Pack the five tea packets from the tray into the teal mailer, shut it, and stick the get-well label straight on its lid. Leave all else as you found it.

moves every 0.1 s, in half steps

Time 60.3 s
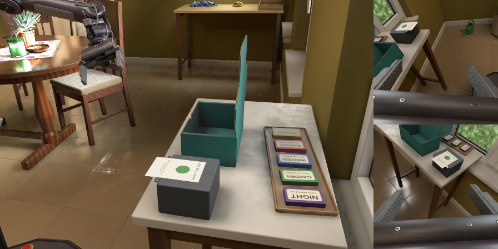C526 R420557373576552540557479421110e363453315 L434576490520541411406534494110e350524550

R498498500 L498500500
B503502499
B510506497
B520512494
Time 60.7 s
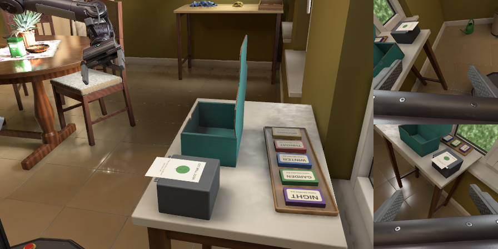C526 R421557373576552540556479420110e364453316 L437576490520541411406534495110e353524551

B530518492
B538523490
L508502506 B545527488
B549530486
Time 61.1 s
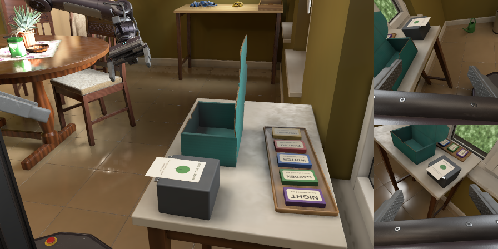C526 R439557380577552537554479418110e377453323 L458576496517541410406534498110e373524559

B552531485
B553531485
R496500500 B552531485
B549530486
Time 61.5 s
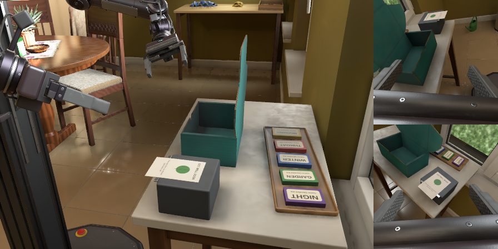C526 R461557387579552533550479416110e397453333 L486576502512541410406534503110e404524569

B545527487
B539523489
B531518491
B522513494
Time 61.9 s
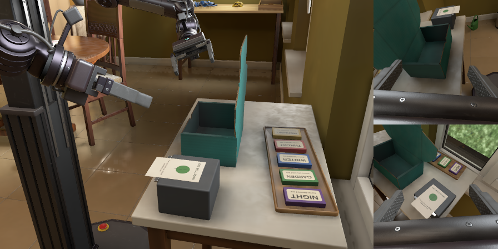C526 R477557392580552531547479414110e412453340 L505576506509541409406534506110e426523575

B512508497
hold
hold
hold
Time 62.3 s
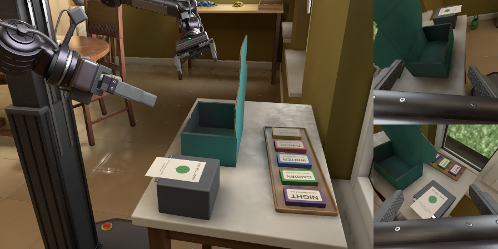C526 R477557392580552531547479414110e414453342 L506576506509541409406534506110e430523576

hold
hold
hold
hold
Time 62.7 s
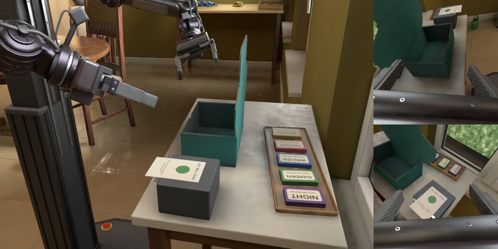C526 R478557392580552531547479414110e414453342 L507576506509541409406534506110e431524576

hold
hold
hold
R526504501508494497479 L498500500503512475500
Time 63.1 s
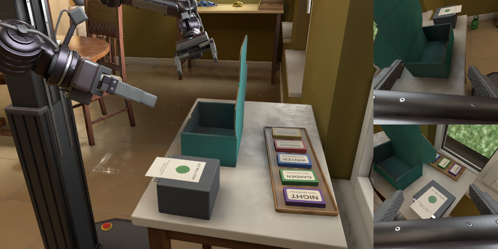C526 R478558392580552532547480414110e414453342 L506576506509541409407536507110e431523576

R557508501517490494500 L500500500506524447500
R577510501523486493500 L500498500507532427500
R587512502527482491500 L498498500508540412500
R591512501529482490500 L496500500509544406500
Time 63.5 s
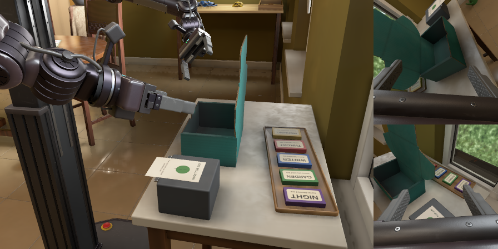C526 R497560393578538550556492418089e409465340 L507576506509541409449580531110e432520580

R591510499529482490500 L496500500509542404500
R590510497529482490500 L498498502509542404500
R590510497527482491500 L498498502511542404500
R593510499527480493500 L498500500511542404500
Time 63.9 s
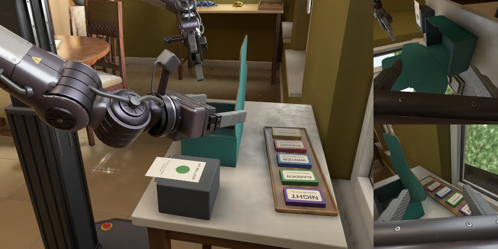C526 R518563392572519567568505426089e405495344 L506576506509541409527587542110e434514585

R593512501526480495500 L498500500509542406500
R593512503520478496500 L500500502509542408500
R591510503514476496500 L498500502509542408500
R583506500504474502500 L496498502509540410500
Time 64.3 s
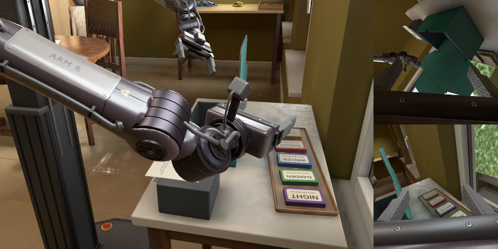C526 R539566393558506581580513442089e427513352 L507576506509541409587542527110e437508589

R572504499493472505500 L498498502510538412500
R558498499483474506500 L496498500509540410500
R540494497475476507500 L496498500509542408500e528466517
R524494497471480508500 L496498500509542406500
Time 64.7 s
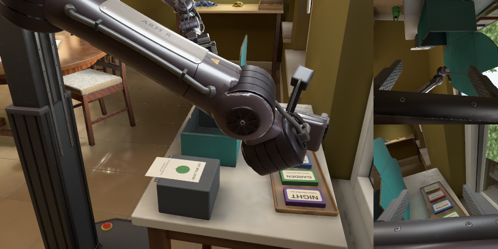C526 R550566393542518589589511456089e454506357 L507576506509541409598482502110e442501593

R516496498469482508500 L496498500509542404500
R512498499469482508500 L496498500511542404500
R512496497469482508500 L498498500511542406500
R510498497469484508500 L498500500509542410500
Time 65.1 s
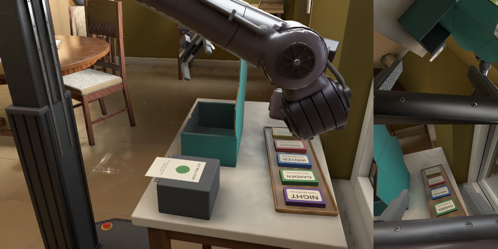C526 R554566392526544586594507468089e466494359 L507576506509541409549419468110e448494596

R509500495468484506500 L500498500508538418479
R509504493468484506500 L506488501505528441500
R509504491468486504500 L518476500502518468500
R507506489466486502500 L530464500504516479500
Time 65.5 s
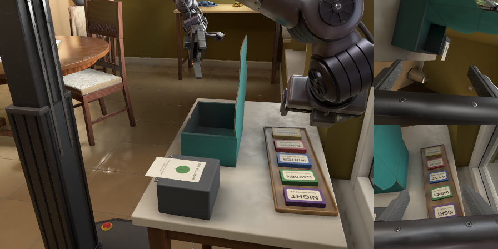C526 R556567390515565575597504477089e475486365 L510573506507541409508409459108e453490596

R504506485466486502500 L538454499506518481500
R504506485470490500500 L542448499506520479500
R505506487476492499500 L544448501505522477500
R499504492486494500500 L542448501505522477500
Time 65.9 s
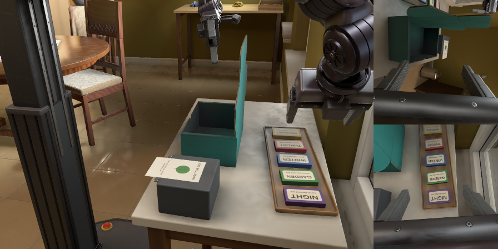C526 R558568387509579561599500485089e479480369 L521562506499545411485411456089e461485596

L542448499506520479500
L534454500504518481500
R496498498 L524464499502514486500
L512478499501508492500
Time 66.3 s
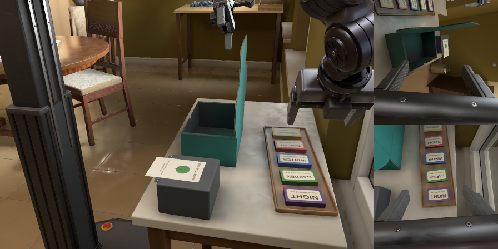C526 R558569386509579560599500485089e480479369 L529553506494547412469415456089e465487595

hold
hold
L496498500
hold
R494498501
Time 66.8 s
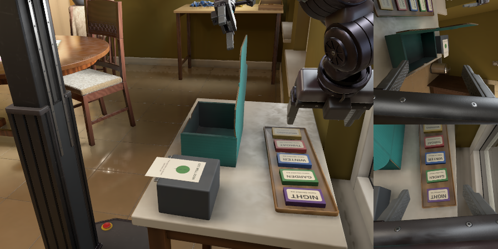C526 R558569387509579560599500485089e480479369 L529553506494547412469416457089e466488594

R492498501
hold
hold
hold
R494502499 L496500500
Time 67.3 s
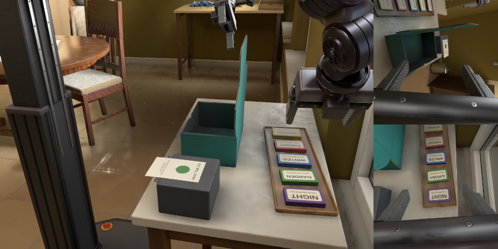C526 R558568387509579560599500485089e479479369 L529553506494547412469416457089e466488594

R494512499e505524509 L496512500e502520498
R496528500e507538509 L496526498e502536498
R498540500e507546509 L496538498e502548498
R498546500e507552511 L496548498e502556496
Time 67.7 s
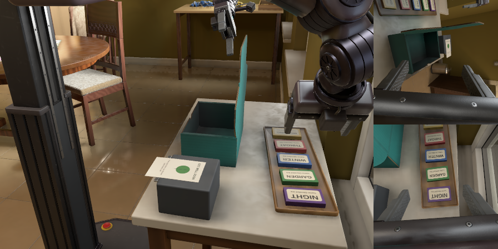C526 R557573387509579560599500485089e480485369 L529558506494547412469416457089e466494594

R496550500e507554511 L496550500e503558496
R496542500e505548509 L496542500e502552498
R494540501e505546507 L496538500e502548498
R494536499e505544507 L494536501e502546498
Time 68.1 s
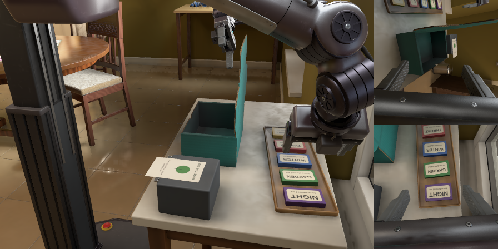C526 R558585387509579560599500485089e480496370 L529570506494547412469415457089e466504594

R496536498e505544507 L496536498e502546498
R498540500e505546507 L496540498e504548498
R496540500e505546507 L496540500e502548498
R496532500e503540506 L496532500e500542500
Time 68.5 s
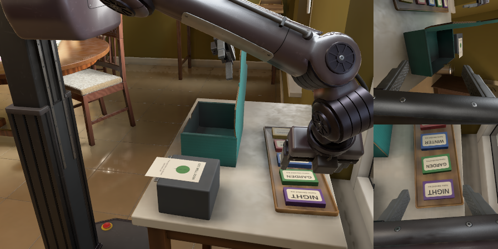C526 R558594387509579560599500485089e480505370 L529579506494547412469416457089e466513594

R496518500e502530502 L496518500e500530500
hold
hold
hold
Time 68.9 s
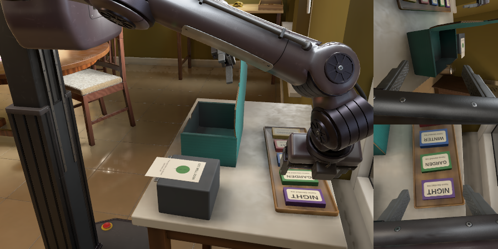C526 R558596387509579560599500485089e479508369 L529581506494547412469416457089e466516595

hold
hold
R499520506
R499540512
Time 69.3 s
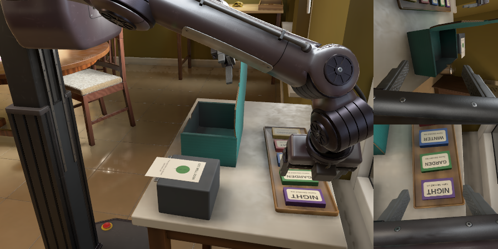C526 R558599387509579560599500485089e480509370 L529582506494547412469416457089e466516594

R500554518
R502558520
R502552518
R500540514
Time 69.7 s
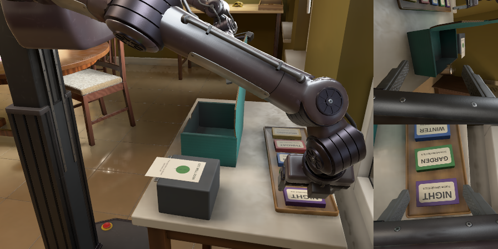C526 R559611391509579560599500485089e483518377 L529582506494547412469416457089e466516594

R497530510
R497522508
R497512504
hold
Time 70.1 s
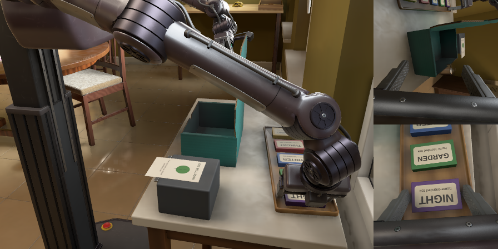C526 R559616393509579560599500485089e484523381 L529582506494547412469416457089e466516595

hold
R494498499500500500497
hold
hold
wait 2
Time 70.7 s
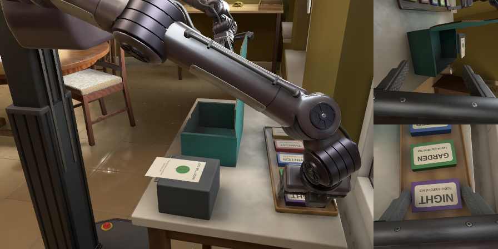C526 R559616393509579560599500485086e484523381 L529582506494547412469415457089e466516594

R494498501500500500497
hold
R496498500500500500497
hold
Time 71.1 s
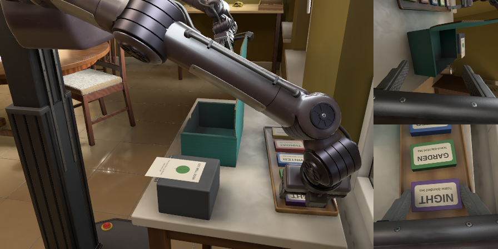C526 R559616393509579560599500485080e484523381 L529582506494547412469415457089e466516594

R494498501500500500497
hold
hold
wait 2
R494474497 L510506501499506490500
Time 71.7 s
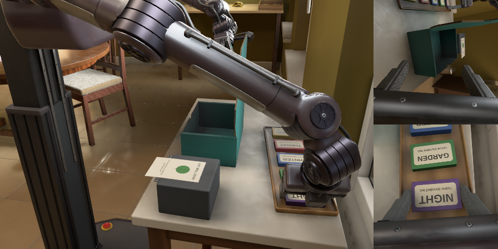C526 R559616393509579560599500485079e484523381 L529582506494547412469415457089e466516594

R485448496 L527514503498512480500
R466438498500502500500e472448433 L539518503497516476500
R442442503e450452417 L543522505497518472500
R422448503 L545524503494520470500
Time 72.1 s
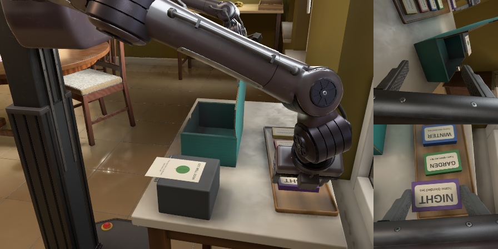C526 R555606393509580560599500484079e476512365 L536586507492546412452420462089e473526589

R404456507 L545524503496520470500
R398460510502502500500 L546520498498522468500
R399462512 L546520495500522468500
R402466520500502502500 L543520487500522470500
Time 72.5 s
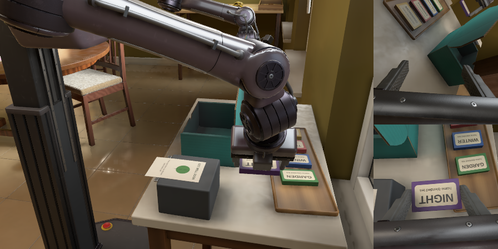C526 R532595395511580560599499483079e454506348 L548592507488546412428435476089e486530580

R403470532 L540518483503522471500e564492448
R409476547502502500500 L538514477505522471500e561478454
R414482559502502500500 L535512474508522469500e553478457
R422488570 L532512466511522471500e547482452
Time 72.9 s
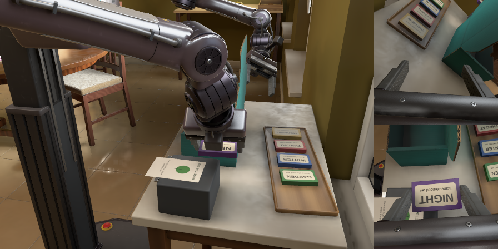C526 R512590405512580559598499481079e437504341 L557596502484552416412454489089e499527570

R433494581500502502500 L529510460511522473500
R448498591 L527506456513520472500
R461500595502502500500 L525506453515520472500
R484502601502502500500 L522504449515520474500
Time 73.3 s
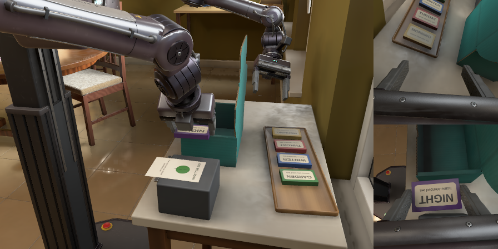C526 R500590424512580559598500480079e435506341 L564598493483563424403475501089e506524561

R506504600500502500500 L520500445517520474500
R528506597500502500500 L522500445517520474500
R545506591 L522502447517520476500
R555506586500502500500 L517500456515516478500
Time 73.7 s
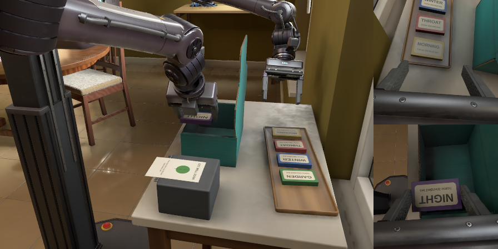C526 R506591446513580559598500478079e454511348 L569598481485575436401493515089e512521551

R558506582 L512498464510514483500
R549504571500502498500 L504498481505508489500
R537502554 L499498494
R518500530
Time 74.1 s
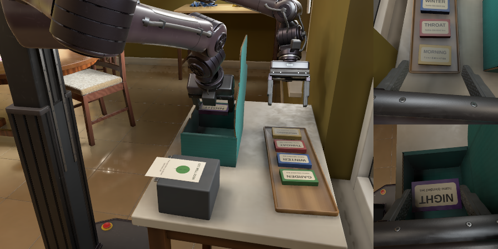C526 R518593461514580559597500477079e470515360 L572598476488580441402501521089e514519548

hold
hold
hold
hold
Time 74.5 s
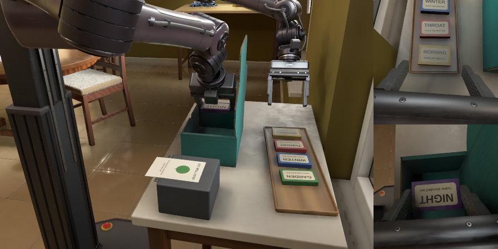C526 R518593463514580559597500477079e470515361 L571598476488579441402501521089e514519548

R500500500
L494498501
hold
L494496501
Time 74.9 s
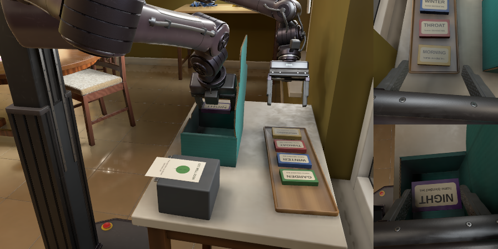C526 R519593463514580559597500477079e470515361 L571598476488579440402501521089e514519548

R496498498
hold
hold
R500526504 L496518486
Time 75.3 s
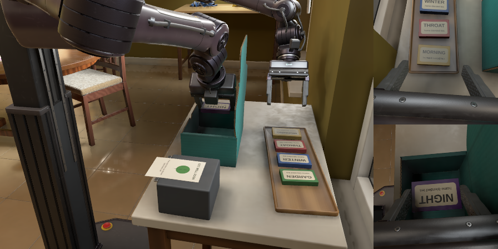C526 R518593463514580559597500477079e470515361 L571598476488579440402501521089e514519548

R501554508 L495536474500498500500
R499564508 L494550466500496500500
R499560506 L494554464
R498554504 L492546467502498500500
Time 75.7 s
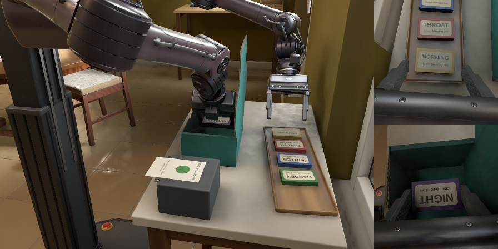C526 R519606464514580559597500477079e472522364 L570609469489579440402500519089e514524541

R498548502 L493534473
R496542500 L493526479
R496536498 L492518485
R498522498 L495510493
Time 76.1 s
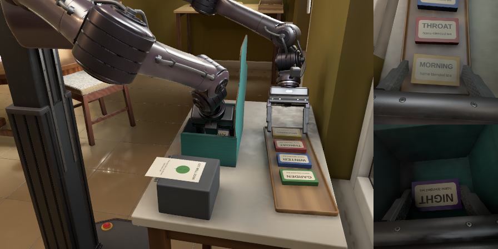C526 R519616465514580559597500477079e472527367 L570615464489580441402500518089e514527536

hold
L496498500
R498498500500500500510 L496496500500498500497
L496498500
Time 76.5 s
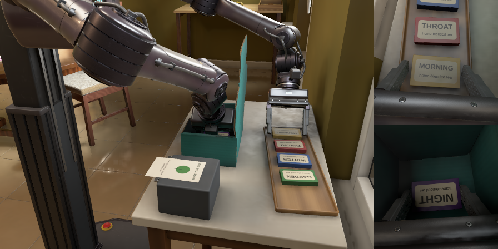C526 R519617465514580559597500477079e472527367 L570616464490580441402500518089e514528535

hold
hold
hold
L496496500500500500497
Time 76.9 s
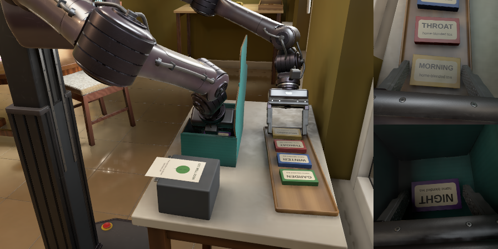C526 R519617465514580559597500477089e472527367 L570616464490580441402500517086e514528535

hold
L496498500500500498497
L496498500
L496498500500500500497
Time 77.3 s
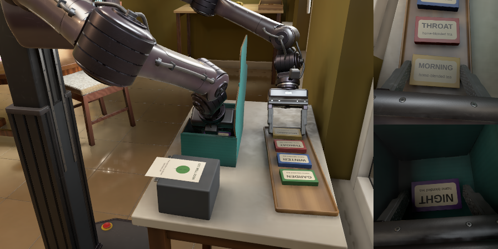C526 R519617465514580559597500477089e472527367 L570616464490580441402501518080e514528536

hold
hold
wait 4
R500498500
R502498500
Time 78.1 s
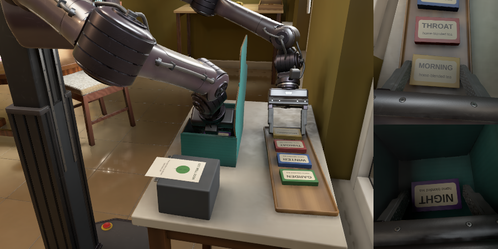C526 R519617465514580559597500477089e472527367 L570616464490580441402501518079e514528536

hold
hold
hold
R496470497e503480492 L495472507
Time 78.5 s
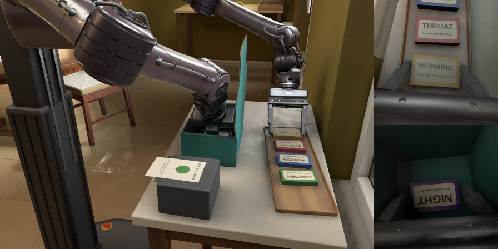C526 R519616465514580559597500477089e472527367 L569616464490580441402500518079e514528536

R495438493 L494448517
R494414483 L485444540
R487402475 L471454564500502500500
R480400470 L466466583
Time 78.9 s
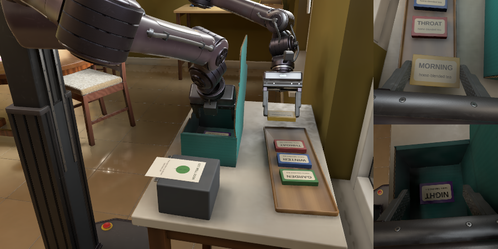C526 R517596460514580559597499477089e470518360 L566605475490580441402501518079e512524550

R474400471 L461478591
R470402469500498502500 L455482592498502502500
R466402470500496502500 L450482589
R464402468500496500500 L437480576500502500500
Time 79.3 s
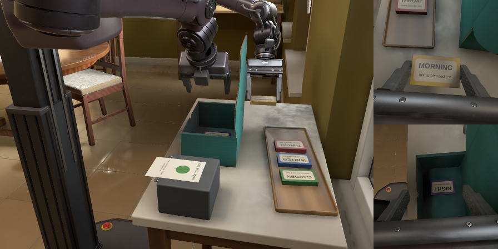C526 R511574453513580559598500478089e462507352 L556601495489580440402501519079e502520569

R462404468e458452471 L423476560
R463406464500498500500 L410476535500502500500
R470410453500496500500 L403476512
R484430431500496502500 L402476488
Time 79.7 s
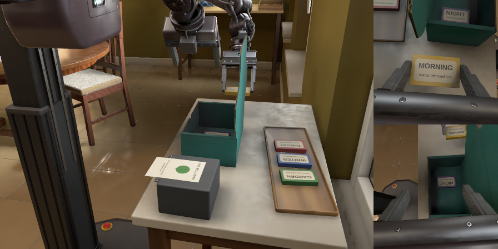C526 R504554444513580559598499480089e450498345 L536596502489580441402501520079e488515584

R500456413502496502500 L404478469500502502500
R517494405502496502500 L411480450
R529526406500496500500 L424482435500502500500
R536546411500496500500 L440490421
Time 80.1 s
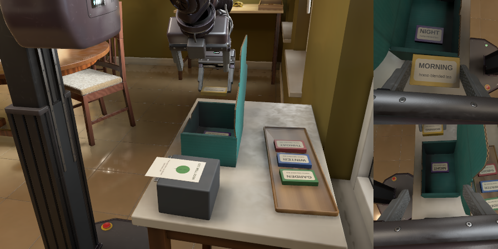C526 R509555424511579560599500483089e438497341 L517592489488580441402501521079e482513588

R540552415 L459494408
R545554422500498500500 L478498402500502500500
R550558430498498500500e533504506 L492500398
R559562441498498500500e550504516 L504502397500502500500
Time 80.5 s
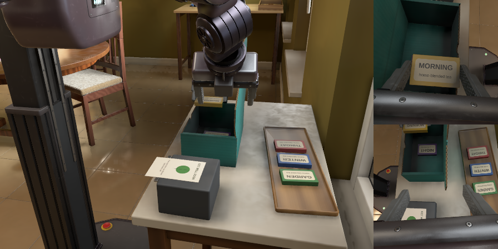C526 R518566408509579560599500485089e441499342 L513591470487580441402501522079e493521578

R567562454e563506521 L506502403
R575562467500498498500e574514529 L504502417
R578562481500496498500 L503500439498500500500
R580562492 L500498470
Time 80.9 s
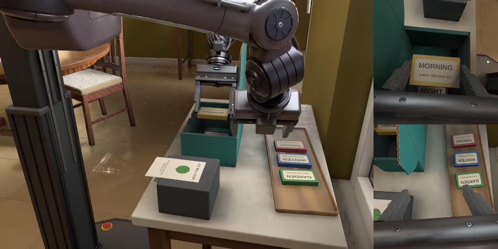C526 R537583399507579561599500488089e456502348 L515592450486580441403500523079e503528563

R583560500
R583562502498498500500
R581560502
R569550502e580528599
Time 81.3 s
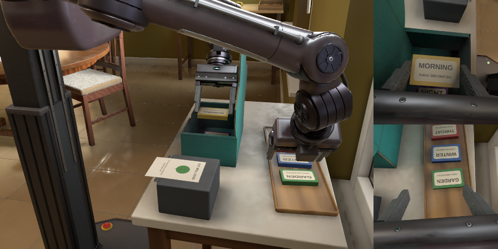C526 R555597399506579561599501489089e477508365 L515592450486579441403500523079e504528562

R553538502500500498500 L498500500
R529518503
hold
hold
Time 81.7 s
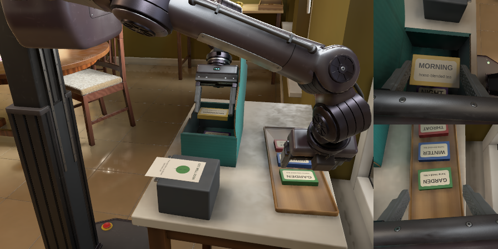C526 R561600399506579561599500489089e484512377 L515592450486579441403500523079e504528562

hold
hold
hold
L500498502
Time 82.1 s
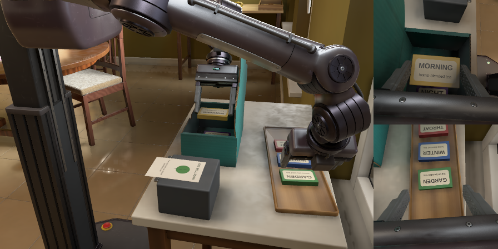C526 R561600399506579561599500489089e484512377 L515592450486579441403500523079e504528562

R492498503 L502498502
hold
hold
hold
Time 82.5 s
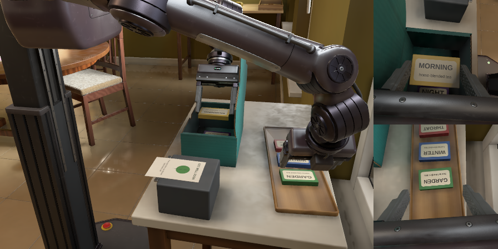C526 R561600399506579561599500489089e484512376 L516592450486579441403500523079e504528562

R499522522 L496526497
R499546542 L493554491
R500556548 L493564491
R501550542 L495562495
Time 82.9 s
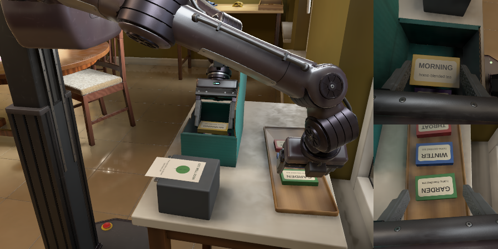C526 R562610407506579561599501489089e486518382 L515604448486579441403500523079e503532560

R498540534 L496556498
R495528525 L496548500
R495514513 L498542500
L498536500
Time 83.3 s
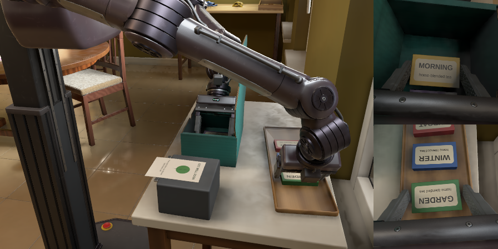C526 R562616412506579561599500489089e487523387 L515615448486579441403500523079e502536558

L498520500
hold
hold
R494496501500500498497 L498498500500500498510
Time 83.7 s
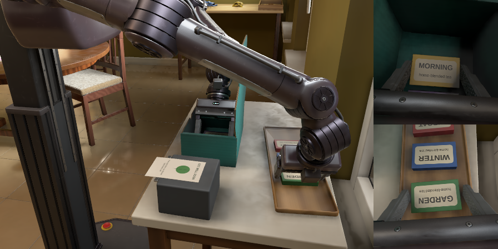C526 R562616412506579561599500489089e487523387 L515616448486579441403500523079e502537557

hold
R494498501
hold
hold
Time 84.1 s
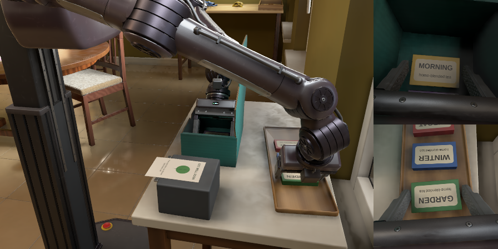C526 R562616412507579561599500489086e486523387 L515616448487579441403501523089e502537557

R494496503500500500497
hold
R494498501500500500497
hold
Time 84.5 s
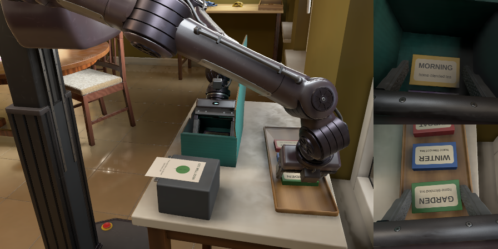C526 R562616412507579561599500489080e486523387 L515616448487579441403501523089e502537557

R494498501500500500497
hold
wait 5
R494496501
hold
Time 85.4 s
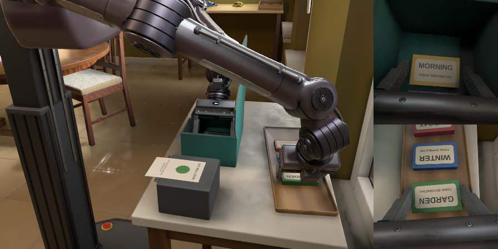C526 R562616412507579561599500489079e486523387 L515616448487579441403501523089e502537557

L496498500
hold
L498500500
R494492499 L498494500
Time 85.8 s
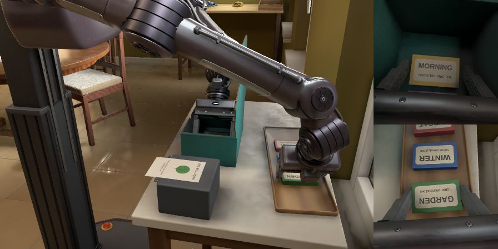C526 R562616412507579561599500489079e486522386 L514616448487579441403501523089e502537557

R493472495 L498470502
R487450490 L501440508
R469440480500502500500 L502416518
R448440470 L499404526
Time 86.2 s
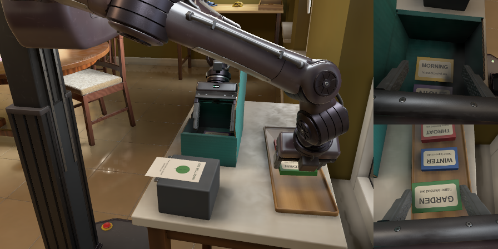C526 R558606408507579560599500488079e483515376 L515602451487579441403501523089e502533561

R431446462500502500500 L494398533
R419456459 L490400537
R413462460500502502500 L485404542500500502500
R413462464 L481404545500498502500
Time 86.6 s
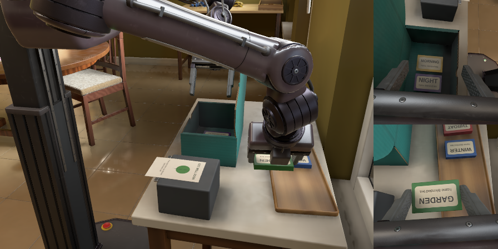C526 R540596399508580560599500486079e466508355 L513580460487579441402501522089e500522571

R409464477500502500500 L481404545
R405468493 L483406546
R405472513502502500500 L494410553500498500500
R407478531502504502500 L513420559
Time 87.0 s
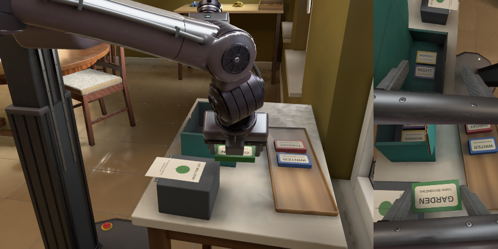C526 R520590398510579560599499484079e445504344 L511559471489580441402501520089e494512580

R413486549 L542448563500498502500
R421492564500502500500 L568478564
R432496575500502500500 L584508558498498500500
R441498582500502502500 L589530550
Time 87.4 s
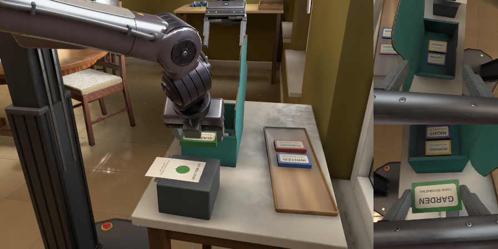C526 R503588413511580560598500482079e433505340 L527557484489579440402501519089e489508585

R460500589500502500500 L588540546500498500500
R477502595500502500500 L588540544
R502504597502504500500 L588538542500498500500
R524506596 L590538542e533500470
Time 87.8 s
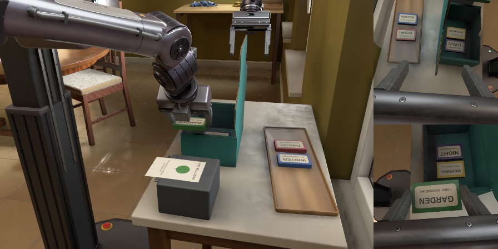C526 R501589434513579560598500479079e439508342 L547566494489579439402500518089e493510581

R539508590500502500500 L587542536502496498500e542496465
R548508585500502500500 L586546528502496498500e545496456
R552506584500504500500 L577554503
R550506581 L567560474500496498500
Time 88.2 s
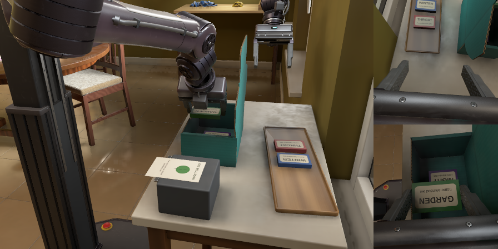C526 R512591454513580559597500478079e460513352 L566577497490579439401500516089e503510571

R540506566 L541560441
R530502551502502498500 L516556415502496498500
R513500527 L496550404
L490546402500496500500
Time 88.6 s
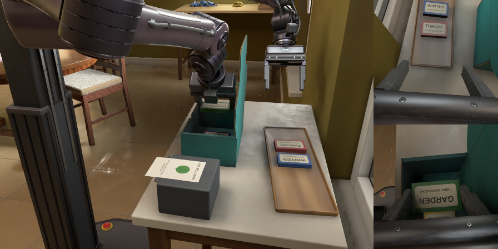C526 R518592463514579559597500477079e470516360 L570590479492579439401500514089e510516558

R498498496 L488544401
L491544404
L492536420500498498500
L493528440
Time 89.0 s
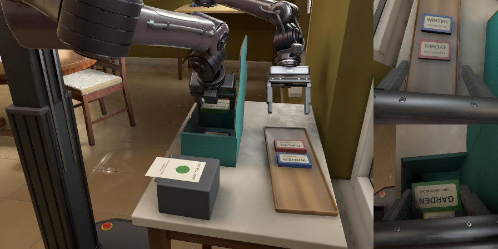C526 R518592463514579559597500477079e470516360 L568599460492579439401500513089e514522546

L494514468
hold
hold
hold
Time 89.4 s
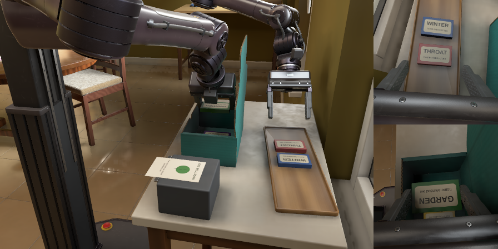C526 R518592463514579559597500477079e470516360 L568600457493579439401501513089e514524543

hold
R500500498
R502500498
R500500500
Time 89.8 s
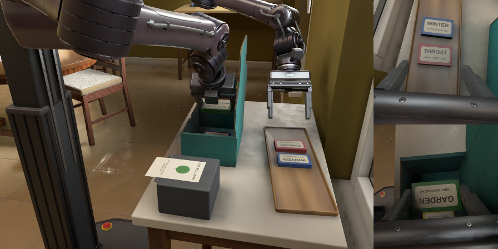C526 R519592463514579559597500477079e470516360 L568600457493579439401501513089e514524543

hold
hold
R498520504 L496522480
R499542508 L493548463
R497556508 L493558457
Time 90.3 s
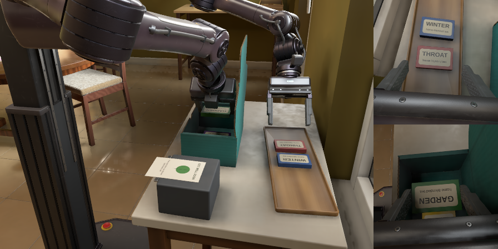C526 R518597464514579559597500477079e471519362 L567606453493579439401500513089e515526538

R499556508 L495550458
R499552506e510518519 L494540468
R498544504e508514515 L493528479
R498536500 L495512489
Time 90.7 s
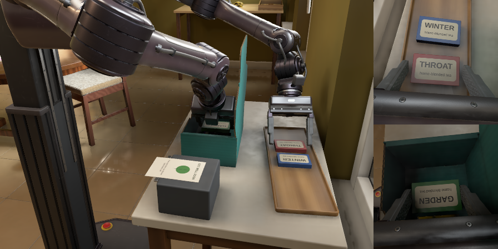C526 R519609465514579559597500477079e472523365 L567615446493579439401500513089e514530528

R496530500
R498516500
R498504500
hold
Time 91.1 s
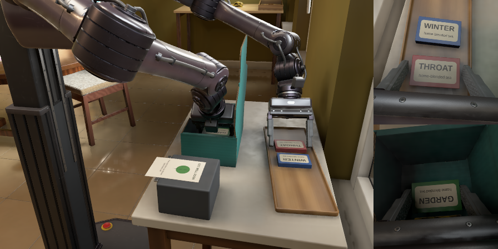C526 R519613465514579559597500477079e472526366 L567616445493579439401501513089e514530528

R498498500498500500510 L496498502500500500497
hold
R500498500500500500500
hold
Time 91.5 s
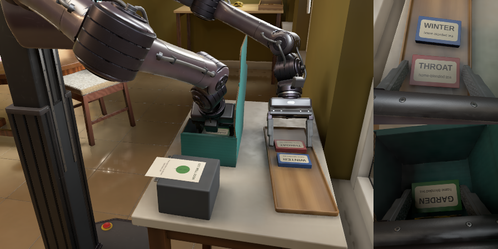C526 R519613465514580559597500477081e472525367 L567616445493579439401501513086e514530528

L498498500500500500497
hold
L496498500500500500497
hold
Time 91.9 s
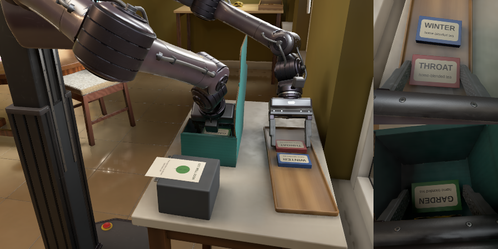C526 R519613465514580559597500477089e472525367 L567616445493579439401500513080e514530527

L496498500500500500497
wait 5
L494498501
hold
hold
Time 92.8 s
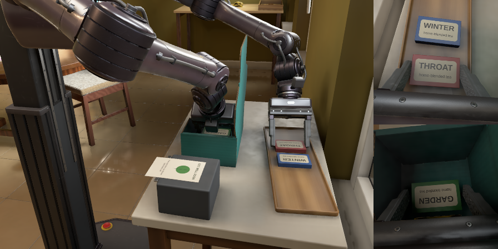C526 R519613465514580559597500477089e472525367 L567616445493579439401500513079e514530528

hold
R496470498 L497472508
R495442493 L496448519
R491422479 L493444543
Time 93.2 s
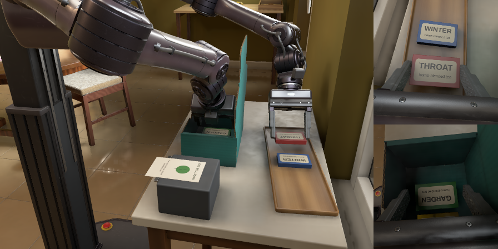C526 R519607464514580559597500477089e472522364 L567611447493579439401500512079e515528532

R482416464 L486454566500502500500
R471424447496502500500 L482468585
R460440432494502501500 L481478595498502500500
R451450425494502501500 L480484599
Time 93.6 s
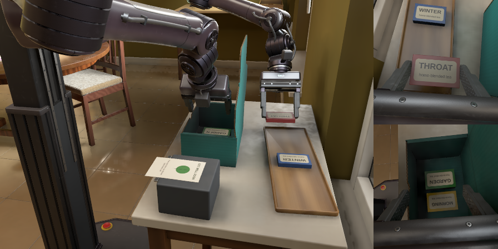C526 R511589451515581556597499475089e462513353 L563603468492579439401501513079e511524551

R448456422494502503500 L480482599500504500500
R448458422492500503500 L479482597
R448458420492500501500 L477482597
R450462419492502501500 L465482595500502502500
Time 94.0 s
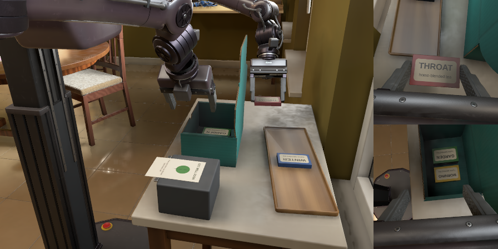C526 R500580433515584551597498474089e444505343 L559599490491579439401501515079e504520567

R457466414494502501500 L452480586500504500500
R481478410496500500500 L431480565500504500500
R507496408498498502500 L412480541
R539520423504494502500 L403484514500502502500
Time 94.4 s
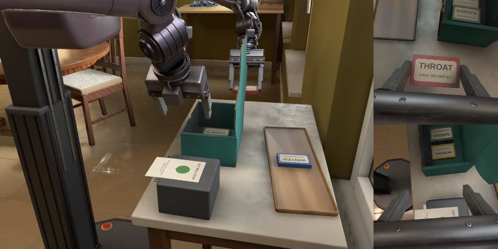C526 R499577414515585550597498474089e427502339 L542595503490579439401501517079e491515582

R566538442508494499500e537502504 L402486492500502500500
R578546458508494499500 L403488477500504500500
R583546470506494499500 L404488471
R584546482506496499500 L408488457
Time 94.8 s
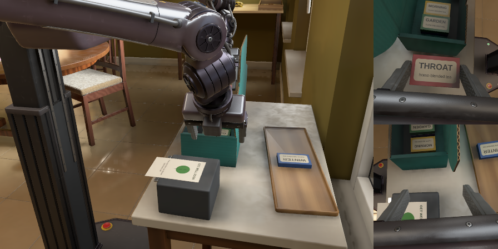C526 R514586405512582555598500479089e438504341 L523593498489579440402501519079e480511590

R586542492506496499500 L420488439498502500500
R589536501506496499500 L442492420498504500500
R594532513504498498500 L467498407500504502500
R593528523502498498500 L490500402
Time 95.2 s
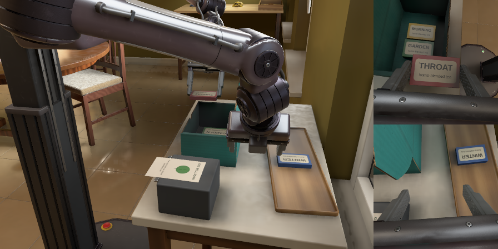C526 R535594406511580560598500482089e458509350 L510591481487579440402500521079e484516586

R590522531 L508502400500502500500
R589516540500500500500 L514502400
R584512542 L515500404500502498500
R569510538500500498500 L513500420500502498500
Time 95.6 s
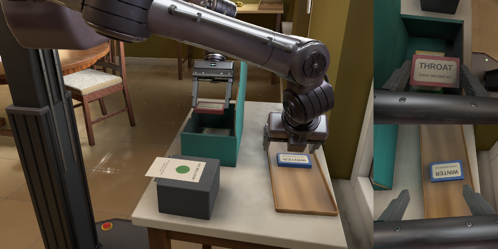C526 R557599415510579560599501483089e477512366 L514592456486579440403500523079e499525570

R552508528 L509502441
R528500515500500498500 L502500468
hold
hold
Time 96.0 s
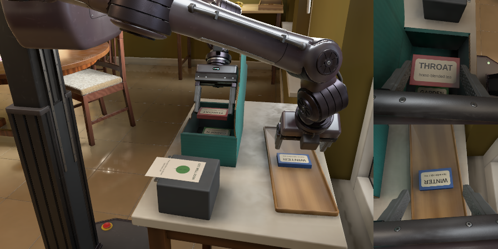C526 R563600418510579560599500484089e483513375 L515592451486579440403501523079e503528563

hold
hold
hold
L502500500
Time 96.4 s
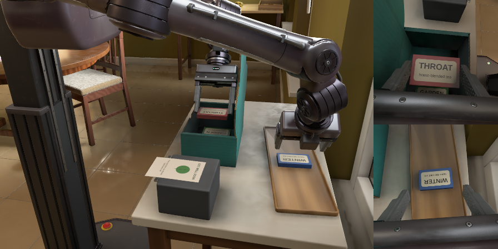C526 R563600418510579560599500484089e483513375 L515592451486579440403501523079e503528563

L502500502
hold
hold
hold
R498524518 L497520494
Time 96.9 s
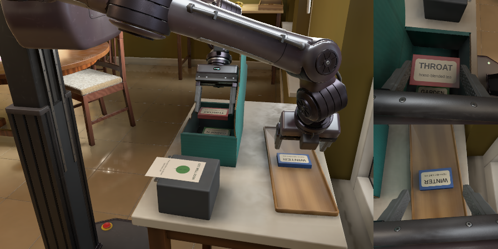C526 R563600418510579560599500484089e483513375 L515592451486579440403501523079e503528563

R503550538 L495544491
R504558546 L495556491
R503552542 L497556492
R500542534 L497550494
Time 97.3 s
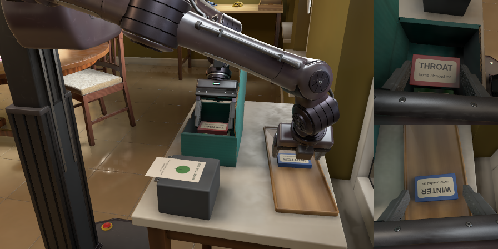C526 R564612426510579560599500484089e486521385 L515604448486579440403500523079e503533560

R499528524 L496544498
R497512512 L496536500
L498530500
L500518500
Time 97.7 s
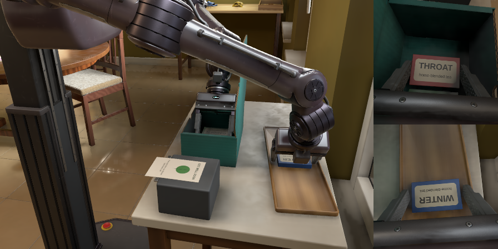C526 R565616430510579560599500484089e487523389 L515613448486579440403501523079e502536558

L498504498
hold
R496498500500500500497 L498498500500500500510
hold
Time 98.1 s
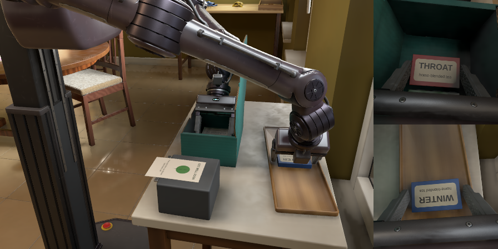C526 R565616430510579560599500484089e487523389 L515613448486579440403500523079e502536558

hold
hold
R494496501500500500497
hold
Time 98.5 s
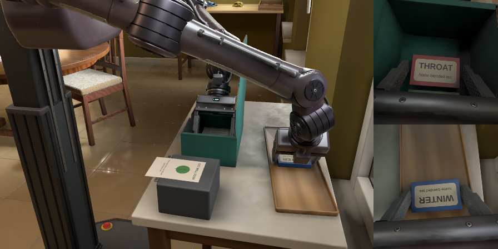C526 R565616430510579560599500484083e487523389 L515613448486579440403500523089e502536558

R496498500500500500497
hold
R494498501500500500497
hold
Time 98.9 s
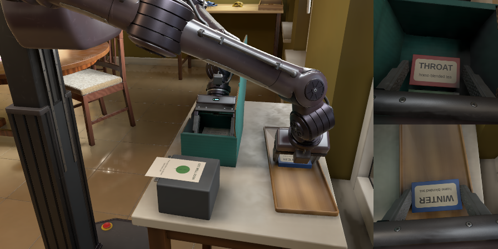C526 R565616430510579560599500484079e487523389 L515613448486579440403500523089e502536558

hold
hold
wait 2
R494496501 L496498498
hold
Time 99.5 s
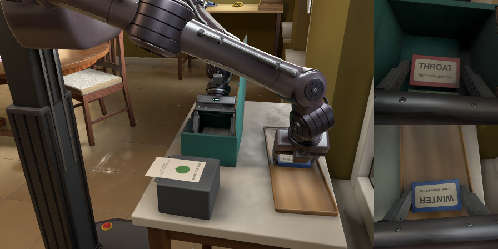C526 R564616430510579560599500484079e487523389 L515613448486579440403500523089e502536558

R494496499
hold
hold
R491472495 L498470504
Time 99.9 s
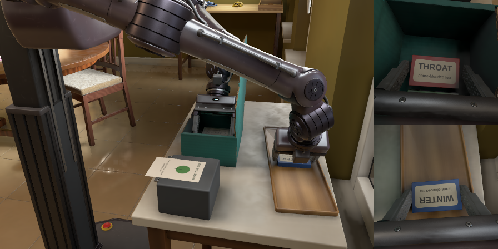C526 R564615430510579560599500484079e487523389 L514613448486579440403500523089e502536558

R486448488 L501440508500500500497
R470442469 L502418520500500498500
R450448454 L504408530500498498500
R436456439500502500500 L504402536497492494500e491450545
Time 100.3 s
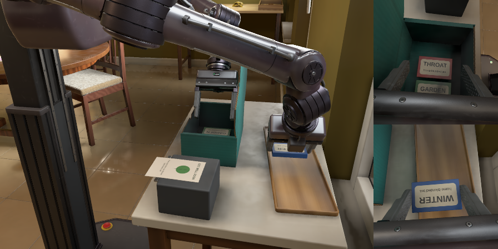C526 R557603422510579560599500483079e481516373 L516594453489579439402502521086e502529565

R426468434 L505402538497486488497
R423472433 L505404540496480486500
R423472433500500500500 L507406541496478486497
R422472437 L513408545498482486500
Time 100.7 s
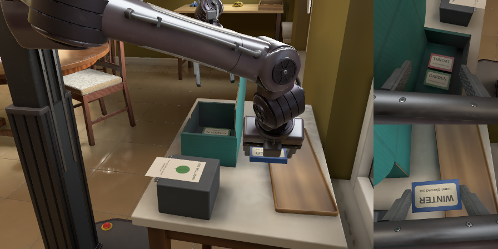C526 R540597406511580560598500482079e465511355 L518573463507577437401513506080e495518577

R419474443502502500500 L520414550501484488497
R413476460 L532432563507492493500
R405476483 L547454571516500498497
R408480519500502502500 L557486570523508505500
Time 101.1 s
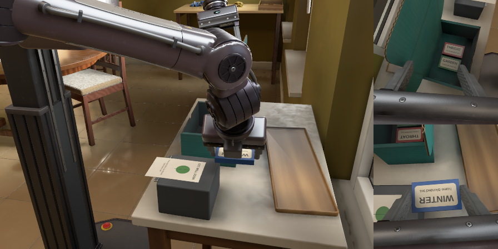C526 R520592400512579560598499481079e445507344 L526559477513582444402517503074e489509584

R413488547 L562512567525516511497
R426494567 L560526563528520515500e548484462
R437494580500502500500 L555530558528520515497e549472458
R448496591 L548524547524516511500e545470458
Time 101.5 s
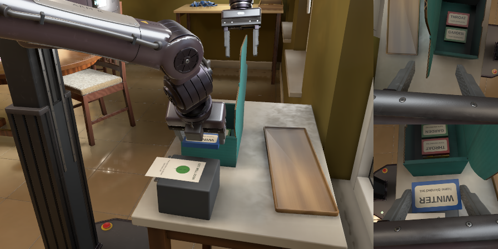C526 R505591416513579559598500479079e434507341 L540565490496592461402504519068e497505578

R461498597 L535518536517512508497e536476465
R482500601 L517508522e520486481
R504500600500502500500 L503502508504502500497e509496491
R524500600 L498500502502500500500e507500493
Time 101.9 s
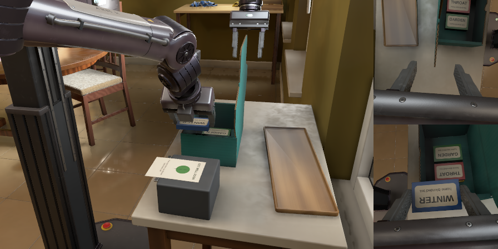C526 R503591438513579559598500478079e443510344 L543567494492594467403500524062e502502574

R539502594500502500500 L498500500500500500497e505502495
R551502589 Le504498498
R552504584 L498500498500500500497
R545502571502502500500
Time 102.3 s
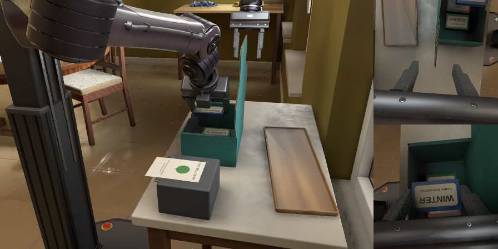C526 R514592458514579559597500477079e463515355 L543567494492594467403500524056e502502574

R532500552 L496496500500500500497
R515498528
L496498498500500500497
hold
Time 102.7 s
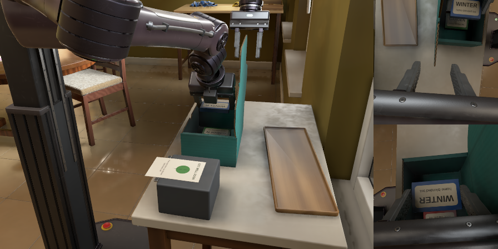C526 R518592463514579559597500477079e470517360 L543567494492594467403500524050e502502574

L498498496500500500497
hold
L498498500500500498497
R500500498
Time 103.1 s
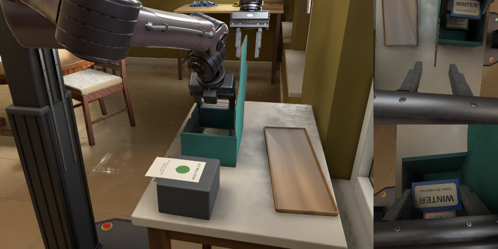C526 R518592463514579560597500477079e469517360 L543567494492594466403501524044e502502574

L496500498500500500497
hold
L498498498500500500497
hold
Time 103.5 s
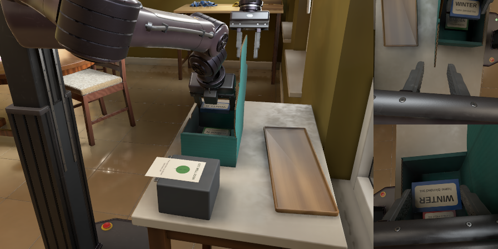C526 R518592463514579560597500477079e469517360 L543567494492594466403500524038e502502574

L498498500500500500497
hold
R498502500 L496498500500500500497
R500522504 L496498498
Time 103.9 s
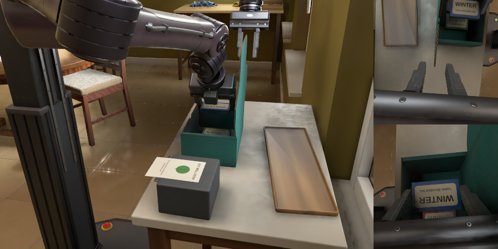C526 R518593463514579560597500477079e469517360 L543567494492594466403500524032e502502574

R501546508
R499558508
R499560508
R498552504
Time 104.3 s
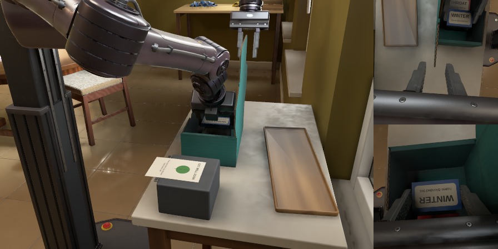C526 R519606465514579560597500477079e471523364 L543567494492594466403500524032e502502574

R498540500500500498510 L498498498500500500497
R498522498
hold
hold
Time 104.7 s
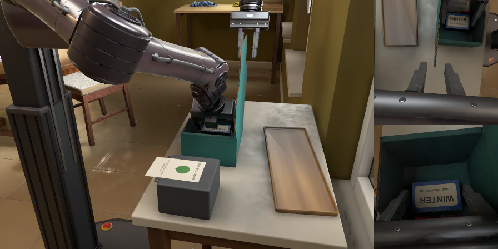C526 R519610465515579559597500477089e471526365 L543567494492594466403500524029e502502574

hold
hold
R498472496
R495444489500500500497
R488426471e488454469 L496498500
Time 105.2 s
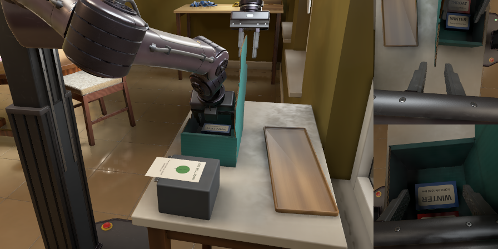C526 R518602463515579559597500477089e470523363 L543567494492594466403500524029e502502574

R481420458498500502500
R471424443496500502497 L496498498
R460436432494500501500
R455442429494500501497
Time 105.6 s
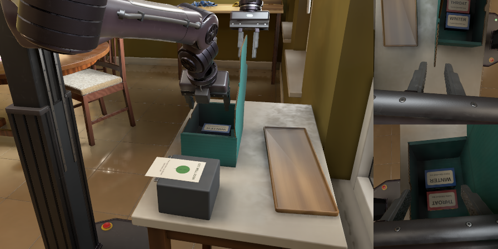C526 R511587450515581557597499476080e461512353 L543567494492594466403500524029e501502574

R455442427494498503500
R455442427494498503497
R455444429494500501500
R455444429492500501497
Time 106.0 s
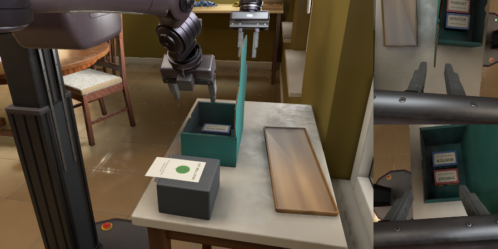C526 R502574434514584553597499476074e445504343 L543567494492594466403500524029e502502574

R455444427492500503500
R455442427494500503497
R455444427494498503500
R461444424492498503497
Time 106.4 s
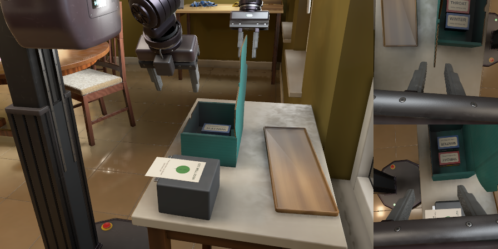C526 R492561418513587549597499476068e426499339 L543567494492594466403500524029e502502574

R475450424492500503500
R514476436494500503497
R555504453
R578528477498500502497e571494504
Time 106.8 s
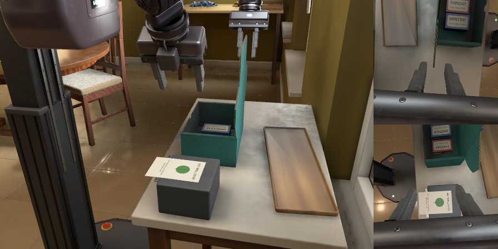C526 R498558405511588546597500476062e422498339 L543567494492594466403500524029e502502574

R587542500
R588546510498500500497
R582546512
R568538512500500498497
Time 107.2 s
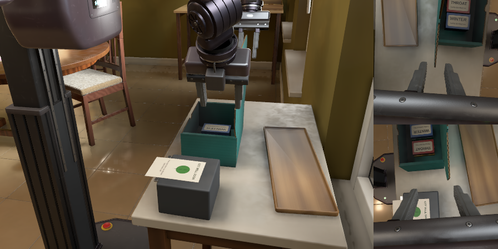C526 R517568407510589545597501477056e441499342 L543567494492594466403500524029e502502574

R549530508
R527516505500500498497
hold
R498498500500500498497
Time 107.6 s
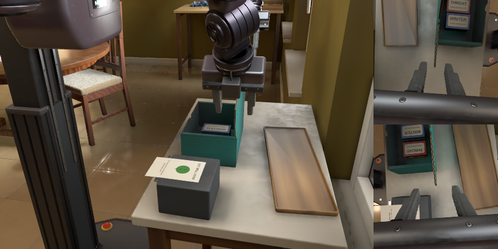C526 R523571408511588545597500477050e448500344 L543567494492594466403500524029e502502574

hold
R498500500500500500497
hold
R498498500500500500497
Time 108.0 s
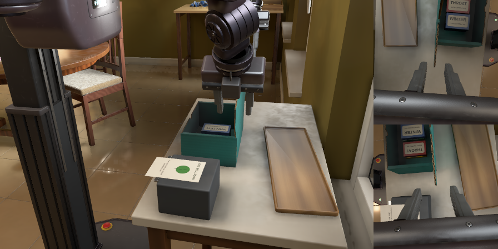C526 R523572407511588545597500477044e448500344 L543567494492594466403500524029e502502574

hold
R498498500500502500497
hold
R498498500500500500497
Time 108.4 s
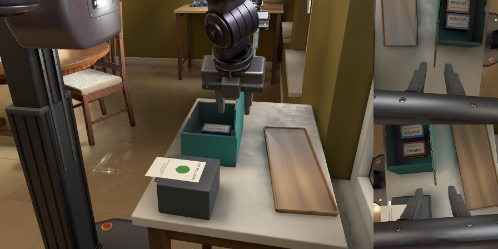C526 R523571407511588545597500476041e448500344 L543567494492594466403500524029e502502574

hold
R498500500500500500497
hold
R498498500500500500497
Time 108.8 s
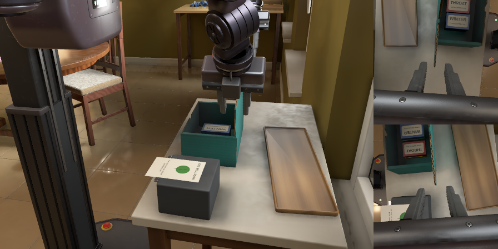C526 R523572407511588545597500476032e448500344 L543567494492594466403500524029e502502574

L500498500 B499500500
R502498500 L504498498 B498501500
R506498497 L506498497 B496501500
R508498497 L508500497 B494501500
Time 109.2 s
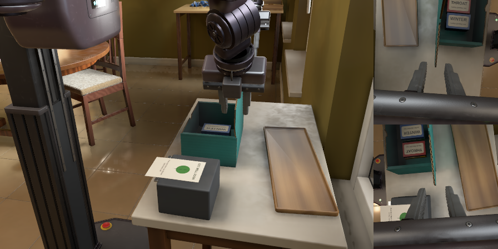C526 R523571407511588545597500476032e448500345 L544567494492594466403500524029e501502573

R509498495 L509498495 B493501500
R511498493500500498497 L511498493 B492502500
R515500492 L515498492 B491502500
R519500494 L517498492 B489502500
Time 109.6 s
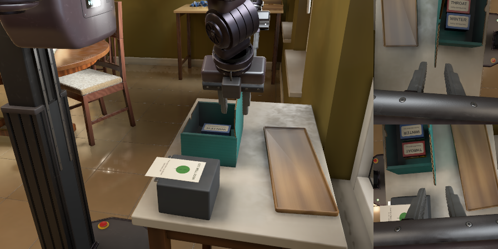C526 R523571407511588545597500476032e446500347 L543567494492594466403500524029e500502572

R519498492 L519498492 B488502499
R521498489 L521498491 B488502499
R523498489 L521498489 B487503500
R525498489 L525500487 B486503500
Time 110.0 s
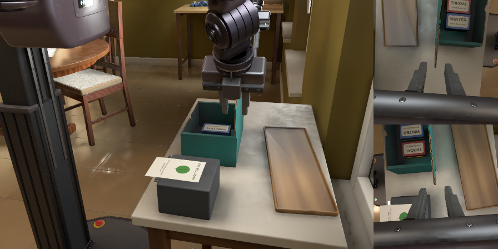C526 R523572407511588545597500476029e445500351 L543567493492594466403500524029e498501570

R525498491500500500500 L525500489 B485503500
R527498489 L525498489 B485503500
R527498489 L525498489 B484503500
R527498489e529490521 L527498489 B484503499
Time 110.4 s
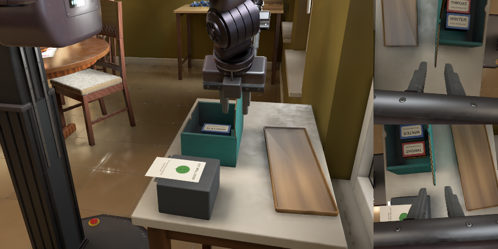C526 R523571407511588546597500476029e443499357 L543567493492594466403500524029e495501568

R527500489 L527498489 B484503499
R527498487 L527498489500498498500 B484503500
R527500487 L527500489 B485503500
R527498489 L525498489 B485504500
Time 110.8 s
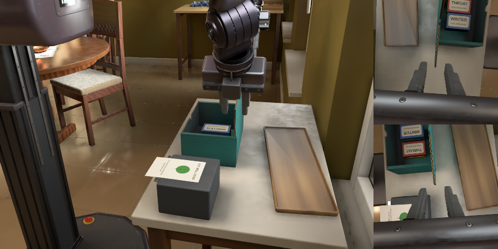C526 R523571407511588546597500476029e441498363 L543567494492594466403500523029e492500564

R525498489 L525498487 B485503499
R523498491 L523498489 B486503500
R521498489 L521498489 B487503500
R521500491500498500500 L521500491 B488503500
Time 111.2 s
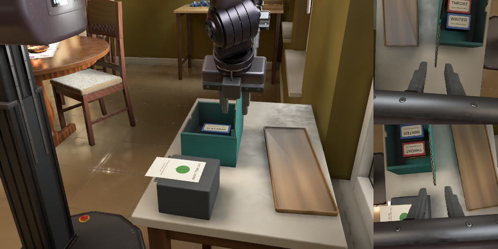C526 R523571407511588546597500476029e441497370 L544567493492594466403500523029e489499560

R519498492 L519500492 B488502499
R517498494 L517498492 B489502500
R513498492 L513496492 B491502500
R511498495 L509498495 B492501500
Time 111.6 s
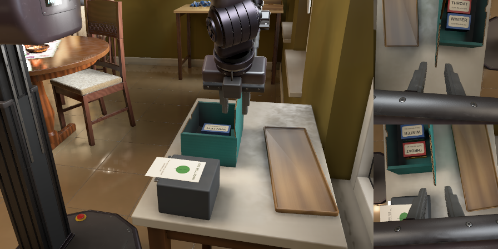C526 R523571407511588546597500477029e440496376 L544566493492594466403501524029e486498556

R510500497 L508500497 B493501500
R506500497 L506500497 B495501500
R504498498 L504498498 B496501500
hold
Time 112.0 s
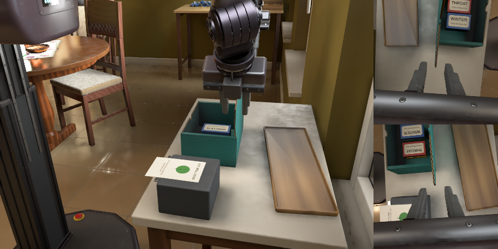C526 R523572407511588546597500477029e440496380 L544567494492594466403501524029e484497554

R498498500 L498498500
hold
hold
hold
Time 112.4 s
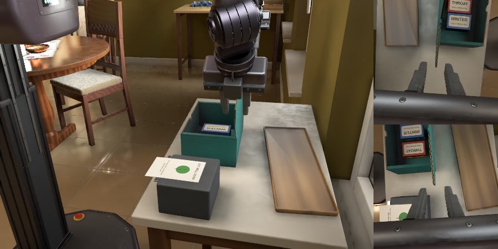C526 R523572407511588546597500477029e440496380 L544567493492594466403501523029e484497554

hold
R495512511 L492514497
R497526521 L489530491e502504484
R497534523e510520513 L491538489e502500484
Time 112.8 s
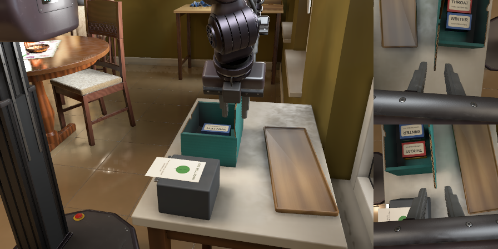C526 R523575410511588546597500477029e441497380 L543571492492594466403500523029e484498554

R499534520 L495536489500500500500e504502481
R498534518 L493532489e504506481
R502522516 L495522489e504502481
R497514510 L494516497e500502484
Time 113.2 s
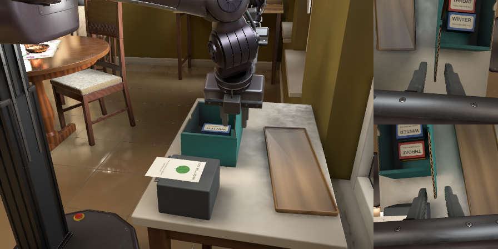C526 R524582413511588546597500477029e442501381 L542578490492594467403500524029e485498552

R497504504
hold
R496498500500500500471 L496498500500500500471
hold
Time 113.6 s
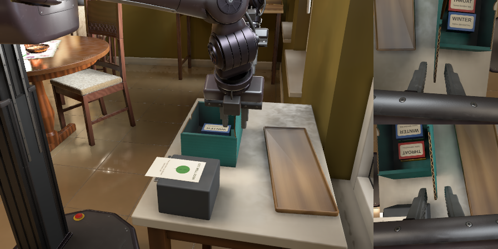C526 R524582413511588546597500477029e442501382 L542578489492594466403500524028e485498552

hold
hold
hold
hold
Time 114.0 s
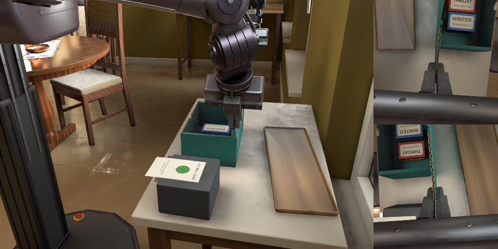C526 R524582413511588546597500477002e442501382 L542578489492594466403500523002e485498552

hold
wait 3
R492496503 L492498503
R493496505
hold
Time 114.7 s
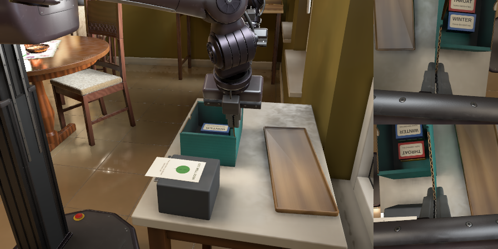C526 R524582414511588545597500477002e442501381 L542578490492594466403500523002e484498553

hold
hold
R492500501500512500500 L494500499502488500500
R486500502500522500500 L490500499502478500500
R480498504500528500500 L482500500500470500500
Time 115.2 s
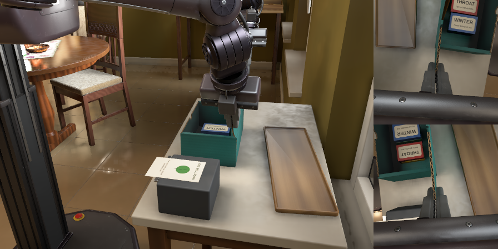C526 R523582414514589544595500469002e438503377 L541578490495594466401500515002e484499556

R479498509500534500500 L480500500500466500500
R479498511502536500500 L480500500500466500500
R481498512502534500500 L480500500500466500500
R484498514502536500500 L480500499500464500500
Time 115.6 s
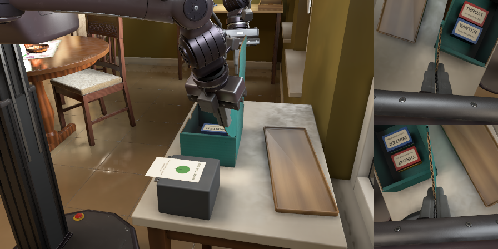C526 R519582415526589539583500445002e429506370 L537578490504594466401500489002e481501565

R484498514502536500500 L482500498500464500500
R482498516502534500500 L481500496500464500500
R484498516502534498500 L481500494500464500500
R484498518500536498500 L479500495498466498500
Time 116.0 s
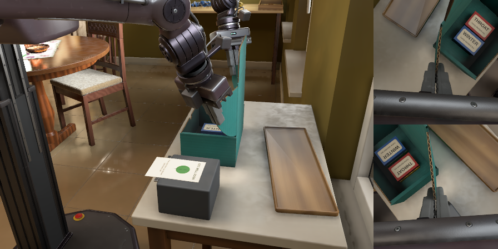C526 R515582418536588530565499424002e423508366 L534578489514594468408501461002e479504570

R484498520501536496500 L479500495498466498500
R484500520501534496500 L481500492500466496500
R486502520501534494500 L481502490498466496500
R488502520501534494500 L481504490497466494500
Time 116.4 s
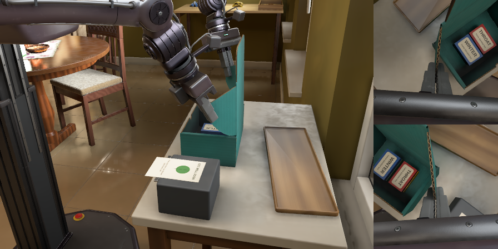C526 R512583422546587519542497409002e421511365 L530579487525593472421503438002e478506572

R489502522501532492500 L479504491497466492500
R489504522501532490500 L479506491495468491500
R489506522500532488500 L479506491493468489500
R489508522500530486500 L481508490493470489500
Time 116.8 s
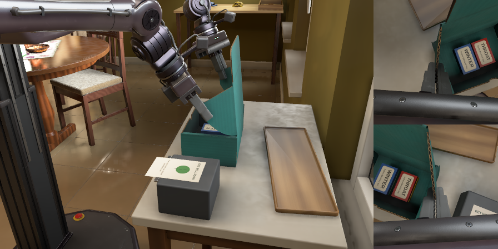C526 R510584427556583505516495401002e422514366 L526580485538590477441505420002e478508572

R488508520500530486500 L482508488493470489500
R490508519502528486500 L482510488493472489500
R492510519502526486500 L483510490490474487500
R494510519502524486500 L483510492490476487500
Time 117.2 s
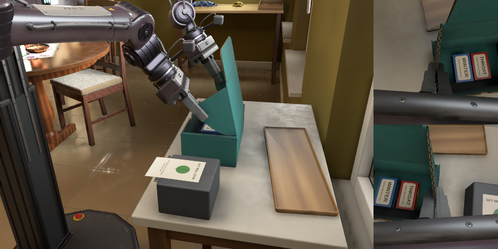C526 R509586431565576492493496400002e425519370 L523582483551584482461504408002e479512569

R494510517504524483500 L485510490490476487500
R494510517504522483500 L487512490490478487500
R496512515502518484500e518512516 L487512492490480487500e504514483
R496512515502514482500e522492513 L487514494490484483500
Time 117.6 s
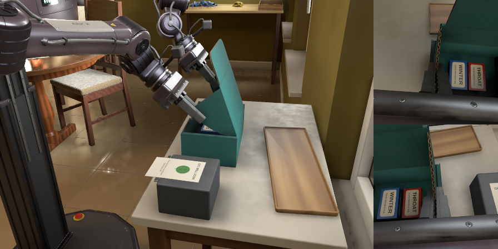C526 R508589434572567482475500403002e428523373 L520584480563576486478499402002e479516565

R494514513499510478500 L487516496492490481500
R493516509497504478500 L486516500493496479500
R493516505495498478500 L488518501495502478500
R492516501492492481500 L490516503500506480500
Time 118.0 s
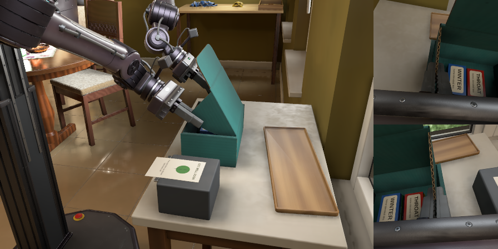C526 R507592435581555477470504405002e437513378 L518587480574566485483497401002e479517566

R494514497490490485500 L493514507502510482500
R496506497493492493500 L497508504
L498502502502502498500
R498500500500500500500
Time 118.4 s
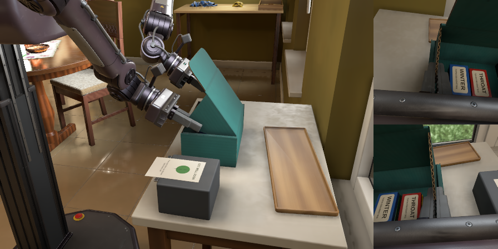C526 R506594434586546478475501403002e445504385 L517589481580557482478499402002e481509565

hold
L498500500500500500520
hold
hold
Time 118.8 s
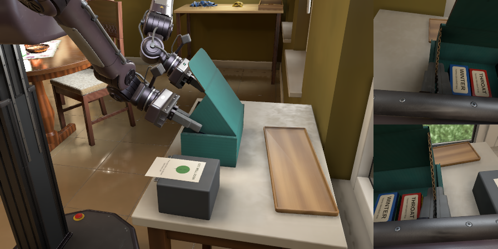C526 R506594434586545478475501403002e445504386 L517590481580557482478499402003e481509565

hold
hold
hold
L496496502
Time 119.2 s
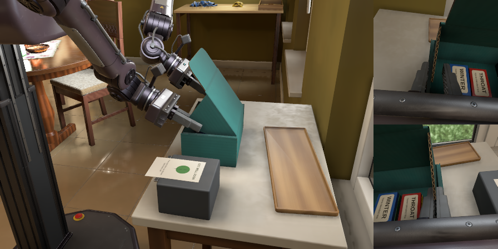C526 R506594434586546478475501403002e445504385 L517590481580557482478499402022e481509564

L477482507
L457466511502502500540
L454452522504510501500
L466440532506518503500
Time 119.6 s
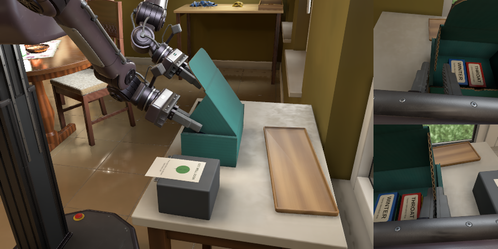C526 R506594434586546478475501403002e445504385 L510583484579558480475500403022e478510571

L486436536509526505500
L504436536509530507500
L518430530505534507500
L523424525499536506500
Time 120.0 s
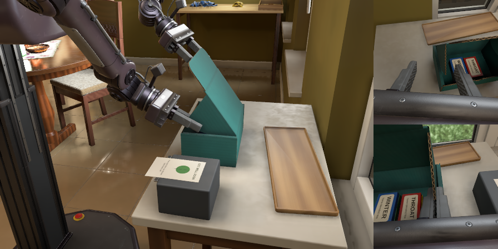C526 R506594434586546478475501403002e445504385 L511566492568563464451503413062e467496589

L525420523497536504500
L525422521497536504500
L526430515499536506500
L523438507501536506500
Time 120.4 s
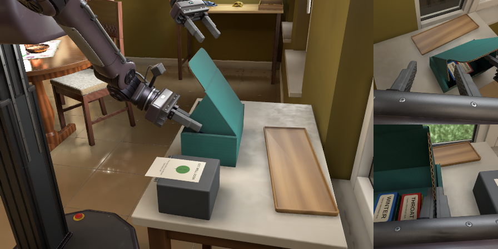C526 R506594435586546478475501403002e445504385 L517550496553565446429500430062e451493602

L518450498505534505500
L513464488509534505500
L509478477511534505500
L506490467513532504500
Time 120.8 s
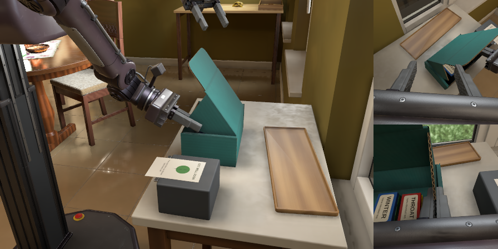C526 R506594435586546478475501403002e445504385 L520544494537569439415500448062e454490600

L503504457516532502500
L502516451520530501500
L500522448520530501500e558464430
L499522446520530501500
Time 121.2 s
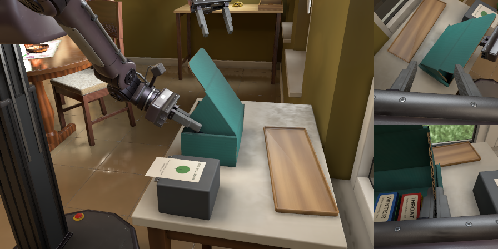C526 R506594435586546478475501403002e445504385 L521547483519580443404505474062e466483588

L500520448520528500500
L500522450520528500500
L500522450520530500500
L500522450520530501500
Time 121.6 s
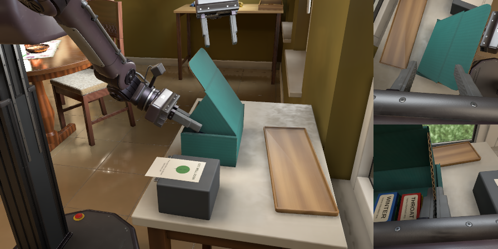C526 R506594435586546478475501403002e445504385 L522552471507588453400507497062e476477570

L500522450520528501500
L498522452520528501500
L495522456518526500500
L488522465516524500500
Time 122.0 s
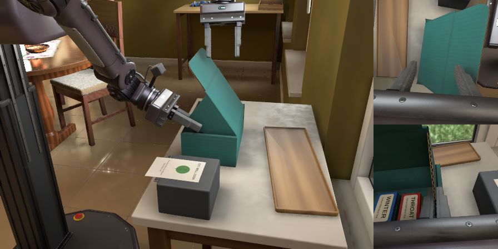C526 R506594435586546478475501403002e445504385 L521558461497594466402504519062e481474548

L472522485510514499500
L458524503502504500500
L459530511
L465542512500500502500
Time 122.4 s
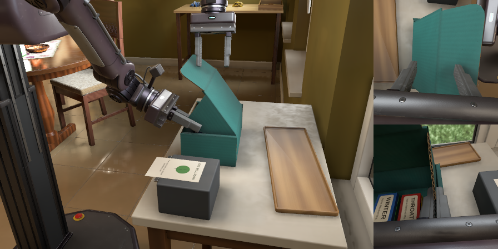C526 R506594435587544479476501403002e446503387 L514564460496595469403504523061e481475546

L477554509502500504500
L488558503503500506500
L502556500503500510500
L512552500504500514500
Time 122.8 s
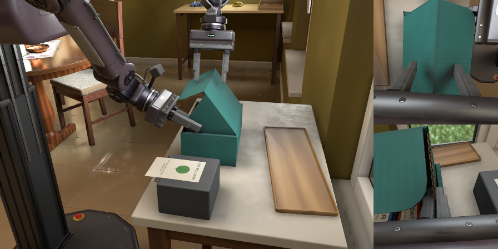C526 R506594435587545479476501403002e446503387 L514575460490595470403497524062e483481544

L516544500504500520500
L516534500507500525500
L516522498507500523500
L512516499504500520500
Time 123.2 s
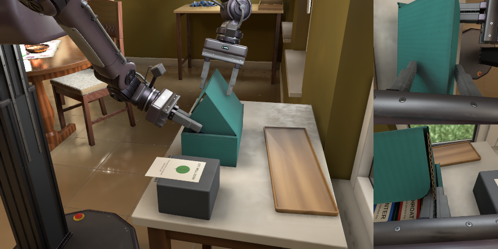C526 R506594434586546479475501403002e445504385 L517581460473593475405478523063e484487531

L506508499
R496498502
L498504502500498500500
hold
hold
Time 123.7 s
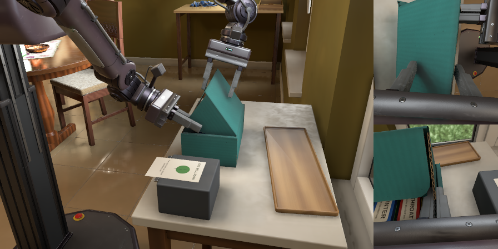C526 R506594434586546478475501403002e445504385 L518581459470592475406476523063e484489527

R496498502500500500512 L498502502
hold
hold
hold
R494496501
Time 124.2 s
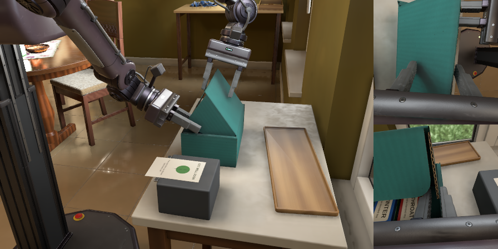C526 R506594435586546478475501403014e445504385 L518581459470592475406476523063e484489527

R472484505
R449472510500500498516
R429464513500500500500
R423460510502504502500 L498504502500500498500
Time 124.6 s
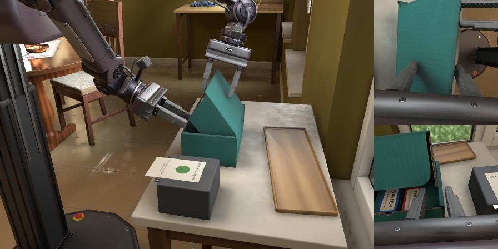C526 R498590436586545478475501403030e443502383 L518581459470592475406476523063e484489527

R444468491510514503500 L495508505499500492500
R470482471519524506500 L491512505496500484500
R483488464521528507500 L489516505495500478500
R485490462521528507500 L487520506495500474500
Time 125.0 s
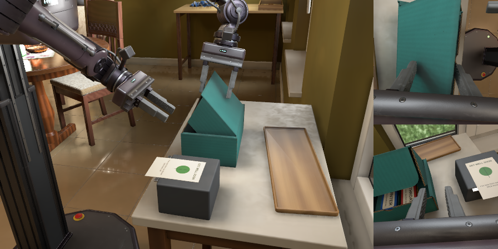C526 R488584433581551472463510408030e429510371 L516583460478594474404484524063e485488534

R483488462521528507500 L487520506493500473500
R483488464523528507500 L487520506493500475500
R485488464521526507500e408572487 L489520505493500475500
R486488466519526506500e422566502 L491520505493500477500
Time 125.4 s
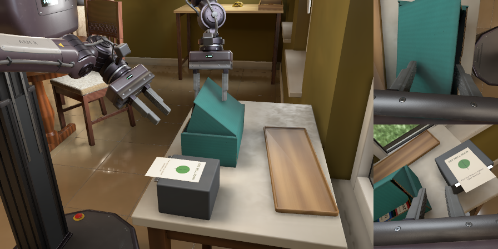C526 R484582423569563465441522423030e407527364 L514587460500595468403508524063e485488544

R486488467521526505500e429568511 L491520505493500477500
R486490466523528505500e434568518 L493520505495500476509
R482494466524528501500 L495516505496500482500
R482498470526526495500 L497512504496500486519
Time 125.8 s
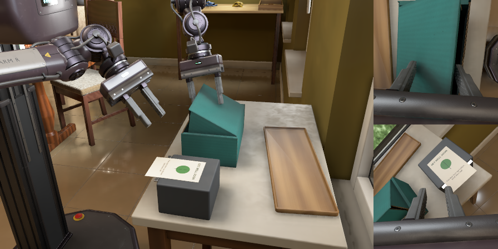C526 R480580415559572464425532442030e392540367 L512591461515592464406525523063e484490549

R485506476525522487500 L493510505
R485512480524518479500 L489508505500500500515
R486514486521514473500 L487504506501500508500
R485516490519510471500e431510515 L484500504504500514510
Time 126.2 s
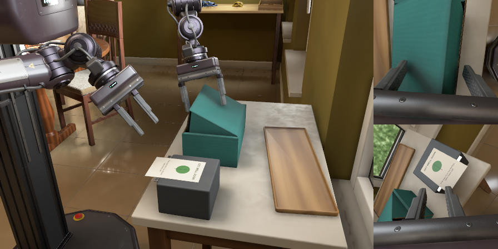C526 R477582410564570469424552460030e379543369 L511593461516592464406526523092e484490550

R487518494518508469500e428508517 L483504506504500518500
R485522494518508468500e444490505 L484502504504500518500
R487522494516506468500 L481504506504500520500
R489520495516506470500 L482504504504500520500
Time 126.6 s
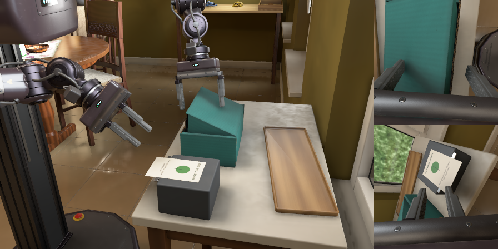C526 R474587408578557473438573473030e366541370 L508593462505594467404513523102e485491548

R487520496516506470500 L487504506504500514500
R485518496518506468500
R485518494518508468500
R487518494516508468500
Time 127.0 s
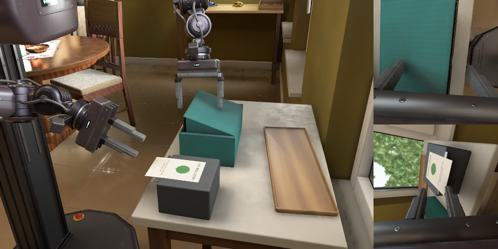C526 R472592406588540476456589487030e361541371 L506593462500595468403508523102e485491548

R487518494516506468500
R485518494518506469500
R487516496515506474500
R490512497511506478500
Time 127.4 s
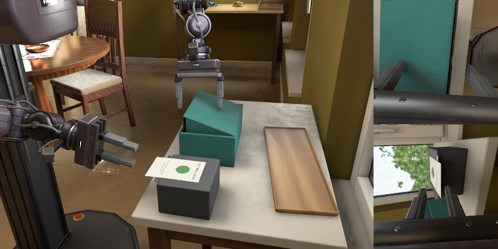C526 R469596404594522475477597501030e358545376 L506593462500595468403508524102e485491548

R494504499506504487500
R496500500
R498500502500500500500
hold
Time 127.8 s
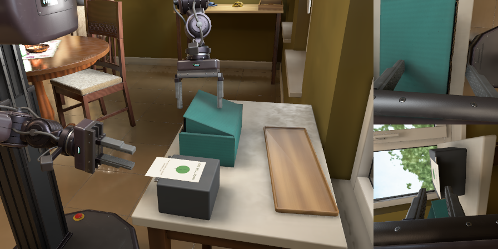C526 R468597404595518474483598505030e357546378 L506593462500595468403508524102e485491548

hold
hold
R500498500
R502498500
R502498502
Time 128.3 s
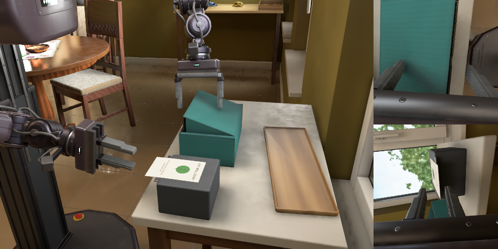C526 R469597404595518474483598505030e358546378 L506593462500595468403508524102e485491548

hold
hold
R518502498 L492514503495500505500
R537506491 L490524503489500505500
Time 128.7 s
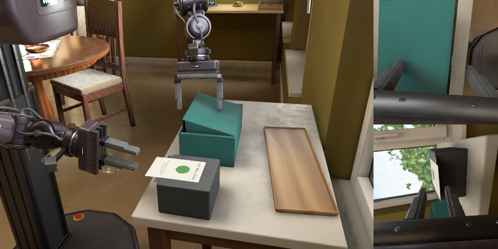C526 R470597404595518474483598505030e358547378 L506594462500594466403508523102e485492548

R543506491 L492526503489500507500
R539504491 L494522503489500507500
R531506492 L496514502
R526504495 L496504502
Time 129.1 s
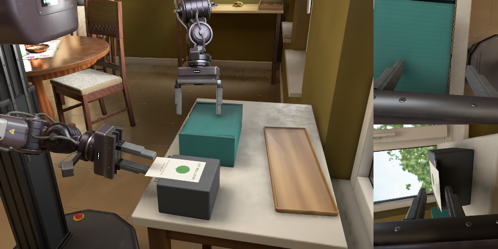C526 R480599401595518474483598504030e362550379 L505598462497591459403507523102e485496552

R516502496 L496488502e500490496
L496474502e500478496
L498464500500500502500e499480504
L498466502e498486500
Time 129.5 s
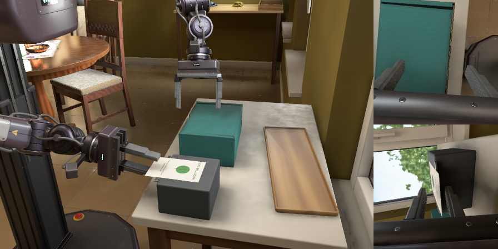C526 R482600400595518474483598505030e364551380 L505593462496591459403505523102e484493553

L498482502
hold
L498500502
R498498502500500500470
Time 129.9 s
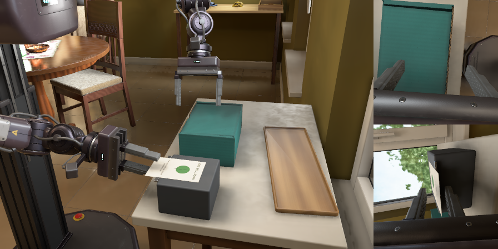C526 R482599401595518474483598505030e363551379 L505591463495591460403505523102e484491553

hold
hold
hold
hold
hold
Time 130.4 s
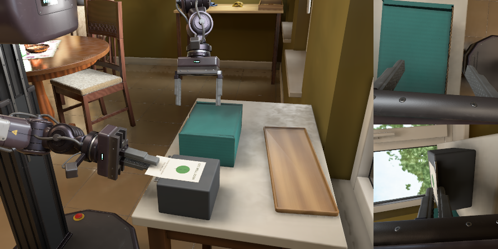C526 R482599401595518474483598505000e363551379 L505591463495591460403505523102e484491553

hold
hold
hold
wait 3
L500498502
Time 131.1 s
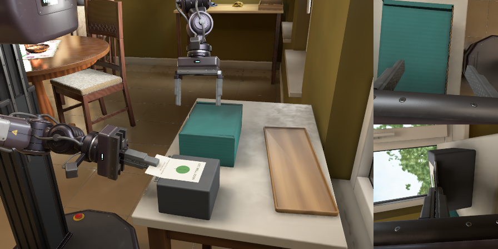C526 R482599401595518474483598505000e363551379 L505591463495591460403505523102e484491553

hold
hold
hold
R502482500 L515496506496500502460
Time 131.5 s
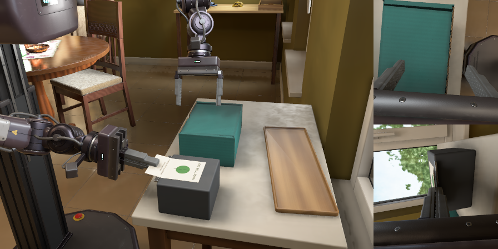C526 R482599401595518474483598505000e363551379 L506591463495591459403505523102e484491553

R506466499 L532492512492500503460
R512458499 L542490515490500503460
R514452498 L542490515491500505500
R510438499 L542490515491500505460
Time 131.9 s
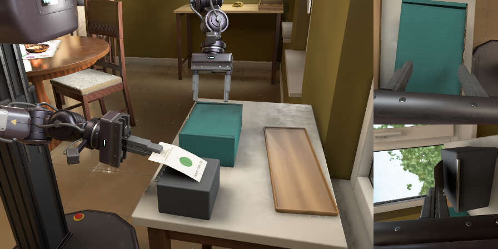C526 R484589400595518474483598505000e364548376 L515589465492588453403503523068e484493556

R511430507 L540488515491502505460
R519448538 L540488515489502505460
R527470571500498498500e527554539 L540490513491500505460
R533488591e536572560 L538492513491500505460
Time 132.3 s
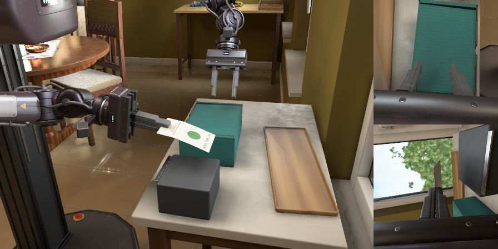C526 R489580410595517475483598505000e367551378 L525587468488584447403500523038e484495556

R536498596e540574576 L534490512492500503460
R536502598e544568581 L519494508496500500469
R534502598500498500500 L504498503498500500500
R534500597
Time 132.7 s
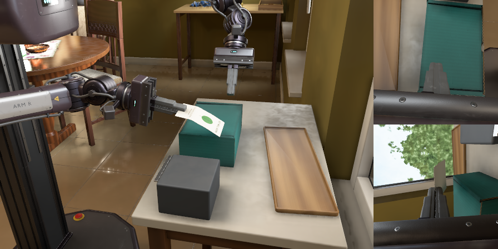C526 R498580432595517476483598504000e376566396 L529586470486582444403500523000e484496556

R534500595500498500500
R534502595
R534502595500498500500
R528500577
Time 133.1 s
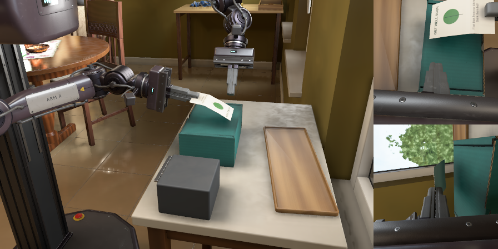C526 R506581453596517477483598504000e386574415 L529586470486582444403500523000e484496556

R521500558
R510500531
hold
hold
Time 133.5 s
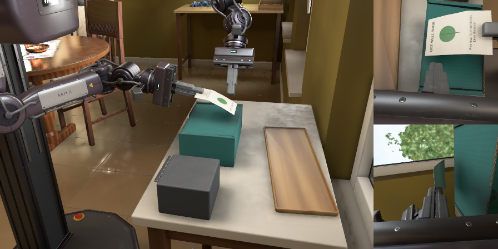C526 R509581459596517477483598504000e390575423 L529586470487582444403500523000e484496556

hold
hold
hold
L496498499
R496500497 L496498497
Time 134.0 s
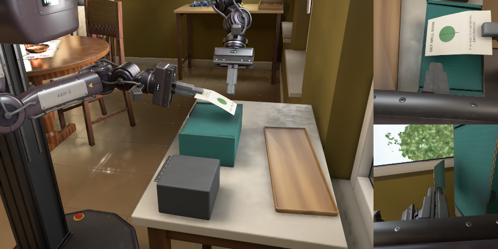C526 R509581459596518477483598504000e390575423 L528586470486582444403500523000e484496556

hold
hold
R498498498
hold
R496508499 L495500493
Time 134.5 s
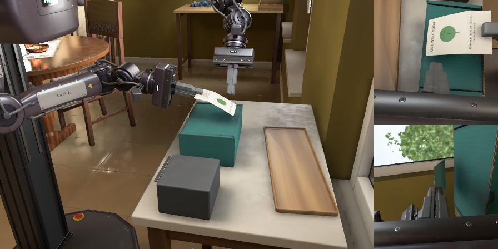C526 R508581458596518477483598504000e389575422 L528586469487582444403500523000e484496556

R494528501 L491504479
R492540501 L490508467
R492540501 L489510463
R494536499 L489508463
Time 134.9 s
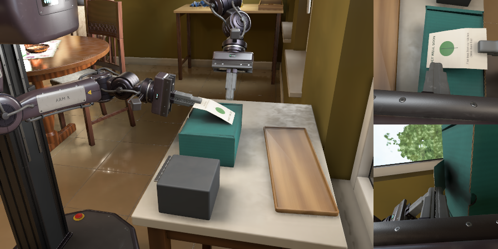C526 R507589459596517477483598504000e388575423 L527588463486582444403500524000e485497551

R494532499 L490508465
R494522501 L488510467
R496508500 L488514471
L493516477
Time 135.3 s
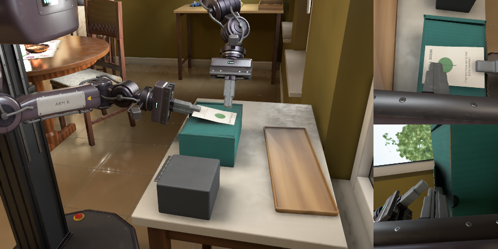C526 R507594459596517477483598504000e388575423 L525590457486582444403500524000e485500546

L494520481
L494520487
L495520491
R498498500500500500514 L495516495
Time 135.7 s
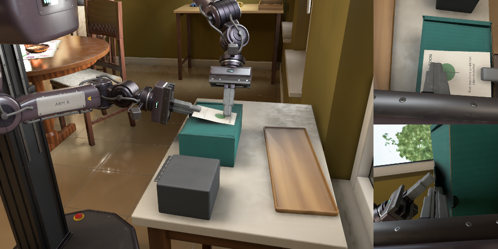C526 R507594459596518477483598504000e387575423 L524596453486582444403500524000e486503543

hold
hold
hold
hold
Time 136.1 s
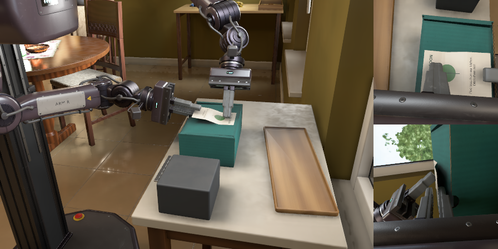C526 R507594459596518477483598504014e388575423 L524596452487582444403500523000e486503542

hold
hold
hold
R474494505
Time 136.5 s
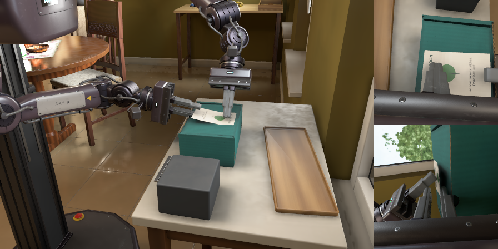C526 R507594459596518477483598504014e388575423 L524596452487582444403500523000e486503542

R451488508500500500540e476500489
R435480498500500500540
R431470482500500500540 L496502499
R437460460500500498540 L484492502
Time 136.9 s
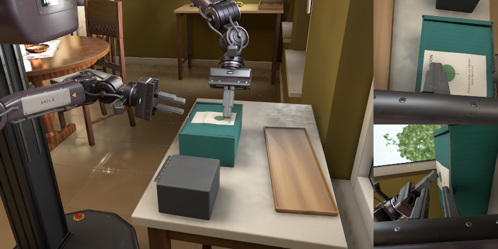C526 R494589458596518477482598504028e379574418 L524596452487582444403500523000e486504542

R446452442500500498532 L470482506
R452448435 L461484509
R454450437 L453498512
R461460448 L467512508
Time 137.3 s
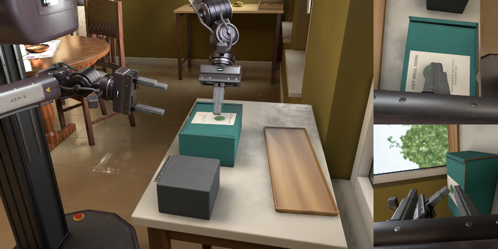C526 R483579445596518477483598504060e370569404 L516594454487582444403500523000e485501549

R473470463 L486518504
R487484479
L496502500
L486492504
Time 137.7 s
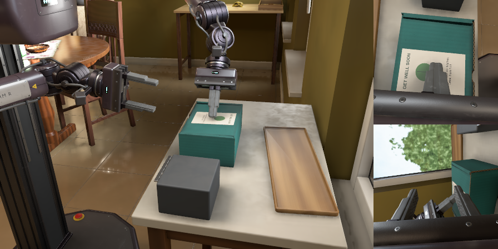C526 R479575439596517477483598504060e367566398 L515596454487582444403500523000e485503549

L473482507
L463484509
L455498512
L469512508
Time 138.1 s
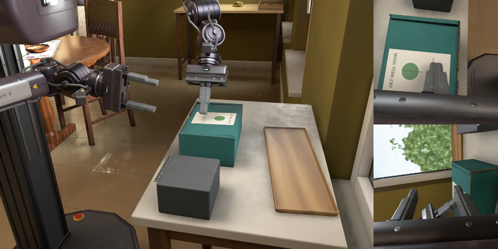C526 R479575440596517477483599504060e367566398 L507595456487582444403500523000e484501555

R498498500 L486518504
L496512500
L498500500500500500540
L499478504500500500540
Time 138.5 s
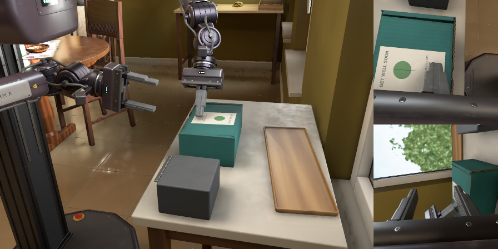C526 R479575440596517477483599504060e367566398 L506597457487582444403500523000e484502555

L500454514500500500540
L503442542500500500540
L505444570500500500540
L504450584500500500540e474462566
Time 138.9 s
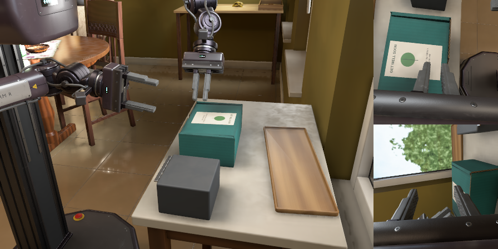C526 R479575439596517477483599504060e367566398 L507586466487582444403500523024e481496565

L507452586500500500535
L507452586
L506456582
L505462570
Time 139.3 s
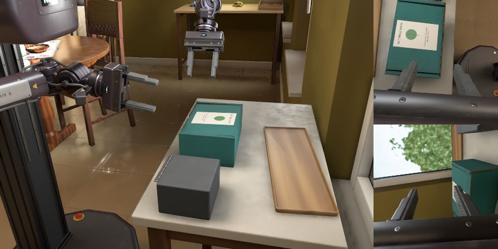C526 R479575440596517477483599504060e367566398 L508576485487582444403500523059e473489580

L502472552
L499484526
L499494506
hold
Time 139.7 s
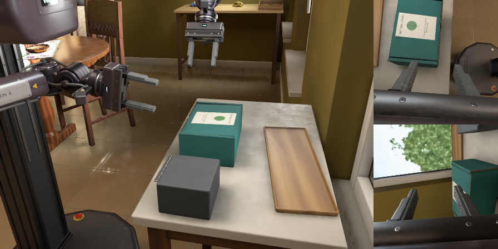C526 R479575440596517477483599504060e367566398 L509572492487582444403500523059e469488585

hold
hold
L498498500
hold
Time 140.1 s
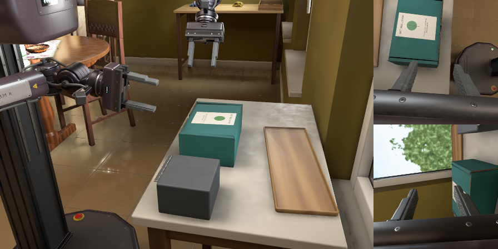C526 R479575440596517477483599504060e367566398 L509572492487582444403500523059e470488585

hold
hold
hold
hold
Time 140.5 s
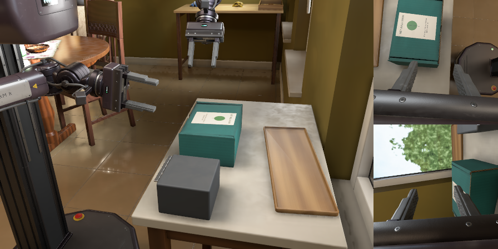C526 R479575440596517477483599504060e367566398 L509572492487582444403500523059e470488585

done
